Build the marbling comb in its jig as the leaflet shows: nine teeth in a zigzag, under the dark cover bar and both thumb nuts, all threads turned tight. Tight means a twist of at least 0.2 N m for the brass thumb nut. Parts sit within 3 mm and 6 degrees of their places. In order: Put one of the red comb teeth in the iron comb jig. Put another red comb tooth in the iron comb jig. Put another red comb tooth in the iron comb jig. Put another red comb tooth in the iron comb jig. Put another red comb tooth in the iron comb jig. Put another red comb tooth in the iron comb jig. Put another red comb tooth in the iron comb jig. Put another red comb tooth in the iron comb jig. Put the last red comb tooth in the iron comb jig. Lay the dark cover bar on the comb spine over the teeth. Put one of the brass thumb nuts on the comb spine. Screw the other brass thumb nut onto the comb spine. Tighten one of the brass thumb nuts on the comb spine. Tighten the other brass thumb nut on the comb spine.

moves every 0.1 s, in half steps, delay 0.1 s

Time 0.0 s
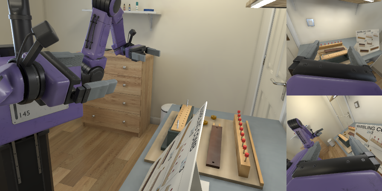C519 R480530362557507582574538445094e365522324 L516542506574507433433513427094e468488476

hold
B500500502
B500500508
B500500516
B500500524
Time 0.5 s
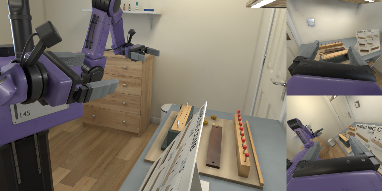C519 R481530363556507583575538446094e366522324 L515542508575507434434513426094e468488477

R502500502 L500500502 B500500531
B500500538
L500500502 B500500545
B500500552
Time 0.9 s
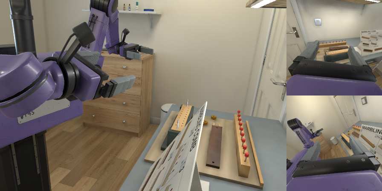C519 R489530372548507588580538454094e377522322 L508542519581507442441513420094e465488483

R500500502 L500500502 B500500558
B500500564
L498500501 B500500568
B500500573
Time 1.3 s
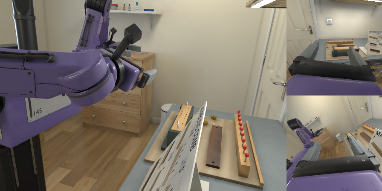C519 R501530391531507595587538469094e399522320 L493542539590507457457513411094e458488494

R499498502 L497500501 B500500576
B500500579
B500500582
R500500500 B500500584
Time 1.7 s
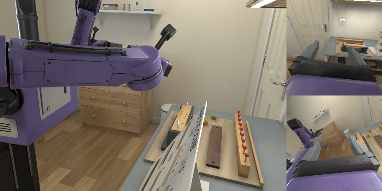C519 R511530416509507599592538489094e427522324 L469542558597507479478513403094e445488507

B500500584
R500500500 B500500584
B500500584
B500500583
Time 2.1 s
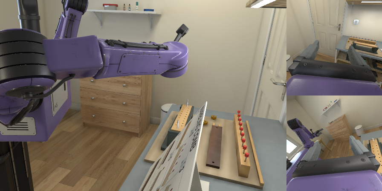C519 R515530446483507598592538513094e456522336 L438542573600507504503513401094e428488518

B500500580
B500500578
L500500500 B500500574
B500500570
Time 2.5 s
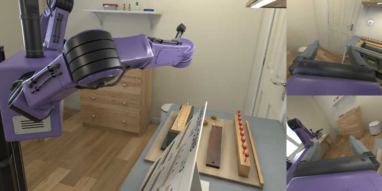C519 R511530475460507592586538534094e481522354 L406542580596507528526513404094e410488523

B500500565
B500500560
B500500553
B500500547
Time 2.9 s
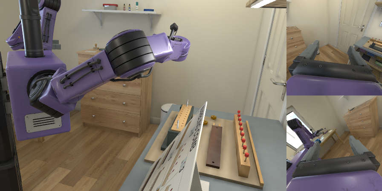C519 R503530496444507582578538550094e497522373 L381542579589507545544513411094e394488525

R501500498 L502500499 B500500540
B500500533
R501500498 B500500526
L502498500 B500500519
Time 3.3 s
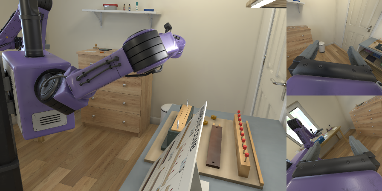C519 R497530508435507575572538558094e505522386 L366542577583507555554513417094e384488524

B500500511
R502500498 L502500500 B502500503
L502500500 B511500500
B525500499
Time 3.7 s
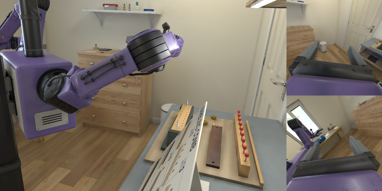C519 R495530510433507574570538560094e508522390 L363542576582507557556513418094e382488523

B539500499
B550500499
L509502507 B557500500
B560500500
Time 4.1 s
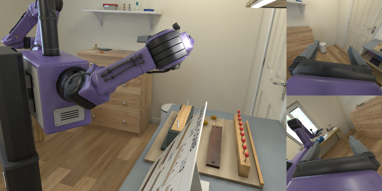C519 R510530521433507574570538560094e520522399 L377542587582507557556513418094e394488533

B558500500
B552500500
B543500500
B531500500
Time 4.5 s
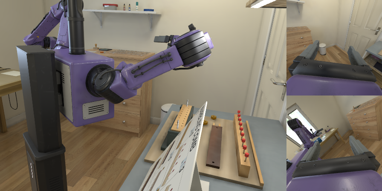C519 R529530537433507574570538560094e539522414 L397542602582507557556513418094e413488548

B517500500
B505500497
B499500490
B499500479
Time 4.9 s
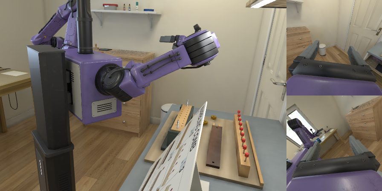C519 R534530540433507574570538560094e546522419 L402542606582507557556513418094e420488553

L502500500 B500500468
R508502500 B500500458
L506500501 B500500449
B500500441
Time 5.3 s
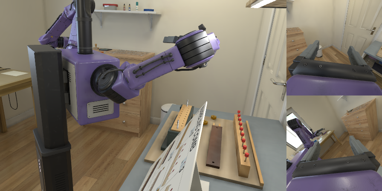C519 R541530529441507581576538552094e540522410 L416543609587507548547513413094e427488554

L499498498 B500500434
R499500498 B500500428
B500500424
B500500421
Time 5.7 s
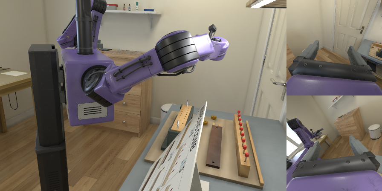C519 R549530506459507591585538536094e525522390 L443542610595507529528513405094e443488554

R499500498 B500500420
B500500419
L499500498 B500500421
B500500423
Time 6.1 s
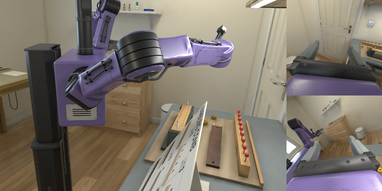C519 R553530477482507598591538515094e503522371 L475542604600507506505513401094e461488549

B500500427
B500500433
B500500440
B500500448
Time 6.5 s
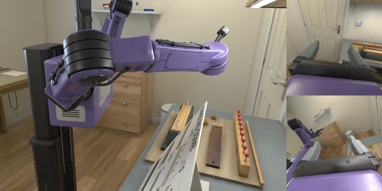C519 R550530452503507600592538495094e478522358 L501542592599507485484513402094e476489541

L499500502 B500500456
R501500503 B500500466
L498500503 B500500476
B500500487
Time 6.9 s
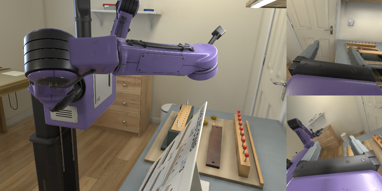C519 R547530438515507599591538484094e462522353 L515542583596507473472513405094e485488535

R500498504 L496500503
hold
hold
R500500500 L500500500
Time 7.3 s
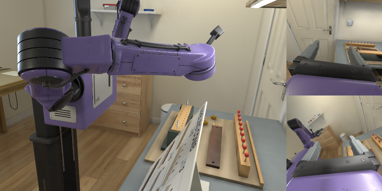C519 R546530437516507598591538482094e459522353 L516542582596507471471513405094e486488534

hold
hold
E493501
E471503
E438506
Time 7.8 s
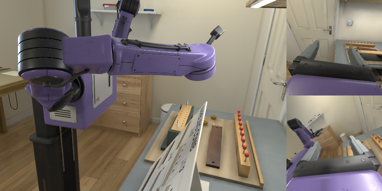C519 R546530437516507598591538482094e459522353 L516542582596507471471513405094e486488534

E406509
E386511
E384511
E401509
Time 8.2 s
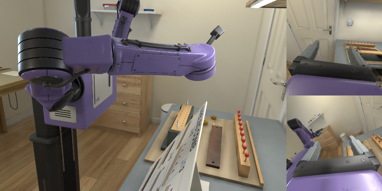C519 R546530437516507598591538482094e459522353 L516542582596507471471513405094e486488534

E435506
hold
hold
hold
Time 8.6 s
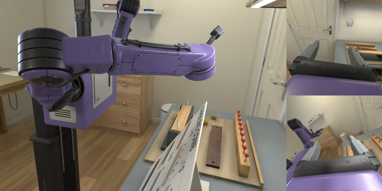C519 R546530437516507598591538482094e459522353 L516542582596507471471513405094e486488534

hold
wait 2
R521496504502508498460 L518514500497502505460
R544494507501516494460 L541530500494504509460e524508505
R576490513502526489460 L569552500489506516460e537514511
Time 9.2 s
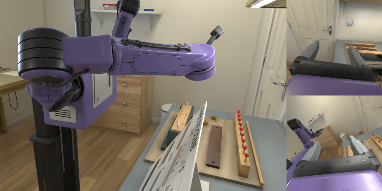C519 R547530437517507598591538481082e459522353 L516543582595507471470513405079e487489534

R597490517504534487473 L588566501486506523473e549520513
R609490517504540487500 L598574501485506525500e556524513
R613494514501542485500 L602580498485508527500
R612498508500544488500 L598586489487508527500
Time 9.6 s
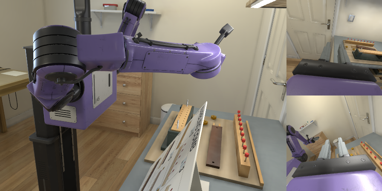C519 R562528440535503594588532466027e465520357 L530553582593516466465502406027e494492537

R609502507496544489500 L589592478491508528500
R607510505494544491500 L584596469493506528500
R604518502493546493500 L578598462495508527500
R600526498491546498500 L573600457497508527500e553540489
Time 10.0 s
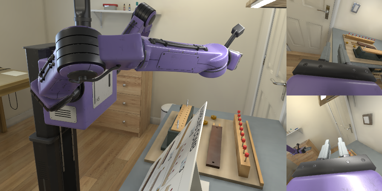C519 R582528441558502582579525444027e474521362 L547569579587529460461489409027e506498538

R593532498488544500500 L571602455499508527500e547538489
R585540497485542505500 L565602448499508525500e547542480
R579548496484542509500 L561600439501510524500e551550467
R571558496482540514500 L553598430503512524500e550552453
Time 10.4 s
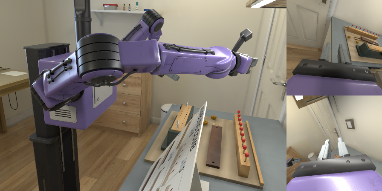C519 R599533441577507563561520424027e483524367 L560587571579541454458481411027e516506536

R562566496481538516500 L548596423507512523500e546554444
R551576498480536520500 L543596420506512521500e541556441
R539582500478532525500 L540594416506514521500
R525586505479528529500 L538590413508514519500e521542453
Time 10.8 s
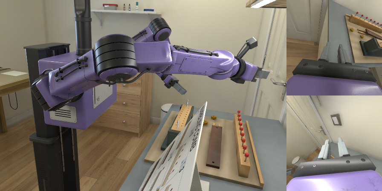C519 R611545441588521543541515410027e490524376 L569604558569553450455477414027e524515527

R515588505480526531500e518464588 L535586407509516516500
R505590507478522533500e518480578 L529576400511516514500
R495592507479518537500e521498563 L526570395511518514500e501526445
R498480498505496493500e495502485 L501504496500500500500
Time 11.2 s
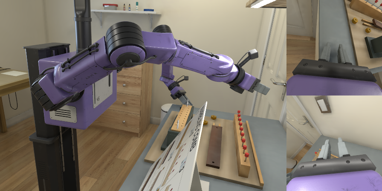C519 R615561442588541525524509403027e494518391 L575617545559561447450476416027e527521520

hold
R498448492
R498490498
hold
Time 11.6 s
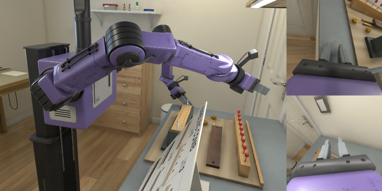C519 R614558441588538527525510404027e493519389 L574618544559561447450477416027e527522519

R501502506498500502500 L503494504
R497516505497500507500 L503476504
R491532508495502513500 L502450502
R486552511490504522500 L504422499502500498500e465456478
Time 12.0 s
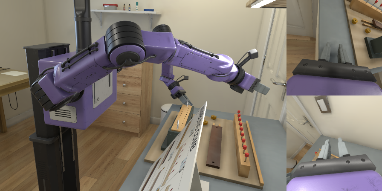C519 R614559442588539527525510404027e493518390 L575617544559561447450476417027e527521519

R480562514487506529500 L510402498503498493500e455450468
R477574519484508534500 L522390498505498487500e447444468
R477578519485508536500 L534386497507494482500e436434484
R476580521483506538500 L544386495508494478500e430432496
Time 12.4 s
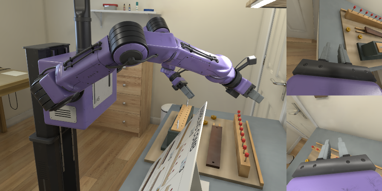C519 R611569444581554521521507402027e495519394 L577601544562560449450480416027e519512514

R477580517485506536500 L546388495509492476500e430440496
R478582515487506529500 L546392495511492473500e434450495
R486580511490504520500 L542402496509492476500e447464488
R491572506495502513500 L536420495508494480500e462480485
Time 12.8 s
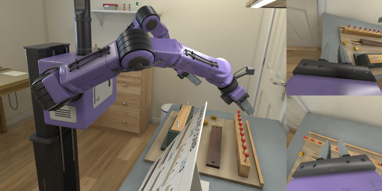C519 R608584448569572512516502401027e499523400 L585581544572553455452491413027e507501513

R498552502 L526444497505496487500e476490484
R498532500 L514468499
hold
hold
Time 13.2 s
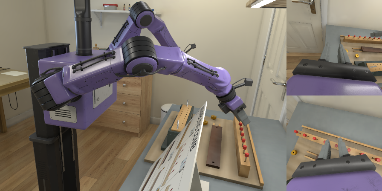C519 R607594448564576510515500401027e502528403 L590569543578547460454500411027e501498511

R500498500
hold
hold
L501502494496500501500
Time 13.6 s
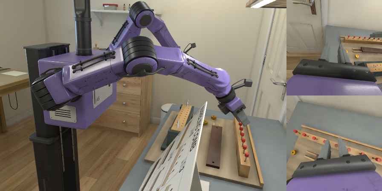C519 R606594448564576510515500401027e502528403 L590569543578547460454500411027e501498511

L503506485492500502500
L507510474483498505500
L512514459475498509500
L515518440465498511500
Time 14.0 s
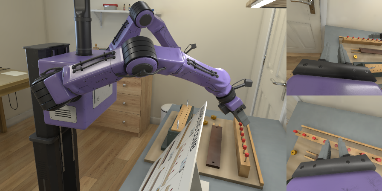C519 R606594448564576510515500401027e502528403 L590570541578546458455495411027e501498512

L515518422456500515500
L514514405449502518500
L515510389441502522500
L511512371440506526500e506494552
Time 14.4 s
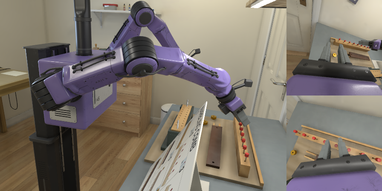C519 R606594448564576510515500401027e502528403 L593573528574541447457469415027e502497516

L502516357441512530500e513500563
L492524347447518533500e521506575
L482526340458526533500e531516586
L474520338467532529500e539528594
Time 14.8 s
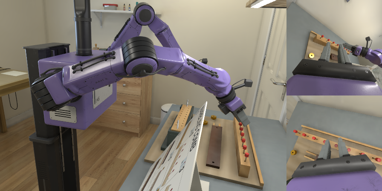C519 R606594448564576510515500401027e502528403 L594576504564531430461434435027e504497527

L471506347475536517500e543542604
L475498366487536505500e545558611
L491496394500530488500e545574611
L509500423514518477500e540580600
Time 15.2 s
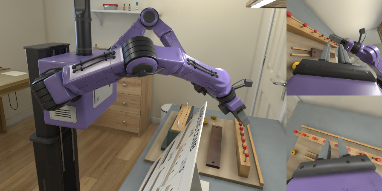C519 R606594448564576510515500401027e502528403 L590579476545525414460420455027e512503544

L522504447523504473500e533576581
L525506464530494476500e523566565
L524504479535490481500e517558554
L521500492538488484500e511554547
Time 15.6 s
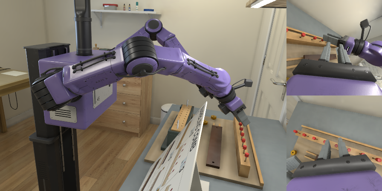C519 R607594448564576510515500401027e502528403 L593579464543529415447431450027e518517559

L520492508540490486500e507552546
L517488523539492490500e502550542
L518482537539492492500e498546541
L516480550538492495500e496546540
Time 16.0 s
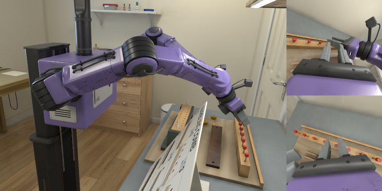C519 R606594448564576510515500401027e502528403 L596578464551543426445450433027e520526567

L514478562538494496500e492544540
L515478576536494497500e489544539
L516480591536494497500e485542540
L518482602534494497500e483538538
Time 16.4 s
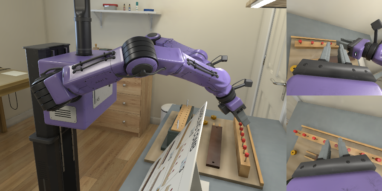C519 R606594448564576510515500401027e502528403 L599574475556557440447469421027e518534575

L520484608535494499500e482534534
L519488606531492500500e482530530
L514490601529492500500e483528526
L511492594525492501500e482524524
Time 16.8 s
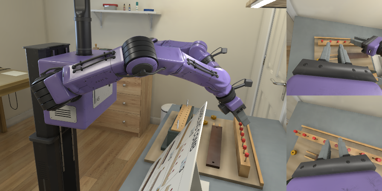C519 R606594448564576510515500401027e502528403 L602571493559567455449487415027e515541581

L506494582521492502500e485520519
L503496567515494503500e489516515
L501498547511496504500
L502498528507496503500
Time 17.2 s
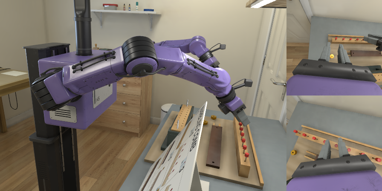C519 R606594448564576510515500401027e502528403 L604570509560573467453498412027e512545585

hold
L501500504
hold
hold
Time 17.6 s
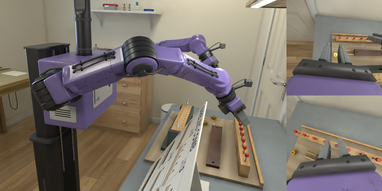C519 R606594448564576510515500401027e502528403 L604570513560574470455500411027e512545586

R502512500500502500500
R505524497
R505532497
R504530497
hold
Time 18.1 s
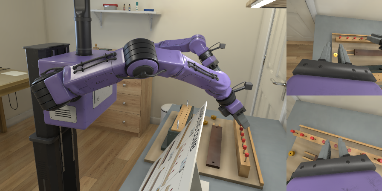C519 R607598448564576509514500401027e503529403 L604570513560574470455500411027e512545586

R500508500
hold
R500500500500500500473
hold
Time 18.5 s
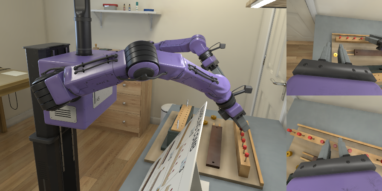C519 R607600448564576509514500401027e503531403 L604570513560574470455500411027e512545586

hold
hold
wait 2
R500496500
R500478500
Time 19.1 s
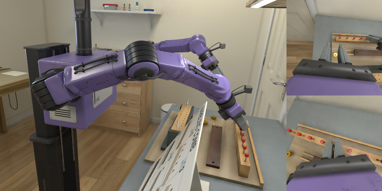C519 R607600448564576509514500401010e503531403 L604570512560574470455500411027e512545586

R500452500
R498422500
R492406500 L500500498
R467410498500494500500 L500508482
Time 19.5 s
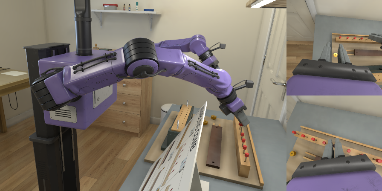C519 R607593448564576509514500401010e502528403 L604570512560574470455500411027e512545586

R434428497500488500500 L504518458502500502500
R403454495500482500500e439428441 L506530429503500505500
R385474494500480500500 L510538408504500507500
R374488494500478502500 L512544396504502507500
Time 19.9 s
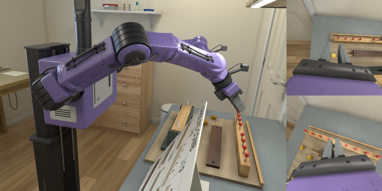C519 R598579448565575513520500402010e494517396 L605573507559575470455500411027e515544582

R371494495500478502500 L513548393503502505500
R371494495500476502500 L513550391503500505500
R371494495500476502500 L513548389504500507500
R371494495498478502500e423478440 L511548390504500507500
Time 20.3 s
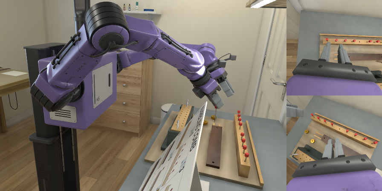C519 R576577447563575521533500406010e481508384 L607581488555579472454500411027e525542569

R375498496498480502500e424482446 L511548390503500505500
R385504496500484502500e432488454 L510546398503500504500
R400512498500488502500e442492463 L511542410503500504500
R420518498500492502500e454494475 L510534427
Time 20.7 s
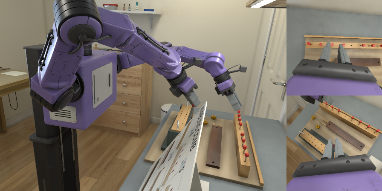C519 R554576446559575529544499410010e467504374 L609590468551582474455500411027e533543552

R440520498 L507528444
R463514499 L506516466
hold
hold
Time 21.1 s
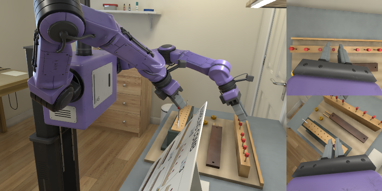C519 R542579445558575531547500412010e460503370 L611595457550583475455500411027e536545541

hold
R500502500
L500502500
R498504500 L500510502
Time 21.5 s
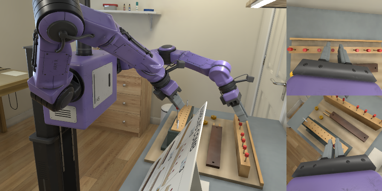C519 R541579446558576531547500412010e460503370 L611595457550582474455500411027e536545541

R498508500 L501522504
R498514500 L500528502
R500520500500502500500 L500526500
R500532498500510500500 L500518500
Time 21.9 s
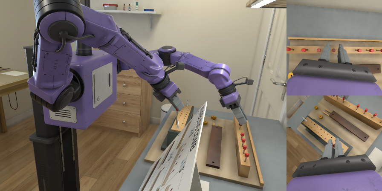C519 R541581446558576531547500412010e460503371 L611599457551582475455500411027e536546541

R502548498500520500500 L500508500500500500473
R502560498500526500500
R500564498500528500500
R500552498500526500500
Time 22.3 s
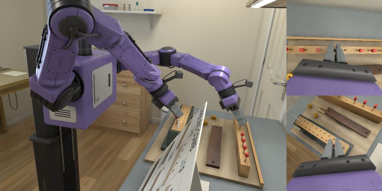C519 R541590445561576524536500407010e465502376 L611600457550582474455500411010e537547541

R500536498500522500500 L500496500
R500518498500514500500 L500478500
R500508500500508500510 L500454500
L498426500
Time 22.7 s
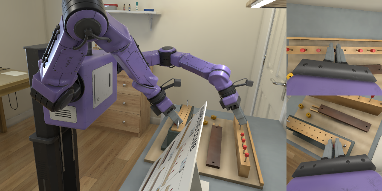C519 R542596445563576516525500403010e471502380 L611598457551582474455500411010e537547541

R500498500 L494410501
R500476500e480486502 L474410513e488464523
R502454500e465480501 L451424528
R516436499500502500500e464478501 L424448546
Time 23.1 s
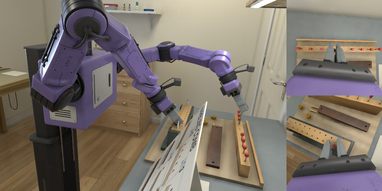C519 R542594445563576516524500403020e470502380 L609584458551582474455500411010e535541542

R538434496500506502507e478486504 L405470558
R573460489499512504500 L396486562
R603490486499516506500 L396494562
R621514482499518506500 L396496562
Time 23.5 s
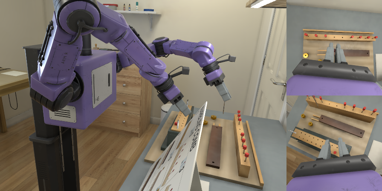C519 R550584444563577513520500402027e467499381 L592577468552582474455500411010e530537557

R625520481499520506500 L396496562
R623520482499520504500 L394494562
R621518482499520504500 L396496560
R623518482499520504500 L405502554
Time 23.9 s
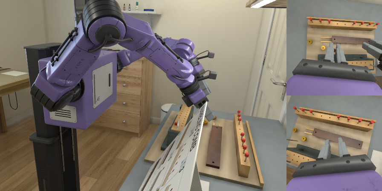C519 R572588440560580505508500400027e480505387 L574576479551582474455500411010e522536572

R622520480499520504500 L418512547
R615524481499518504500 L436518537
R603526484500514502500 L451518528
R584526489 L471512516
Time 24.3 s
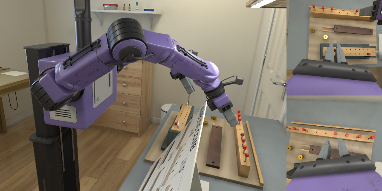C519 R593591437557582498497500400027e494517394 L560578487551582474455500411010e513539582

R562524492 L485506507
R536516495
hold
R504502499
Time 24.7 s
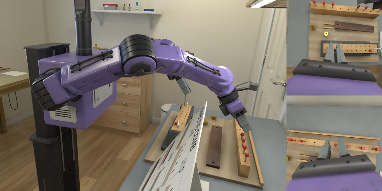C519 R603595436557582497494500400027e500526399 L557579489550582475455500411010e511540585

hold
hold
R500512500 L498504498
R500524500e504504509 L495508497
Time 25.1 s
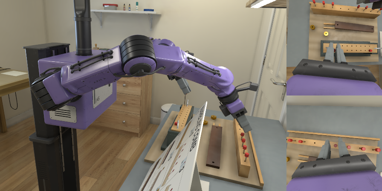C519 R603595436558582497494500400027e501527399 L557579489550582474455500411010e511540585

R500532500 L495512497
R500528500 L498518498
R500518498 L500532500
R500508498500500502473 L500548500
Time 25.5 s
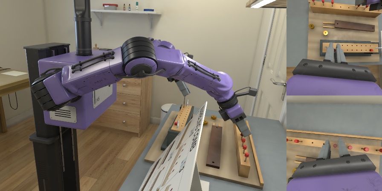C519 R603600436558582497494500400027e501528400 L557582488550582474455500411010e512540584

L500562500
L500564502
L500554502498500500500
R500496500 L498536500
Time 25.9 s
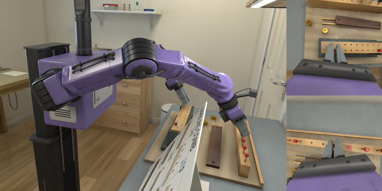C519 R603601436557582497494500400010e502529400 L557592489550583475455500411010e512543585

R500474500 L498518500
R498446500 L498508500500500500510
R498414500 L500502500
R489400504 L500496500
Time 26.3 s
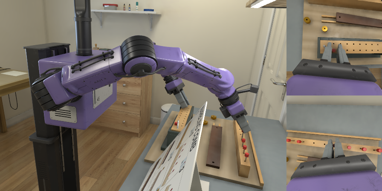C519 R603595436557582497494500400010e501527400 L557596489550582474455500411020e512545585

R458408516498492500500 L500476500
R422434528498484500500 L502454500
R391460538500478500500 L515436495
R376476543500476500500 L534434487500498498507
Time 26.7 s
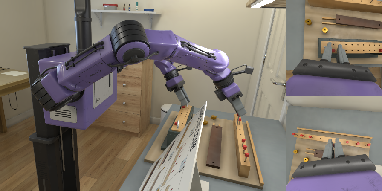C519 R595580439558582500500500400010e495518397 L557591489550582474455499411020e512544585

R370486544500476502500e433442460 L566458475
R371492546500474502500e434448466 L595490467500496498500e544492453
R371494546500474502500 L613512463
R373496546500474502500 L619518462499496496500
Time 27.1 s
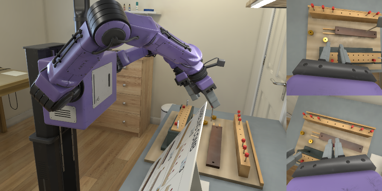C519 R572577447558581509515500401010e483507390 L569585484551582475456500410027e516540580

R382500540500480502500 L617518462
R393508536500486502500 L617518460497496496500
R416516527500492502500 L617520460497496496500
R435520523 L617522462
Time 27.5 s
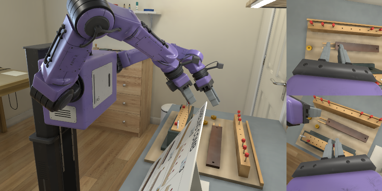C519 R552577454556581515526500404010e473501385 L590588477553581475458500409027e525541569

R462516514 L609524466499498496500
L598526468499498496500
L576528475
L557526480
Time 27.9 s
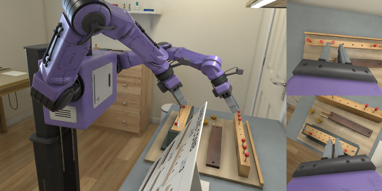C519 R545579456555582516527500404010e471500385 L609592471554581476459500409027e532543555

L533516489
hold
hold
hold
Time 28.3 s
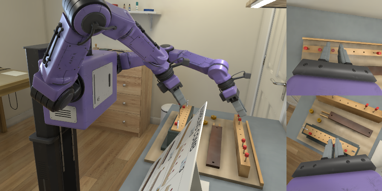C519 R546580456555582516527500404010e471500385 L615595469554580476459500409027e535545549

L500502500
hold
hold
R498502500 L500512500
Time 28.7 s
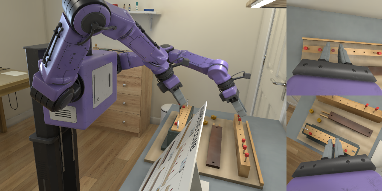C519 R545580456555582516527500404010e471500385 L615595469555580476459500409027e535546549

R498506498500498500500 L500522500
R498512498 L500530500
R500520500 L500528500
R500534500e509498516 L500520500
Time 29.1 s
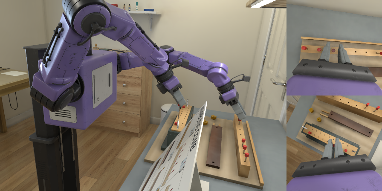C519 R545581456555582516528500404010e471500385 L615599469555580476459500409027e535547549

R500548500e516500521 L500510500500500498473
R500560500
R500564500
R500554500
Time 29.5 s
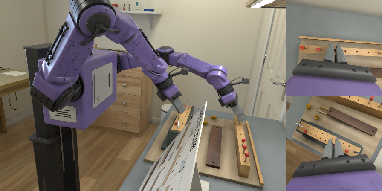C519 R545590456555582516528500404010e474500388 L615600469555580475459500409010e535548550

R500538500 L500496500
L500478500
R498508500500500500510 L500454500
L498424500
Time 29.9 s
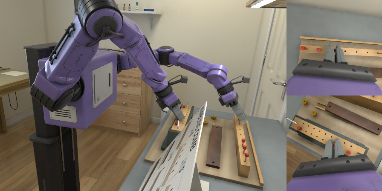C519 R546596456555582516528500404010e477502391 L615599469555580475459500409010e535547550

R498496498 L494408501
R500474498 L470408504500502502500
R507452496500502500500 L442424507500504502500
R537448480500506500500 L410450510500506500500e474480556
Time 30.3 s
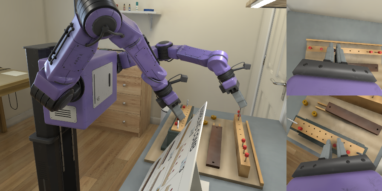C519 R545594456555582516528500404020e477501390 L612583469555580475459500409010e533541551

R570462462500512498507 L391472514500508500500
R598484442500516498500 L383488515500510502500
R613500435500518498500e534528497 L380492514500510502500
R618510429500520498500e541532502 L378494514500510502500
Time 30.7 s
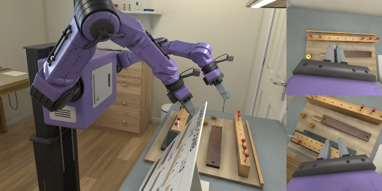C519 R558588449557581512521500402027e477503387 L593578472554579472454500411010e528538561

R618510429499520496500e546538505 L376492514500510502500
R618510429501520496500e548542505 L377492516500508502500
R618512429501518496500 L381496516500508502500
R613516435499516496500 L393504513502506502500
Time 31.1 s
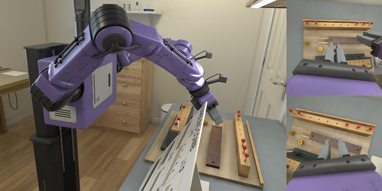C519 R579590437559581506509500400027e485510387 L572576475553579469450500414010e522537572

R602522441499514496500 L406512511502506502500
R582524453 L424516509
R560524464 L440518508
R535516479500502498500 L464514505
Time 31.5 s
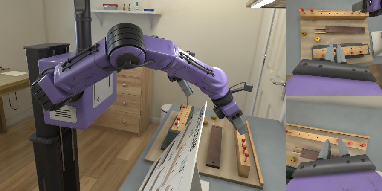C519 R596594427560580501502500400027e493519388 L556578477551580468447500415010e518537577

hold
L496502499
hold
hold
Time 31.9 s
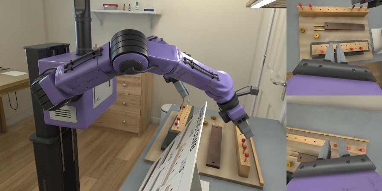C519 R599595425560580501501500400027e496523389 L553579477551580468447500415010e517537578

R502510500 L500502498
R502522500 L498506498
R502530500 L498512500
R500528500 L500520500
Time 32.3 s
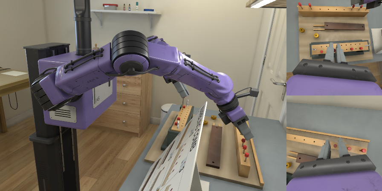C519 R600597425560580501501500400027e496524389 L553580477551580468447500415010e517537578

R500518500 L500534500
R498508500500500500473 L500548500
L500560500
L500564500
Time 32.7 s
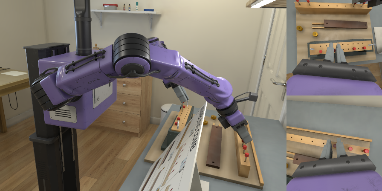C519 R600600425560580501501500400010e497525389 L553586477551580468447500415010e518539578

L498554500
R500496500 L498536500498500500500
R500478500 L500518500
R500452500 L500508500500500500510
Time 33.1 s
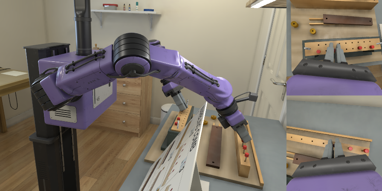C519 R600600425560580500501500400010e497525389 L553595477551580468447500415010e519542578

R500422500
R495406503 L498496500
R474410522500494500500 L500476500
R449428543500486500500e462452493 L506458501
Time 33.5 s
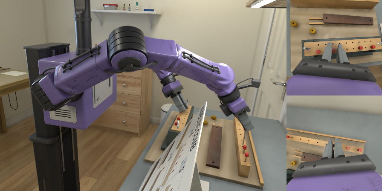C519 R599587425560580501501500400010e494521388 L553595477551580468447500415020e519543578

R425454564500480500500e457452490 L533450504500498500500
R411474577500476500500e457456490 L564458506500494500507
R404488582500474502500e461462489 L597478505500492500500
R405492584500472502500e464466493 L615496506500492500500
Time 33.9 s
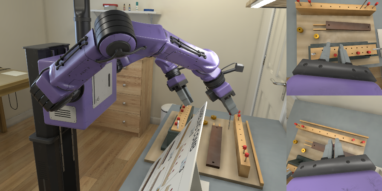C519 R586578436560579508513499401010e487513387 L560588478552580469449500414027e518540578

R403494585500472502500 L624508506500492500500
R401492585500474502500 L624510508500492500500
R401492585500474502500 L624510508500492498500
R404496582500476502500 L624510506500492498500
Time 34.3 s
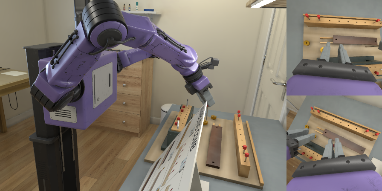C519 R569577451558580517529500404010e481507386 L582589478552581472453500412027e522541573

R413504573500480502500 L624510506500490498500
R423510564500486500500 L624512506500490498500
R437516551 L616516507
R453518540500496500500e493484524 L603522506500496498500
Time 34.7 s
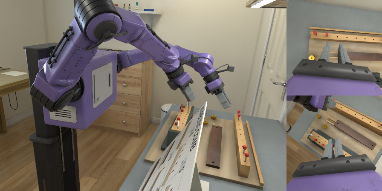C519 R554577464556580524540499408010e477503387 L604591479554580475458500409027e528542565

R472514524e495490517 L581524506
Re498496509 L560524502500498498500
L535514501
L516508499
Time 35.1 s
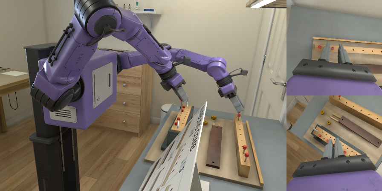C519 R549579468555580524541499409010e476501391 L618595481554580476459500409027e532545557

L504500499
hold
hold
R498502500 L500512500
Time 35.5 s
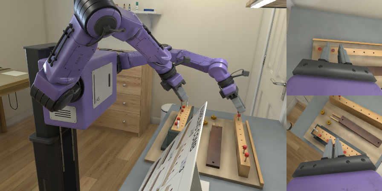C519 R549579468555580524541500409010e476501391 L619595480555580475459500409027e533546556

R498506500 L500522500
R498512502 L498530500
R498518502 L498528500
R498534500
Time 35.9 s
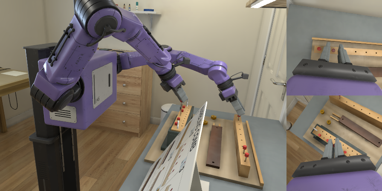C519 R549581468555580524541499409010e476501391 L619599480555580476459500409027e533547556

R500548500 L500508500500500500473
R502562498
R502564500e523510522
R500554500e518508521
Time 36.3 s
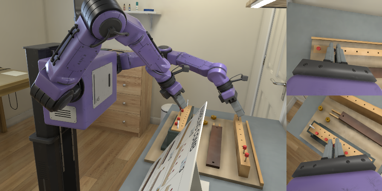C519 R549590468555580524541500409010e479502394 L619600480555580476459500409010e533548556

R500536500e513504514 L500498500
R498520498e505502507 L500480500e500498500
R500508500502500500510e502502502 L500456500
L500424500
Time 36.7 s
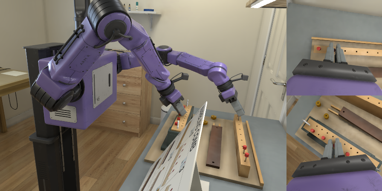C519 R549596468555580524541500409010e482504397 L619599480555580476459500409010e533548556

R500496500 L494406499
R500476498 L470408494500502500500
R503454493500502500500 L441424489500506500500
R525448471500512500500 L411450483500508500500
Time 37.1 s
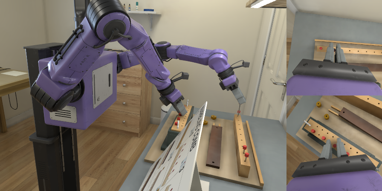C519 R549594468555580525541500409020e482503396 L616583480555580475459500409010e532542557

R550458443498522500507 L390472481500510502500
R571480416498532502500 L379486477500512502500
R582498402500538502500e506508491 L379492477500514502500
R587508395500542500500 L379494477500514502500
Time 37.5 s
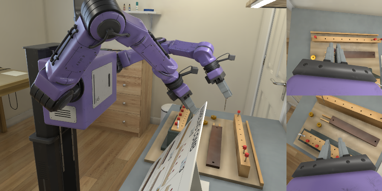C519 R558587458557580517528500404027e479503392 L597578477553580472453500412010e527538564

R587510395500542500500 L377494478500512502500
R585508395500542500500 L377492478500512502500
R585508395500542500500 L380496479500510502500
R587510395500542498500 L390504479500510502500
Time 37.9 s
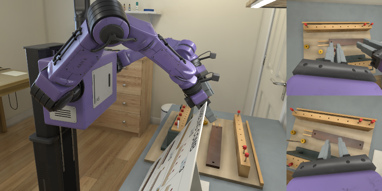C519 R573589439559580502502501400027e482506391 L575576473551580468447500415010e523536570

R586512397498540498500 L405512482
R579516405498536500500 L424516487e500502500
R573520414500528500500 L443516491
R559524429 L466512495
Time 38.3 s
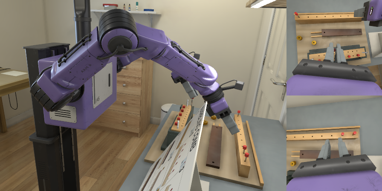C519 R588591421558581488479500402027e488512391 L559578470550580466444500417010e521535572

R545524448500508498500 L485508497
R525516471
hold
R502500498
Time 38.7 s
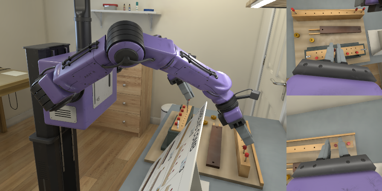C519 R596595412557581485474500404027e493518390 L556579469549580466444500417010e521535572

L498498500
hold
hold
hold
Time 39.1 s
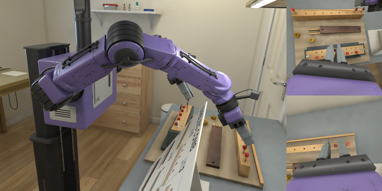C519 R595595412558580485474500404027e493518390 L556579470549580466444500417010e521535572

R500512502 L500504502
R500522502 L498508502500502500500
R500530500 L498514502
R500526500 L500518500
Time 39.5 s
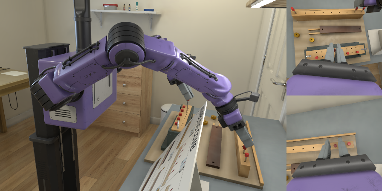C519 R596598412558580485474500404027e494519390 L556580470549580466443500418010e521535572

R498518500 L500532498
R498508500500500500473 L500548498
L500562500
L500564500
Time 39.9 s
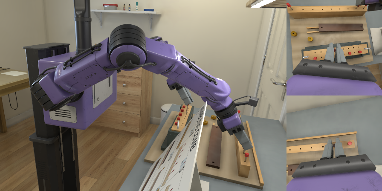C519 R595600412558580485474500404011e494520390 L556586470549580466443500418010e522537572

L500554500
R500496500 L500536500
R500478500e495488505 L500518500
R500454500 L500508500500500500510
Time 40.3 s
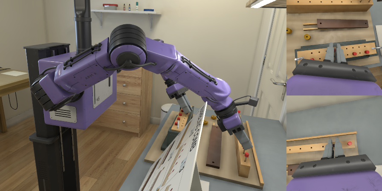C519 R595600412557580485474500403010e494520390 L556595470549580466443500418010e523541572

R500426500
R496408503 L498496500
R480410522500492500500 L500476500
R460426545500484500500 L504454501
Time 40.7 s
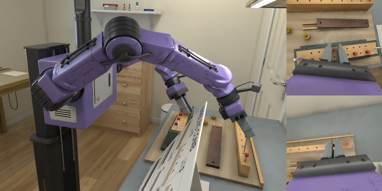C519 R595587413558580485474500403010e491516390 L556595470549580466443499418020e524541572

R438450569500474500500 L535450511500496498500
R425472584500468502500 L568458523500492498507
R418486592500464502500 L600480533500490498500
R417492594500464502500e462470495 L618496540500490498500
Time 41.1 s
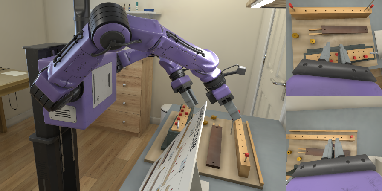C519 R584578425560580494490500401010e484509388 L564588472551580467445500416027e522539573

R417494594500464500500 L625506542500490498500
R415492596500464500500 L625508542499488496500
R415494595500464502500 L623510543497488496500
R416494592500466502500 L625510542497488496500
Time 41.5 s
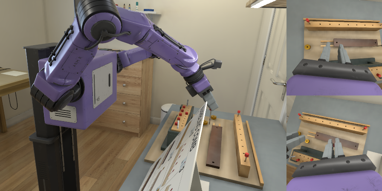C519 R570577442560580507512500401010e478504387 L586588479553579470451500413027e523541573

R425504582500472502500 L625510542499488496500
R435510572500482500500 L624510540499488496500
R446516558500490502500 L616516538499490496500
R460518543 L605520534
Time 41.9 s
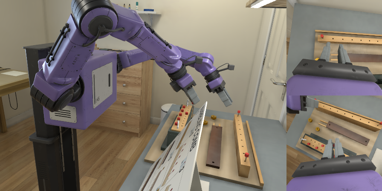C519 R557577456558580515526500404010e475501388 L608590486556578473457500410027e526543569

R476512525 L583524528499496496500
L562524522
L535518511500498498500
R498500498
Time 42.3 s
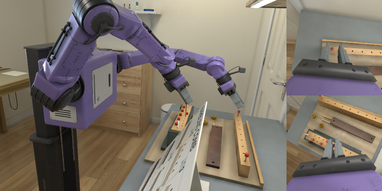C519 R553579460557581516528500404010e475500391 L622594491558577474459500409027e529546564

hold
hold
hold
R500504500 L500512500
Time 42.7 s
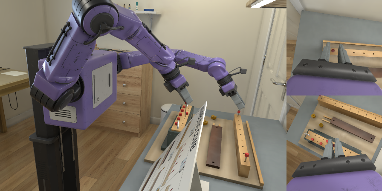C519 R552579460557581516528500404010e475500391 L623595492558577474460500408027e530547563

R500508500500500498500 L500522500
R500514500 L500530500
R500518500e502498510 L500528500
R500532500e509500513 L500518500
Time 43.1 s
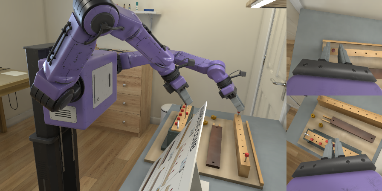C519 R553581460557580516527500404010e475500391 L623599492558577474460500408027e530548563

R500548500e514504518 L500508500500500500473e500510502
R500562500e523508522
R500564500e525512522
R500554500e520510518
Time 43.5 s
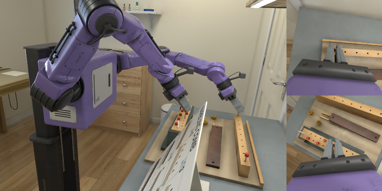C519 R553590460558580516528500404010e477501394 L623600492558577474460500408010e530550563

R500538500e515508513 L500498500
R500520500e507504507 L500478500
R500508500500500500510e502500502 L500454500
L500424500
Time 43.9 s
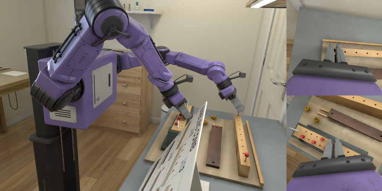C519 R553596460558580516527500404010e480502397 L623598492558577474460500408010e530549563

R500496500 L496408499
R500478500 L470410494500502500500
R503456495 L441424489
R517450474502510500500 L407450484500504500500
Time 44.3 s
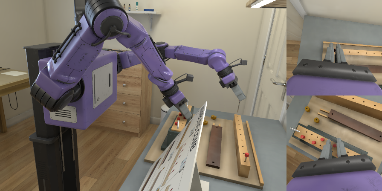C519 R553594460557580516528500404020e480502397 L620583491558577474459500409010e529544564

R533456449502522498507 L388472482
R548476425499534496500 L380488479500504502500
R560492413499540496500e497496507 L380492479500506502500
R563504408499542494500 L378492480500506502500
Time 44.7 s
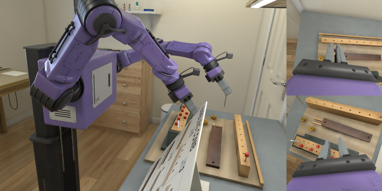C519 R559587451560579508514500401027e477501393 L601578488558577473457500410010e523540571

R563506406499542494500 L378492480500506502500
R561506406499542494500 L376494480
R561508406499542494500 L380496479500504502500
R560508404499544494500 L392504481
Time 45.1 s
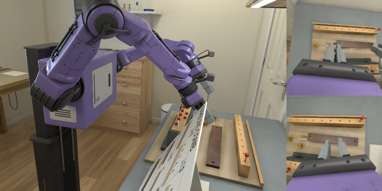C519 R570588434563578492488500401027e479502394 L579576484557577471455500411010e518538578

R560508404499544494500 L405510484500504502500
R560508404499542494500 L424516489e495506507
R561508406499540496500 L441516491
R558514411499536496500 L466514493
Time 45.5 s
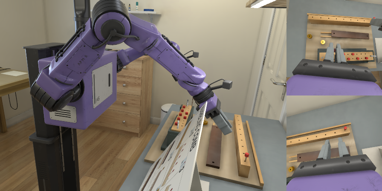C519 R581590417561576476463500407027e483505395 L563578482556577470453500412010e515538580

R555520416497528496500
R546524432497518496500
R535522448
R521514471
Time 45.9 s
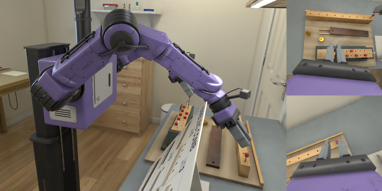C519 R590593403557574465448500414027e490511395 L560579481556577470453500412010e515538580

R507506486 L498498500
R502502498500500500500
hold
hold
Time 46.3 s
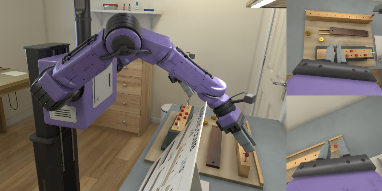C519 R592595400557574465448500415027e491514394 L560579481556577470453500412010e515538580

R500512500 L502504500
R500522500e506506509 L504508499
R500530500 L504512499
R500528502 L502518500
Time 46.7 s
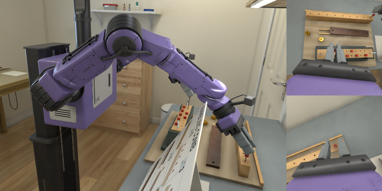C519 R592597400557574465448500415027e492514394 L560580481556577470453500412010e515538580

R500518500 L498532500
R498508500500500500473 L496548501
L498562500
L498566500
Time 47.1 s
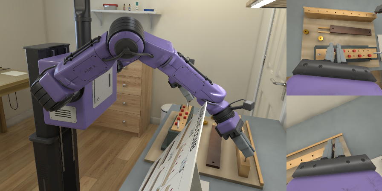C519 R592600400557574465448500415011e493516396 L560586481556577470453500412010e516540580

R500500500 L498556500
R500496500 L498536500
R500476500 L498518500
R500448500 L498506500500500500510
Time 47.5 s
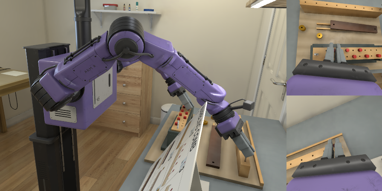C519 R592600401557574465448500415010e493515395 L560595481556577470453500412010e517543580

R498416500
R495398505502496500500 L500496500
R480410522500484500500 L500476500
R465434542500470500500 L501456496500502500500
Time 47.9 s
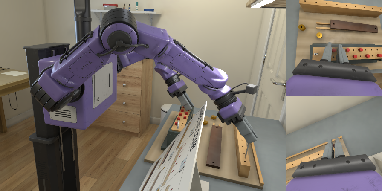C519 R591585401558574466449500414010e489511394 L560595481556577470453500412020e517544580

R454464556500458500500 L507452482500514498500
R449482559500454500500e453472467 L514464467500528500535
R449492561500454500500 L519488453500540500500
R449496561500454500500 L523504451500544500500
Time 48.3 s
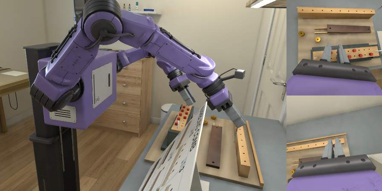C519 R583578411565574481472500404010e480505388 L562588478553577464444500417038e517542580

R449496563500454502500 L521514451498544500500
R447496564500452502500 L519514451498544500500
R445496562500452502500 L518516449498546500500
R445494562502452500500 L518516449498546500500
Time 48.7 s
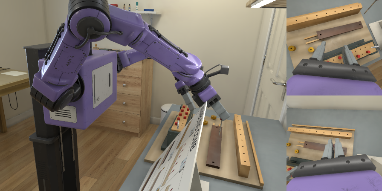C519 R574578422567574499500499400010e473502382 L565590469541577451424500435055e520543577

R445496560502454500500 L519516451498546500500
R445496562502454500500 L519516451498544500500
R443496562500454502500 L519516451500544500500
R442496565500454502500 L517516454500544500500
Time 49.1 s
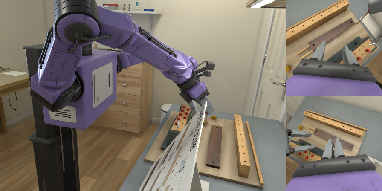C519 R564576433565574519528500404010e468504375 L569593460525577442409499459055e525545571

R436502568500458500500 L517516454498546500500
R434510568500464500500e494506489 L518516456498546500500
R441516561500476500500e495494505 L518516456498544500500
R453518548e499488515 L518516456498544500500
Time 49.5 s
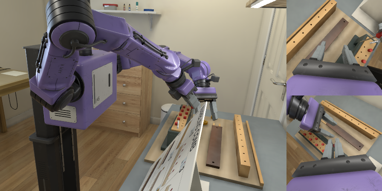C519 R553577445558574533550499414010e466506370 L572596451507577437401498486055e530548563

R471514528e500490512 L518516456498544500500
R486508513500498502500e501496506 L518518456498544498500
Re500500502 L518518456498544498500
L516522458500542500500
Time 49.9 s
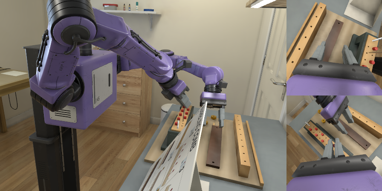C519 R548579450557574535553500415010e466505372 L575599444490577437401498513055e535552551

L512532467500534500500
L508540478500522500500
L504532491
hold
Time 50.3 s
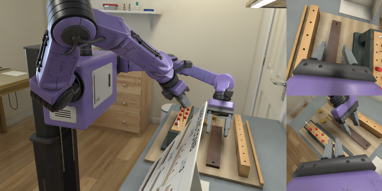C519 R548579449557574536553500415010e466505372 L577605438477577440405497532055e538556538

hold
L498500500500500498500
hold
hold
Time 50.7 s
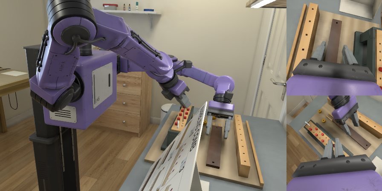C519 R548579450557574536553500415010e466505372 L577606438478577440406498533055e538557537

R502502500 L502512498
R502506502 L502526498498502500500
R502512502 L502534498
R502520502 L500534498
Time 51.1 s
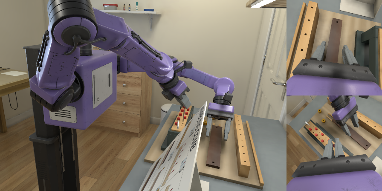C519 R548580450557574536553500415010e466505372 L577609438477577440406498534055e538558536

R500534500 L500530500
R498548500 L500528500
R498562498
R498566498 L500510500502500500460
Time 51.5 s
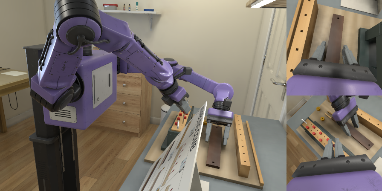C519 R549586450557574536553500415010e469505374 L577614438477576440406498534055e538561536

R498554500 L500502500500500500460
R498536500 L500500500500500500460
R498518500 L500500500500500500490
R500506500500500500510 L500496500500500498490
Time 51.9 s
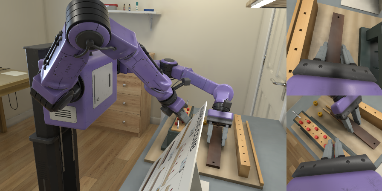C519 R548595450556574536553500415010e474507376 L578615438477576440406498534043e538562535

L500474500500500498490
R500496500 L498448502
R498478500e485484507 L491414508
R497456496e469472508 L477396519
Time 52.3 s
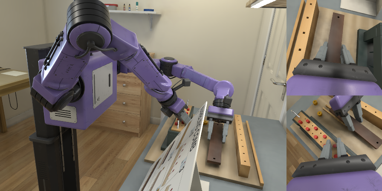C519 R549595450556575536553500415020e474508375 L578609438478576440406499534043e538560536

R489434486500502500500 L455398540498500500500
R476422470498504502520 L433414560496498503500
R455430448496506509500 L415436576495498503500
R439444429493508514500 L406450582493500504500
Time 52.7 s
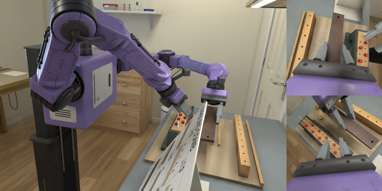C519 R546584446557575534552500414040e466503374 L569592445479576438405500532043e536552547

R428458414493510516500e411540414 L406460582492500502500
R423464409493510516500e414566405 L410468579495500503500
R422466407493510516500e420588404 L429486561496500503500
R422466407491510516500e426600415 L451504542
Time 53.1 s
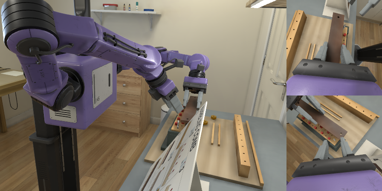C519 R534576431552581528547501412040e450509359 L553585460479573435405501531043e528550568

R424468407491512516500e433606428 L476512521
R424468407491512518500e439608441
R427468411491512518500e448602455
R430470416491510516500e459592469
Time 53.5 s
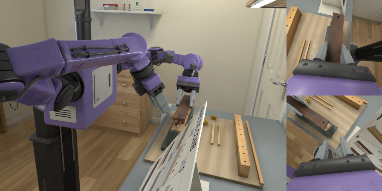C519 R520569415546586522541501409040e437528345 L549587464478572434405500532043e523551575

R443476430493510514500e469572480
R457482447494508511500e479550488
R475490468
L500500500
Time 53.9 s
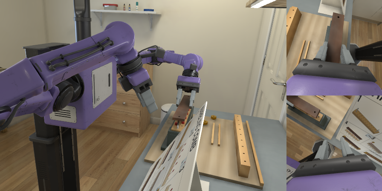C519 R510565404541590517537501407040e430543341 L549587464478572435405500532043e523551575

hold
hold
L498500500
L498502500
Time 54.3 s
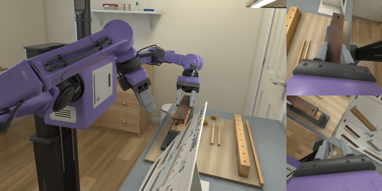C519 R510565403540590516536501407040e430544340 L549587464478572435405500532043e523551575

L498506500
L500506500
L500510500
L500512500
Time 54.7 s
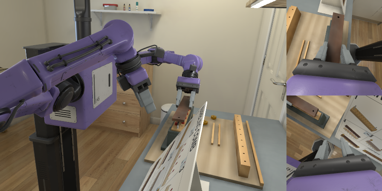C519 R510565403539591516536501407040e430544340 L549588464478572434405500532043e523552575

L498516500
L500518500
hold
L500506500
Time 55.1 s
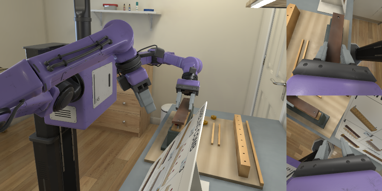C519 R510565403539591516536501407040e430544340 L549590463478572435405500532043e523552575

hold
hold
L500506502
L500512502
L500516500
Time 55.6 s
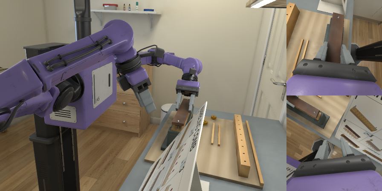C519 R510565403539591516536501407040e430544340 L549591464478572435405500532043e523553575

L500514500
hold
L500504500500500500514
hold
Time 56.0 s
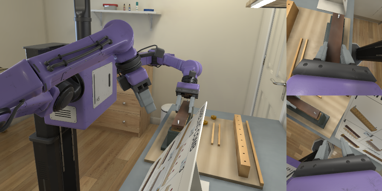C519 R510565403539591516536501407040e430544340 L549594464478572435405500532043e523554575

hold
hold
L500496500
L498476500
L505456503502496500500
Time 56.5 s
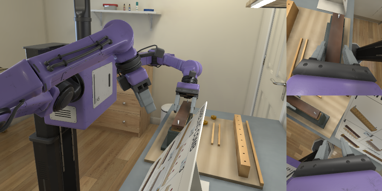C519 R510565403539591516536501407040e430544340 L549593464478572435405500532057e523554575

L528452519518474496500
L557466540533450493483
L578488556546432495500
L586506564553422498500
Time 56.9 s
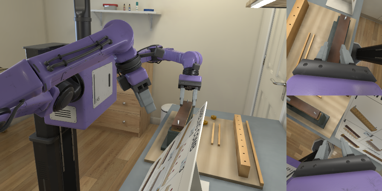C519 R510565403539591516536501407040e430544340 L555586468491580441401499514040e523549575

L589518568556418505500
L587524570557416511500
L584536573555418520500
L577550570551420522500
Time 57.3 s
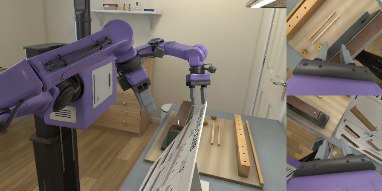C519 R510565403540591516536500407040e430544340 L570590480509595471407498464040e524539570

L563574559541432522500
L545592544531448520500
L526592527519468513500
L511574514509484506500
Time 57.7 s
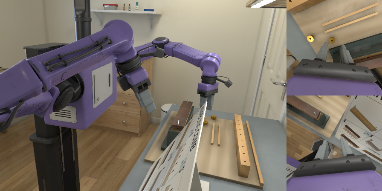C519 R510565403540591516536500407040e430544340 L581603489501600497428499431040e529537559

L501544504
R498498500
hold
hold
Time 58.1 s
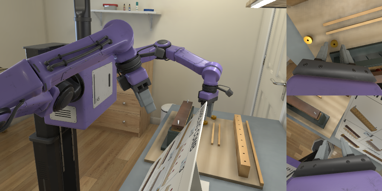C519 R510565403539591516536501407040e430544340 L581610490500600500431500428040e531541556

hold
L502516500
L502532500
L502542500
L502538500
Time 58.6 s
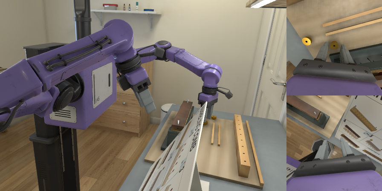C519 R509565403540591516536501407040e430544341 L582613490500600500431500428040e532542556

L500526500
hold
hold
hold
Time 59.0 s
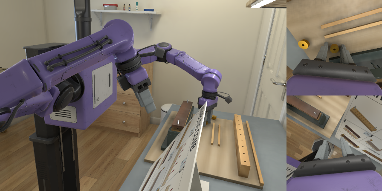C519 R510565403539591516536501407040e430544340 L582618490500600500431500428040e532544556

L500500500500500500460
hold
hold
hold
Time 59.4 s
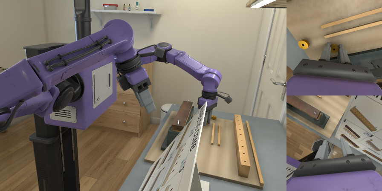C519 R510565403539591516536501407040e430544340 L582618490500600500431500428026e532544556

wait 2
L500496500
L500476500
L498452498
L493420493
L487400484
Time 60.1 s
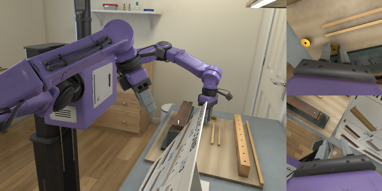C519 R510565403539591516536501407040e430544340 L582613490500600500431500428026e532542556

L473396465500496500500
L456408444
L440430422500494502500e501470465
L431448412502492502500e506478456
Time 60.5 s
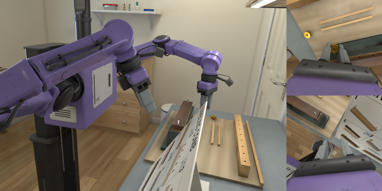C519 R510565403539591516536501407040e430544340 L576595483500600499432500427026e530534554

L426462407500492500500
L424468403500492500500
L424470403500492500500
L424470403500492500500
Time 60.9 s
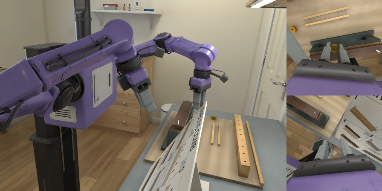C519 R510565403539591516536501407040e430544340 L563588466500600500436500423026e531531546

L424470403498492500500
L424470405498492500500
L426470407498492500500
L432474414500492500500
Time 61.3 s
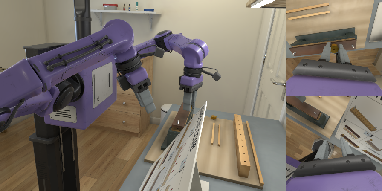C519 R510565403539591516536501407040e430544340 L549583449500600500440500420026e531527533

L445486431
L462500453500496500500
L481504475
L492504491
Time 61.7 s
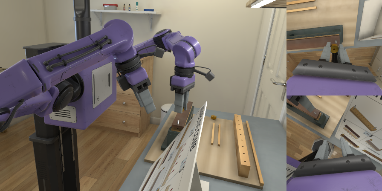C519 R509565402540591516536501407040e430544340 L540581437501600501442501418026e530526521

hold
hold
hold
L500518500
L502534498
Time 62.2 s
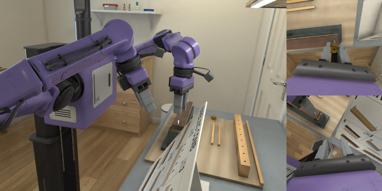C519 R510565403539591516536501407040e430544340 L540581437501600500443500418026e530526520

L502540500500500502500
L500530500
L500518500
L500510500
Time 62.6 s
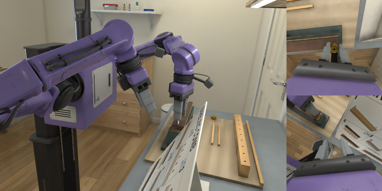C519 R510565403539591516536501407040e430544340 L540587437500600500443500418026e531529520

L500510500
L500512500
L500514500
L500514500
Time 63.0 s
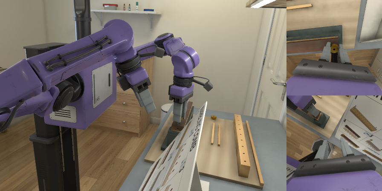C519 R510565403540591516536501407040e430544340 L540589437500600500443500418026e531530520

hold
hold
hold
L500500500500500500510
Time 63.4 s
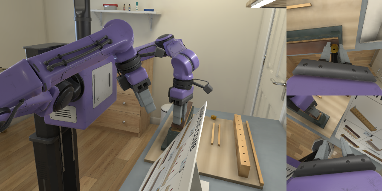C519 R510565403539591516536501407040e430544340 L540591437500600500443500418026e532531520

hold
hold
hold
L500496502
L500476502
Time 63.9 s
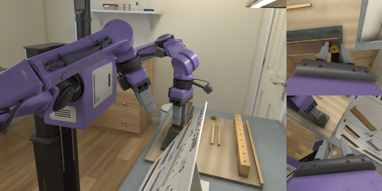C519 R510565403539591516536501407040e430544340 L540591436500600500443500418036e532531520

L503456505498494500500
L522452528500470500500
L544464555500440500504
L562488577500416500500
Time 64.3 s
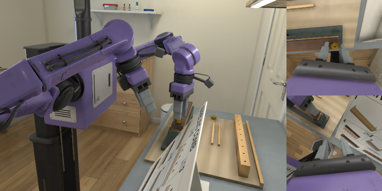C519 R509565402540590516536501407040e430544340 L541585438500600500447500415036e531528521

L571508590500406500500
L574520593500402500500
L574522593502400500500
L573522591502400500500
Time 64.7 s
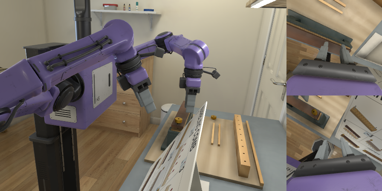C519 R510565403539591516536501407040e430544340 L553585453500600499499499400040e532529534

L573520591502400500500
L575520591500400500500
L576522593500400500500
L574522593500400500500
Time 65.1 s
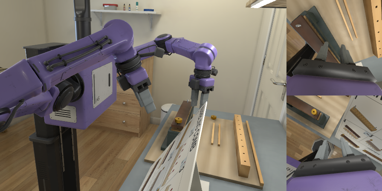C519 R510565403540590516536501407040e430544340 L566589469500600500558500419040e532533546

L574522593502400500500
L573522591502400500500
L573522591500400500500
L573522591500400500500
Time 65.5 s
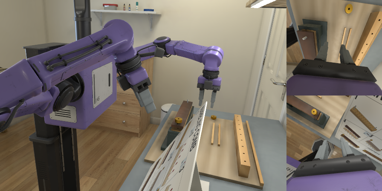C519 R510565403540590516536501407040e430544340 L580593485500600500595500468040e531536554

L571528592500402500500
L565548583502412500500
L552568567502428500500
L535574542500454500500
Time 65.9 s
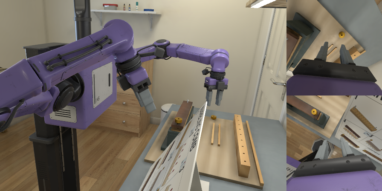C519 R510565403540590516536501407040e430544340 L592598501500600500596500527040e531541558

L516564521500478500500
L505540505
L500518500
hold
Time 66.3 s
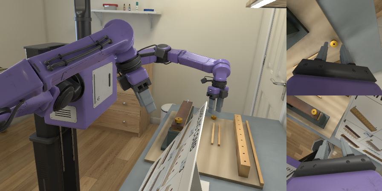C519 R510565403539591516536501407040e430544340 L597610507499600500588501547040e532547559

hold
hold
R506502509498484502500 L500516500
R512504518497466505500e521484502 L498530498
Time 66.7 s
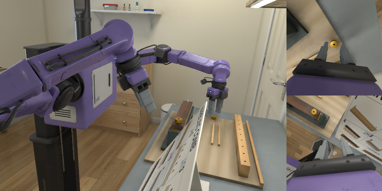C519 R510565403539591516536501407040e430544340 L597610507500600500589500546040e532547559

R520508529495444507500e536472505 L498540498
R524512536494428509496e549464509 L500538500
R529516541492414510500 L500526500
R529518543489410508500 L500512500500500500460
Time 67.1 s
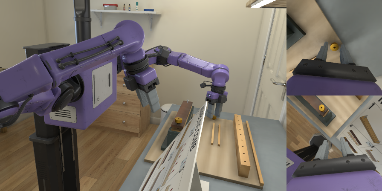C519 R512566407530593523561500421036e435539341 L597616507500600500589500546040e532549559

R529518543487408507500
R529518541487408505500
R530518539487406505500
R530518539486406503500 L500496500
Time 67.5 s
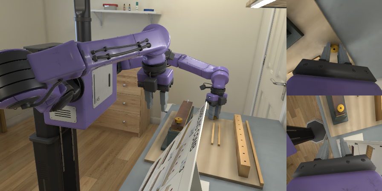C519 R518569414510596527594500466036e449529346 L597618507500600500589500546025e532550559

R532518538485408499500 L500474500
R532516536487408496500 L496448499
R534516536487408495500 L476422495500496500500
R534516536489406494500 L450408485500494500500
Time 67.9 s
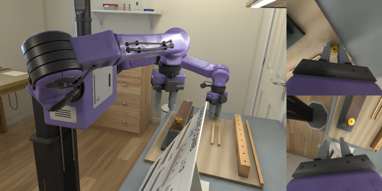C519 R524573421495598520597500523036e463522354 L597614507500600500589500546025e532548559

R536518536488406490500 L424408478500492500500
R536518536490408490500 L407414472500490500500
R538516537491408487500 L396420470500488502500
R540516537493408487500 L394422468500488502500
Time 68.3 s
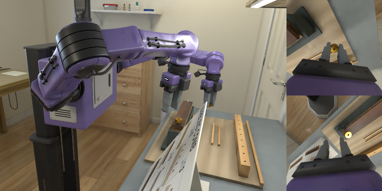C519 R530576428491599508569500573036e475518364 L585598503501600500586499550025e528541565

R540520537495408485500 L394424468500488502500
R538524535497414484500 L400430469500490502500
R528534527498434488500 L418450476500492502500
R518538517498458492500 L442472483500494502500
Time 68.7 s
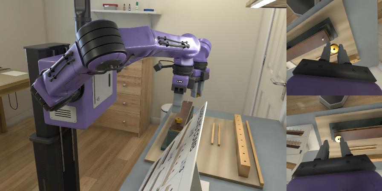C519 R537579434497600501519500598036e482518372 L567585498501600500583499556025e523536569

R510530508499480496500 L467490490
R505516503
hold
hold
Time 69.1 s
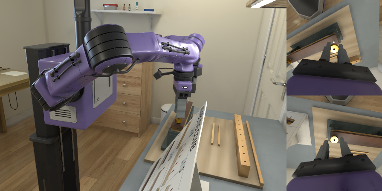C519 R540585437500600500500500600036e485520374 L560581496501600500581500558025e522534570

hold
R500512500 L498516500
R500522500 L498534500
R500530500 L498540500
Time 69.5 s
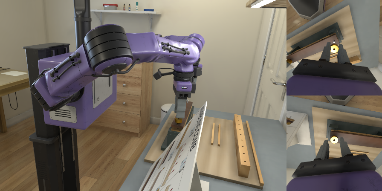C519 R539585437500600500500500600036e485520374 L559582496500600500581500558025e522534570

R500530500 L500532500
R498524498 L500518500
R498518498 L500512500
L500510500
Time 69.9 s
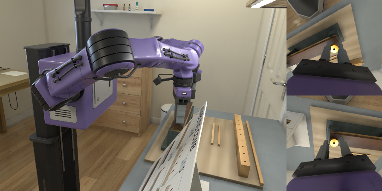C519 R540590437500600500500500600036e486522373 L559588496500600500581500558025e522537571

R500504500500500500464 L500512500
L500514500
R500502500500508500500 L500516500500508502500
R500502500502548500500 L500512500500548502500
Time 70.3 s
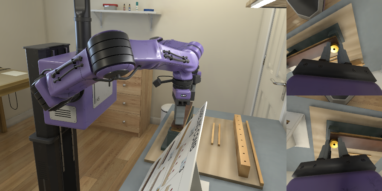C519 R539591437500600500500500600026e486522373 L559590496500600500581500558025e523538571

R500504500502594500500 L500506500500592500500
R500504500500626502500 L500502500500624500500
R500504500500636502500 L500502500500636500500
R500504500500638500500 L500502500500640500500e498496500
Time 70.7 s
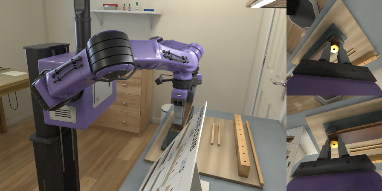C519 R539591437500600500544500590025e487522373 L559591496500600500599500517025e523537571

R500504500500640500500 L500502500500640500500
R500504500500640500500 L500502500500640500500
R500504500502640500500 L500502500500640500500
R500504500500640500500 L500502500500640500500
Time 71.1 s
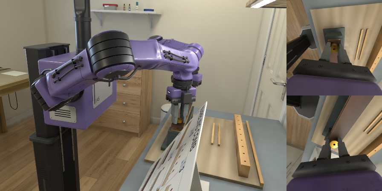C519 R539592437500600500597500525025e487523373 L559591496500600500577500436025e522536571

R500502500500640500500 L500502500500640500500
R500502500500640500500 L500502500500640500500
R500502500500640500500 L500502500500640500500
R500502500500642500500e498494502 L500500500500638500500
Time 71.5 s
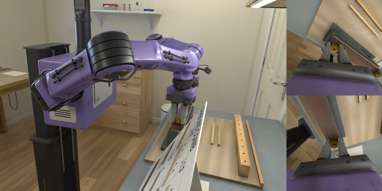C519 R539592437500600500582500443025e487523373 L559591495500600500501500400025e522534570

R500502500500642500500 L500500500500638500500
R500502500500640500500 L500500500500640500500
R500502500500640500500 L500500502500640500500
R500502500500640500500 L500500502500640500500
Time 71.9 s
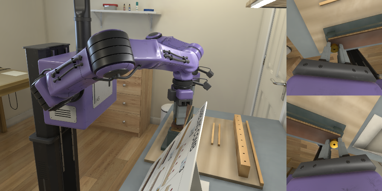C519 R539592437500600500510500400025e486522373 L559591495500600500425500434025e521532570

R500502500500640500500 L500500502500640500500
R500502500500638500500 L500500502500640500500e500500500
R500502500500638500500 L500500502500640500500
R500502500500640500500 L500500502500638500500
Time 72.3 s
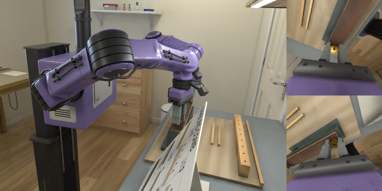C519 R539592437500600500431500428025e486522373 L559591495500600500401500514025e520531570

R500502500500640500500 L500500502500638500500
R500502500500640500500 L500500502500640500500
R500502500500640500500 L500500502500640500500
R500502500500640500500 L500500502500640500500
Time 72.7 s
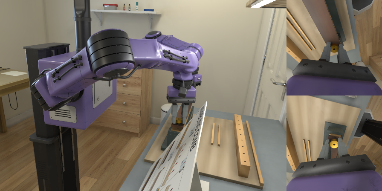C519 R539592437500600500400500506025e486522373 L559592495500600500446500584025e520530570

R500502500500632500500 L500500502500632500500
R500502500500592500500 L500500500500592500500
R500502500500546500500
hold
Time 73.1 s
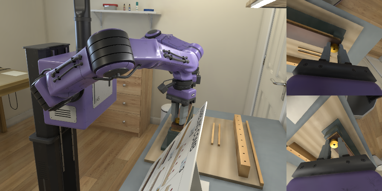C519 R539592437500600500433500574025e486522373 L559592496500600500521500598025e520529569

L500500500500502500500
hold
R500502500500492500510 L500500500500492500510
R500502500500450500500 L500500500500452500500
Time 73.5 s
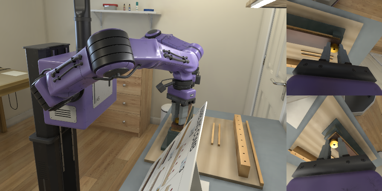C519 R539592437500600500438500578025e486522373 L559592496500600500527500596025e520528569

R500500500500402500500 L500500500500406500500
R500500500500370500500 L500500500500374500500
R500500500500358500500 L500500500500364500500
R500500500500356500500 L500498500500360500500e504510501
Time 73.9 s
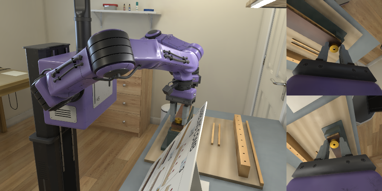C519 R539592437500600500409500541035e486522373 L559592496500600500481500598035e520529569

R500498500500356500500 L500500500500360500500
R500498500500356500500 L500500500500360500500
R500500500500356500500 L500500500500360500500
R500500500500356500500 L500500500500360500500
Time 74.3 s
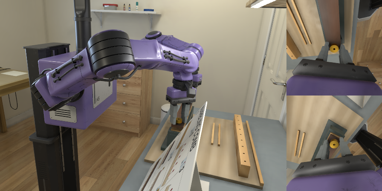C519 R539592437500600500411500455035e487522373 L559592496500600500413500550035e520530570

R500500500500356500500 L500500500500360500500
R500500500500356500500 L500500500500360500500
R500500500500356500500 L500500500500360500500
R500500500502358500500 L500500500500360500500
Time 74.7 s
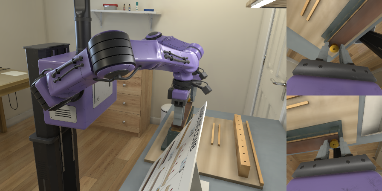C519 R539592437500600500479500402035e487522373 L559592496500600500406500466035e521531570

R500500500502358500500 L500500500500360500500e504514501
R500500500502356500500 L500500500500360500500
R500500500500356500500 L500500500500360500500
R500498500500356500500 L500500500500360500500
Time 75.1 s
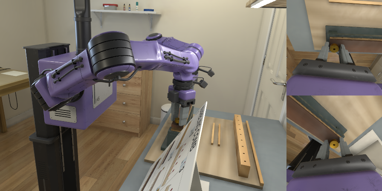C519 R539592437500600500562500422035e487523373 L559592496500600500465500406035e521533570

R500498500500356500500 L500500500502360500500
R500500500500356500500 L498500500502360500500
R500500500500356500500 L500500500500360500500
R500500500500356500500 L500498500500360500500
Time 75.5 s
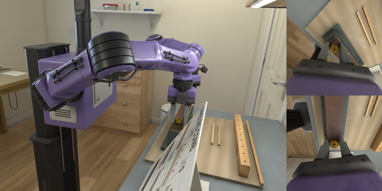C519 R540592437500600500600500499035e487523373 L559592496500600500549500413035e522535571

R500500500500356500500 L500500500500360500500
R500500500500356500500 L498500500500360500500
R500500500500356500500 L500500498500360500500e505518503
R498500500500356500500 L500500500500360500500
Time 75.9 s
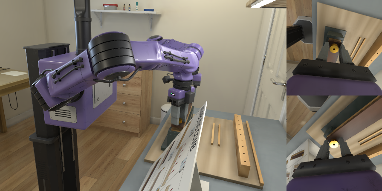C519 R540592437500600500564500577035e487523373 L559592496500600500598500481035e522536571

R498500500500364500500 L500500500500368500500
R500500500500406500500 L500500500500408500500
R500500500500462500465 L500500500500462500465
R500500500500534500500 L500500500500534500500
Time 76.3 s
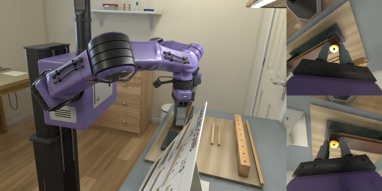C519 R539592437500600500488500599035e487523373 L559592496500600500583500556035e523539571

R500500500500592500500 L500500500500592500500
R500500500500626500500 L500500500500626500500
R500500500500638500500 L500500500500638500500
R500500500500640500500e498494502 L500500500500640500500
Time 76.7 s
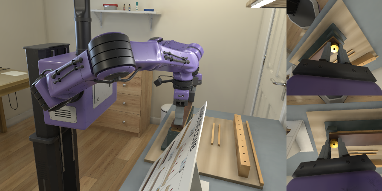C519 R539592437500600500528500596026e487523373 L559592496500600500598500519025e523538571

R500500500500640500500 L500500500500640500500
R500500500500640500500 L500500500500640500500
R500500500500640500500 L500500500500640500500
R500500500500640500500 L500500500500640500500
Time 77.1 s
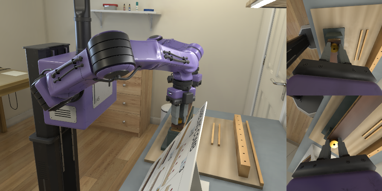C519 R539592437500600500591500541026e487523373 L559592496500600500578500438025e522535571

R500500500500640500500 L500500500500640500500
R500500500500640500500 L500500500500642500500
R500500500500640500500 L500500500500642500500
R500500500500640500500 L500500500500640500500
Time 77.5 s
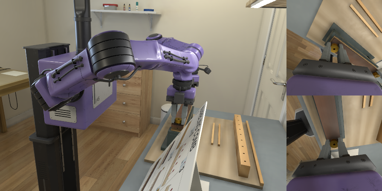C519 R539592437500600500590500457026e487523373 L559592496500600500503500400025e521533570

R502500500500640500500 L500500500500640500500e500498498
R502500500500640500500 L500500500500640500500
R502500500500640500500 L500500500500640500500
R502500500500642500500 L500500500500640500500
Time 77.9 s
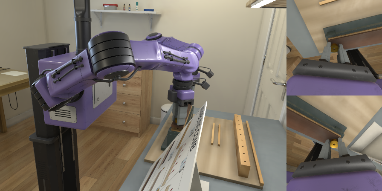C519 R539592437500600500526500403026e487523373 L559592496500600500426500433025e521532570

R502500500500642500500 L500500500500640500500
R502502500500640500500e498492502 L500502500500640500500
R502502500500640500500 L500502500500640500500
R502502500500640500500 L500502500500640500500
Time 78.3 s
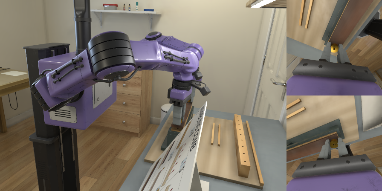C519 R539592437500600500443500418026e487523373 L559592496500600500401500513025e521531570

R502502500500640500500 L500502500500640500500
R502502498500640500500 L500502500500640500500
R500502498500640500500 L500502500500640500500
R500502498500640500500 L500502500500640500500
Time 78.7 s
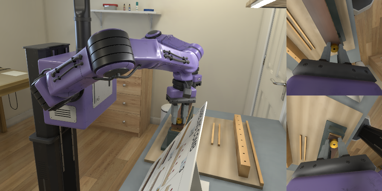C519 R539592437500600500400500490026e487522373 L559592496500600500446500584025e520529569

R500502498500632500500 L500502500500634500500
R500502498500592500500 L500502500500594500500
R500502498500548500500
hold
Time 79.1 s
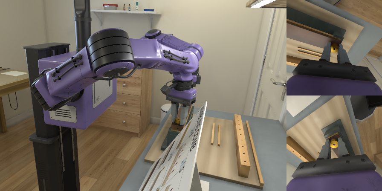C519 R539592437500600500422500563026e486522373 L559592496500600500522500598025e520528569

hold
hold
R500500498500450500510 L500500500500452500510e503510504
R500500498500402500509 L500500500500404500500
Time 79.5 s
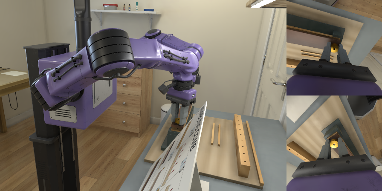C519 R539592437500600500427500568026e486522373 L559592496500600500527500596025e520528569

R500500500500368500500 L500500500500368500500
R500500500500362500500 L500498500500360500500
R498500500500360500500 L500500500500360500500
R500500500500360500500 L500500500500360500500
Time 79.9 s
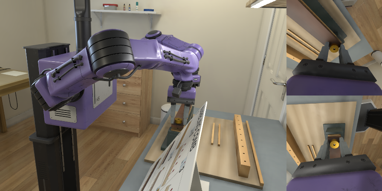C519 R539592437500600500400500507035e486522373 L559592496500600500461500592035e520530569

R500500500500360500500 L500500500500360500500
R500500500500360498500 L500500500500360500500
R500500500500360498500 L500500500500360500500
R500498500500360500500 L500500500500360500500
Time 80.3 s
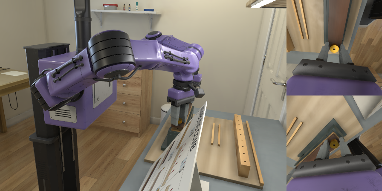C519 R539592437499600500430500429035e487522373 L559592496500600500405500530035e521530570

R500498500500360500500 L500500500500360500500
R500500500500360500500 L500500500500360500500
R500500500500360500500 L500500500500360500500e503514504
R500500500500360500500 L498498500502360500500
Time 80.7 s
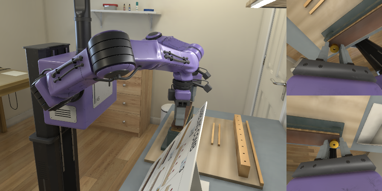C519 R539592437500600500509500400035e487522373 L559592496499600500415499447035e521532570

R500500500500360500500 L498500500502360500500
R500500500502360500500 L500500498502360500500
R500500500502360500500 L500500498500360500500
R500500500500360500500 L500500500500360500500
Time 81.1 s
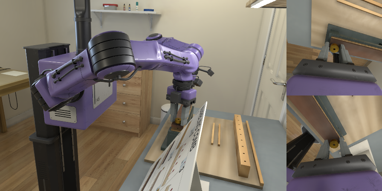C519 R539592437500600500582500442035e487523373 L559592496500600500486500401035e521534570

R500500500500360500500 L500500500500360500500
R498500500500360500500 L500500500500360500500
R498498500500360500500 L500500500500360500500
R500500500500360500500 L500500500502360500500e505516503
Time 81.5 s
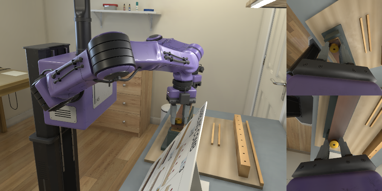C519 R539592437500600500597500525035e487523373 L559592496500600500566500425035e522535571

R500500500500360500500 L500500500502360500500
R500500500500360500500 L500500500500360500500
R500500500500360500500 L500500500500360500500
R500500500500368500500 L498500500500368500500
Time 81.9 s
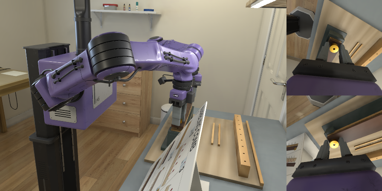C519 R539592437500600500543500590035e487523373 L559592496500600500600500502035e523537571

R500500500500408500500 L498500500500408500500
R500500500500462500465 L500500500500462500465
R500500500500534500500 L500500500500534500500
R500500500498592500500 L500500500500592500500
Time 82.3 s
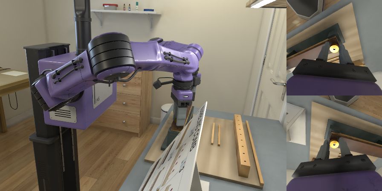C519 R539592437500600500485500599029e487523373 L559592496500600500581500559033e523539571

R500500500498626500500 L500500500500626500500
R500500500500638500500 L500500500500638500500
R500500500500640500500 L500500500500640502500
R500500500500640500500 L500500500500640500500
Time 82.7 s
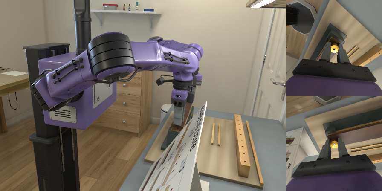C519 R539592437500600500548500588025e487523373 L559592496500600500600500498024e522537571

R500500500500640500500e498494502 L500500500500640500500
R500500500500640500500 L500500500500640500500
R500500500500640500500 L500500500500640500500
R500500500500640500500 L500500500500640500500
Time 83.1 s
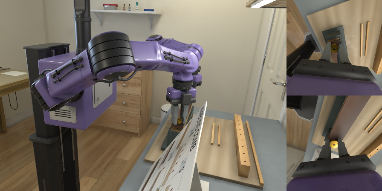C519 R539592437500600500598500521025e487523373 L559592496500600500563500422024e522535571

R500500500500640500500 L500500500500640500500
R500500500500640500500 L500500500500640500500
R500500500500640500500 L500500500500640500500e500498498
R500500500500640500500 L500500500500640500500
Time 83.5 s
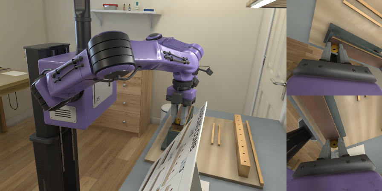C519 R539592437500600500579500439025e487523373 L559592496500600500482500402024e521533570

R500500500500640500500 L500500500500640500500
R500500500500642500500 L500500500500642500500
R500500500500642500500 L500500500500642500500
R500500500500640500500 L500500500500640500500
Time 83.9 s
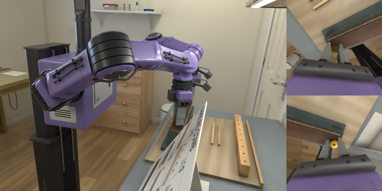C519 R539592437500600500504500400025e487523373 L559592496500600500413500451024e521532570

R500500500500640500500 L500500500500640500500
R500500500500640500500 L500500500500640500500
R500500500500640500500e498494502 L500500500500640500500
R500500500500640500500 L500500500500640500500
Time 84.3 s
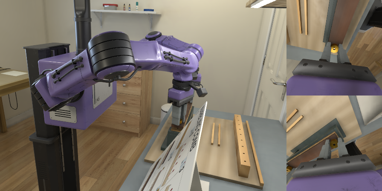C519 R539592437500600500427500432025e487523373 L559592496500600500406500535024e520530570

R500500498500640500500 L500500500500640500500
R500500498500640500500 L500500500500640500500
R500500498500640500500 L500500500500640500500
R500500498500632500500 L500500500500632500500
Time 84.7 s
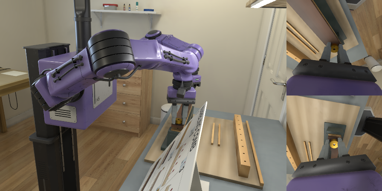C519 R539592437500600500401500512025e487522373 L559592496500600500465500594024e520529569

R500500498500592500500 L500500500500592500500
R500500500500548500500 L500500500500546500500
hold
hold
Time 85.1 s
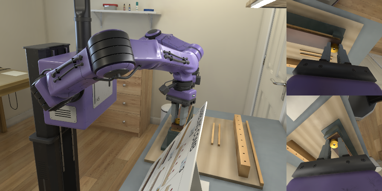C519 R539592437500600500426500567025e487522373 L559592496500600500526500597024e520528569

hold
R500500500500452500510 L500500500500452500511
R500500500500402500500 L500500500500404500500e503510504
R500500498500368500500 L500500500500370500500
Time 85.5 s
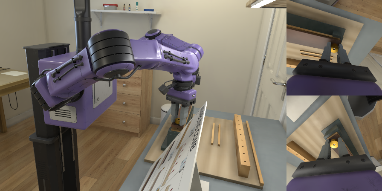C519 R539592437500600500422500563035e487522373 L559592496500600500520500598035e520528569

R500500498500362500500 L498500500500362500500
R500500500500360500500 L500498500500360500500
R498500500500360500500 L498500500500360500500
R500498500500360500500 L500500500500360500500
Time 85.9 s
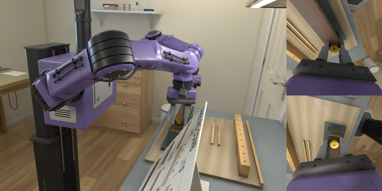C519 R539593437500600500401500486035e487522373 L559592496500600500442500581035e520530569

R500498500500360500500 L500500500500360500500
R500498500500360500500 L500500500500360500500
R500500500500360500500 L500500500500360500500
R500500500502360500500 L500500500500360500500
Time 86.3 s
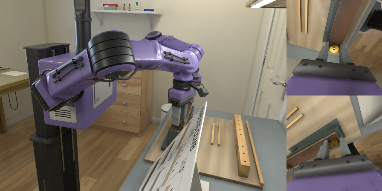C519 R539592437499600500447500415035e487523373 L559592496499600500400499509035e521531570

R500500500502360500500 L500500500500360500500e505514503
R500500500502360500500 L500500500500360500500
R500500500500360500500 L500500498502360500500
R500500500500360500500 L500500500502360500500
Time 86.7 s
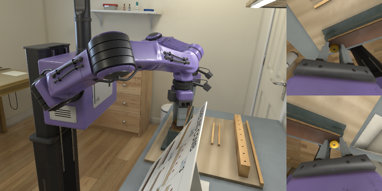C519 R539592437500600500530500405035e487523373 L559592496499600500429499430035e521533570

R500500500500360500500 L498500500502360500500
R500500500502360500500 L498500500500360500500
R498500500502360500500 L500498500500360500500
R498500500500360500500 L500498500500360500500
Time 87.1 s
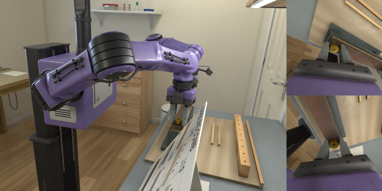C519 R540592437500600500592500461035e487523373 L559592496500600500508500400035e522534571

R500500500500360500500 L500500500500360500500
R500500500500360500500 L500500500500360500500
R500500500500360500500 L500500500500360500500e504516501
R500500500500360500500 L500500500500360500500
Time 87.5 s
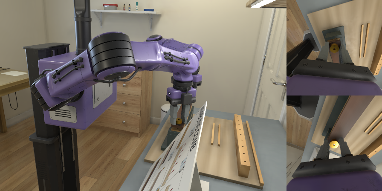C519 R539592437500600500589500545035e487523373 L559592496500600500581500441035e522535571

R500498500500360500500 L500500500500360502500
R500498500500360500500 L500500500500360502500
R500500500500368500500 L500500500500368500500
R500500500500408500500 L498500500502408500500
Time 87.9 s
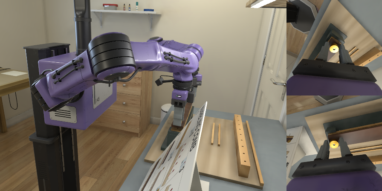C519 R539592437500600500523500597035e487523373 L559592496500600500597500524035e523538571

R500500500500462500465 L498500500500462500465
R500500500500534500500 L500500498500534500500
R500500498500592500500 L500500498500592500500
R498500500500626500500 L500500498500628500500
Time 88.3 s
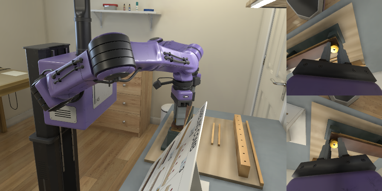C519 R539592437500600500491500600024e487523373 L559592496500600500584500554024e523538571

R498500500500638500500 L500500498500640500500
R500500500500640500500e499492504 L500500498500642500500
R500500500500640500500 L500500498500642500500
R500500500500640500500 L498500498500642500500
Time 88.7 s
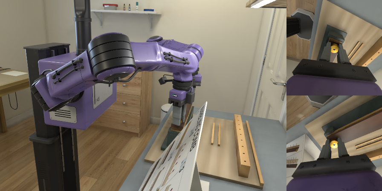C519 R539592437500600500566500576024e487523373 L559592496500600500597500477024e522536571

R500500500500640500500 L498500498500642500500
R500500502500640500500 L498500498500642500500
R500500502500640500500 L498500500500642500500e498496500
R500500502500640500500 L498500500500642500500
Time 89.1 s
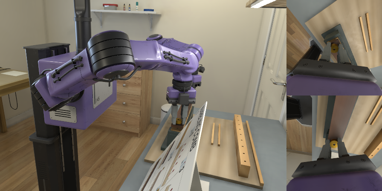C519 R539592437500600500600500499024e487522373 L559592496500600500545500411024e522534570

R500500502500640500500 L498500500500642500500
R500500502500640500500 L498500500500642500500
R500500500500640500500 L498500500500642500500
R500502500500640500500 L498500500500642500500
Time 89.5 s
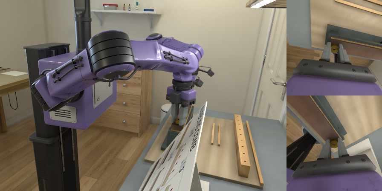C519 R539592437500600500564500423024e487522373 L559592495500600500461500408024e521533570

R500502500500640500500 L498502500500642500500
R500502500500640500500 L498502500500642500500
R502502500500642500500 L498502500500640500500
R502502500500642500500 L500502502500640500500
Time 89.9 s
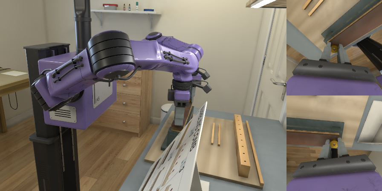C519 R539593437500600500483500401024e487523373 L559592495500600500404500471024e521531570

R502502500500640500500 L500502502500640500500
R500502500500640500500 L500502502500642500500
R500502500500640500500 L500502502500642500500
R500502500500640500500 L500502502500642500500
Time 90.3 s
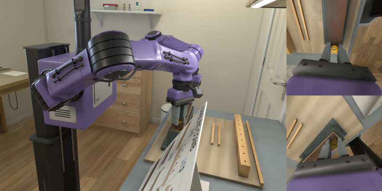C519 R539593437500600500414500449024e487523373 L559592495500600500416500554024e520530570

R500502498500640500500 L500502502500640500500e500500500
R500502498500640500500 L500502502500640500500
R500502498500632500500 L500502500500634500500
R500502498500592500500 L500502500500594500500
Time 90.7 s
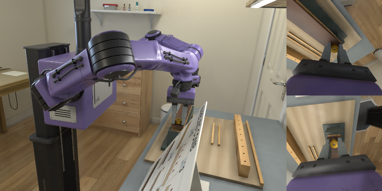C519 R539593437500600500406500533024e487523373 L559592495500600500486500599024e520529569

R500502498500548500500
L500502500500514500500
hold
hold
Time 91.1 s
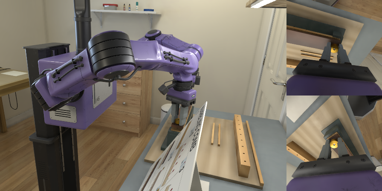C519 R539593437500600500427500568024e487523373 L559592496500600500527500596024e520529569

R500500500500450500511 L502500500500452500511
R500500500500402500500 L502500500500404500500
R500500500500368500500 L500500500500370500500
R500500500500360500500 L500500500500362500500
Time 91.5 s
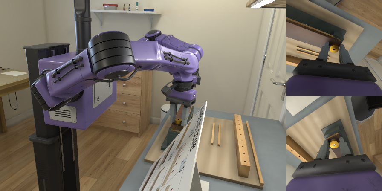C519 R539593437500600500412500548035e487523373 L559592495500600500503500600035e520529569

R498498500500360500500 L500500500500360500500
R500498500500360500500 L500500500500360500500
R500500500500360500500 L500500500500360500500
R500500500500360500500 L500500500500360500500e505514503
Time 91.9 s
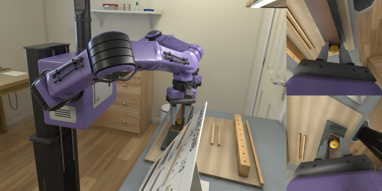C519 R539593437500600500406500465035e487523373 L559592495500600500426500568035e520530569

R500500500500360500500 L500500500500360500500
R500500500500360500500 L500500500500360500500
R500500500500360500500 L498500500500360500500
R498500500502360500500 L500500500500360500500
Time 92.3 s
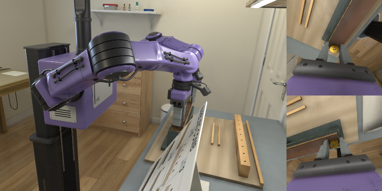C519 R539593437500600500467500406035e487523373 L559592496500600500401500488035e521532570

R498500500502360500500 L500500500500360500500
R500500498500360500500 L500500500500360500500
R500500498500360500500 L500500500500360500500
R500500500500360500500 L498500500502360500500
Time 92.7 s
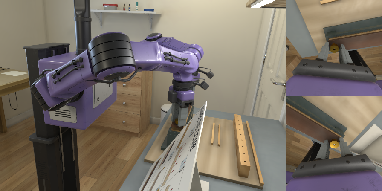C519 R539593437500600500550500414035e487523373 L559592496500600500445500416035e521533570

R500500500500360500500 L498500500502358500500
R500500500500360500500 L500500498500360500500
R500500500500360500500 L500500498500360500500
R500500500500360500500 L500500500500360500500e505516503
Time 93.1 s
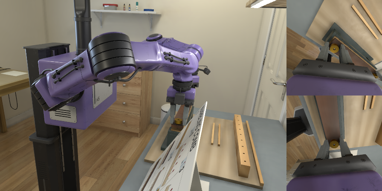C519 R539593437500600500598500482035e487523373 L559592496500600500529500404035e522534571

R500500500500360500500 L500500500500360500500
R500500500500360500500 L500500500500360500500
R500500500500360500500 L500500500500360500500
R500500500500360500500 L500498500500360500500
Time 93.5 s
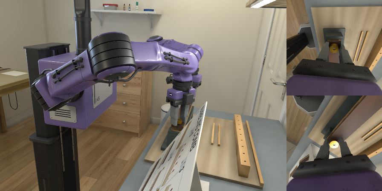C519 R539593437500600500577500564035e487523373 L559592495500600500592500460035e522536571

R500500500500360500500 L500500500500360500500
R500500500500368500500 L500500500500368500500
R500500500500408500500 L498500500500408502500
R498500500500462500465 L500500500500462502465
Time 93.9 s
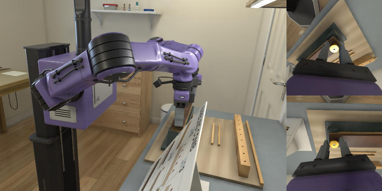C519 R539593437500600500503500600035e487523372 L559592495500600500590500543035e523538571

R498500500500534500500 L500500500500534500500
R500500500500590502500 L500500500500592500500
R500500500500626502500 L500500500500626500500
R500500500500638502500 L500500500500638500500
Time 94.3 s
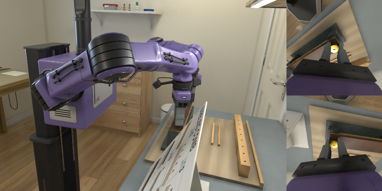C519 R539593437500600500507500600024e487523372 L559592495500600500592500538024e523538571

R500500500500640500500 L500500500498640500500
R500500500500640500500 L500500500498640500500
R500500500500640500500e499494504 L500500500498640500500
R500500500500640500500 L500500500498640500500
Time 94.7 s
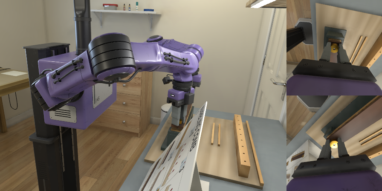C519 R539593437500600500580500560024e487524372 L559592495500600500590500456024e522536571

R500500500500640500500 L500500500498640500500
R500500500500642500500 L500500500500640500500
R500500500500642500500 L500500500500640500500
R500500500500642500500 L500500500500642500500e498498500
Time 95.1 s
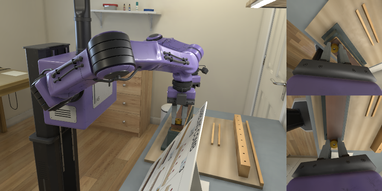C519 R539593437500600500598500479024e487523373 L559592495500600500524500403024e522534570

R502500500500644500500 L498500500500642500500
R502500500500644500500 L498500500500642500500
R502500500500646500500 L498500500500640500500
R502500498500644500500 L498500500500642500500
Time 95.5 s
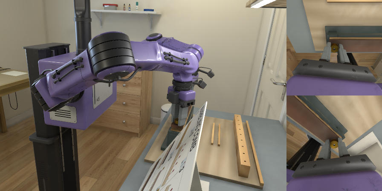C519 R539593437499600500548500412027e487523373 L559592496500600500442500419024e521533570

R500500498498644500500 L498500500500642500500
R500500498498642500500 L498500500500642500500
R500500500498644500500 L498500498500644500500
R498500500500644500500 L498500498500644502500
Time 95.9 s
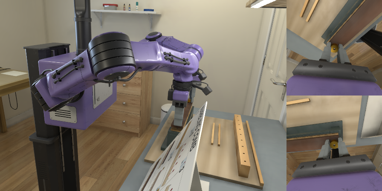C519 R539593437499600500464500407027e487523373 L559592496500600500400500490024e521531570

R498500502500642500500 L498500498500646502500
R498500502500642500500 L498500500500646500500
R500500502500644500500 L498500500498644500500
R500500502500644500500e499492504 L498500500500642500500
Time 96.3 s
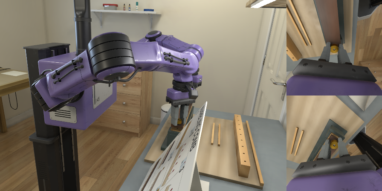C519 R539593437500600500405500468027e487523373 L559593495500600500429500570027e520530569

R500498500498642500500 L500500500500642500500
R502498500498634500500 L500500500500636500500
R502498500500594500500 L502500500500596500500
R502500500500548500500
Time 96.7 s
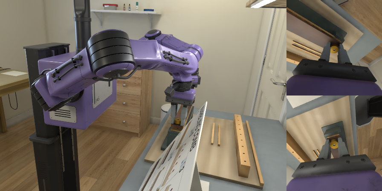C519 R539593437500600500414500551026e487522373 L559593496500600500506500600026e520528569

L500500500
L500500500500504500500
hold
hold
R500500498500502500521 L500500500500502500521
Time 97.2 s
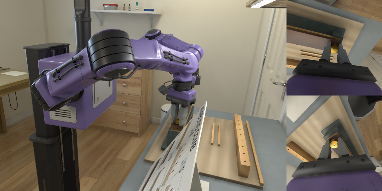C519 R539593437500600500426500567024e487522374 L559593496500600500526500597024e520528569

hold
hold
R500500500
R500496500 L500496500
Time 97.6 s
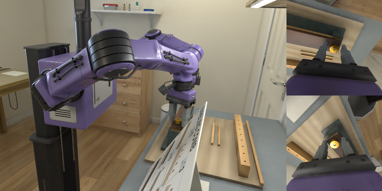C519 R539593437500600500426500568045e487522373 L559593495500600500527500596045e520528569

R500474500 L500474500
R496448499 L498448502
R480422494 L489420516
R460408485 L476408535
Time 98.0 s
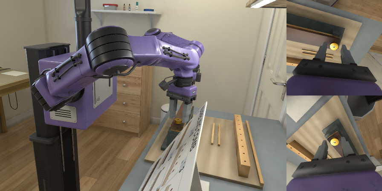C519 R539587436499600500426500568045e486520374 L559587496500600500527500596045e519527569

R434410476 L461410561e451490551
R416420470 L452422575
R421442471 L455442570
R438458476 L465462552502502502500e438466527
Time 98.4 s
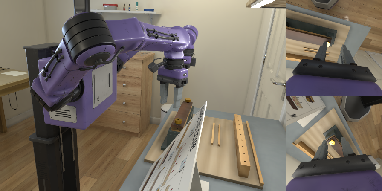C519 R528572432500600500426500568045e476514369 L553572506501600499527501596045e511524577

R462476485 L482480530502500502500e444448505
R482490491 L495490513e462454495
L499496504
hold
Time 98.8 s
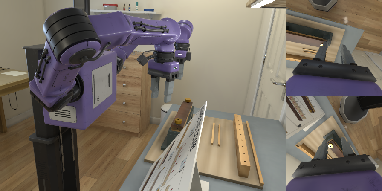C519 R521568430500600500426500568045e469513364 L549568511500600500527500596045e502519580

hold
R500500500
hold
hold
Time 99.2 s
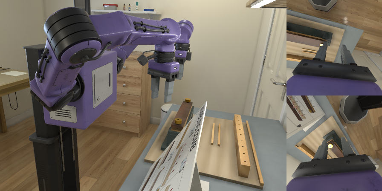C519 R521568430500600500426500568045e469513364 L549568512500600500527500596045e501518580

hold
hold
hold
hold
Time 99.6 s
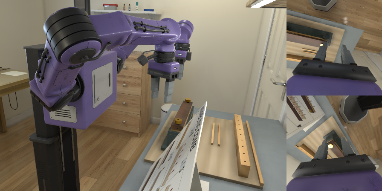C519 R521568430500600500426500568045e469513364 L549568512500600500527500596045e501518580

hold
hold
hold
hold
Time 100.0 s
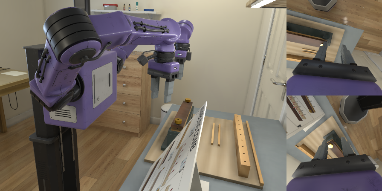C519 R521568430500600500426500568045e469513364 L549568512500600500527500596045e501518580

done
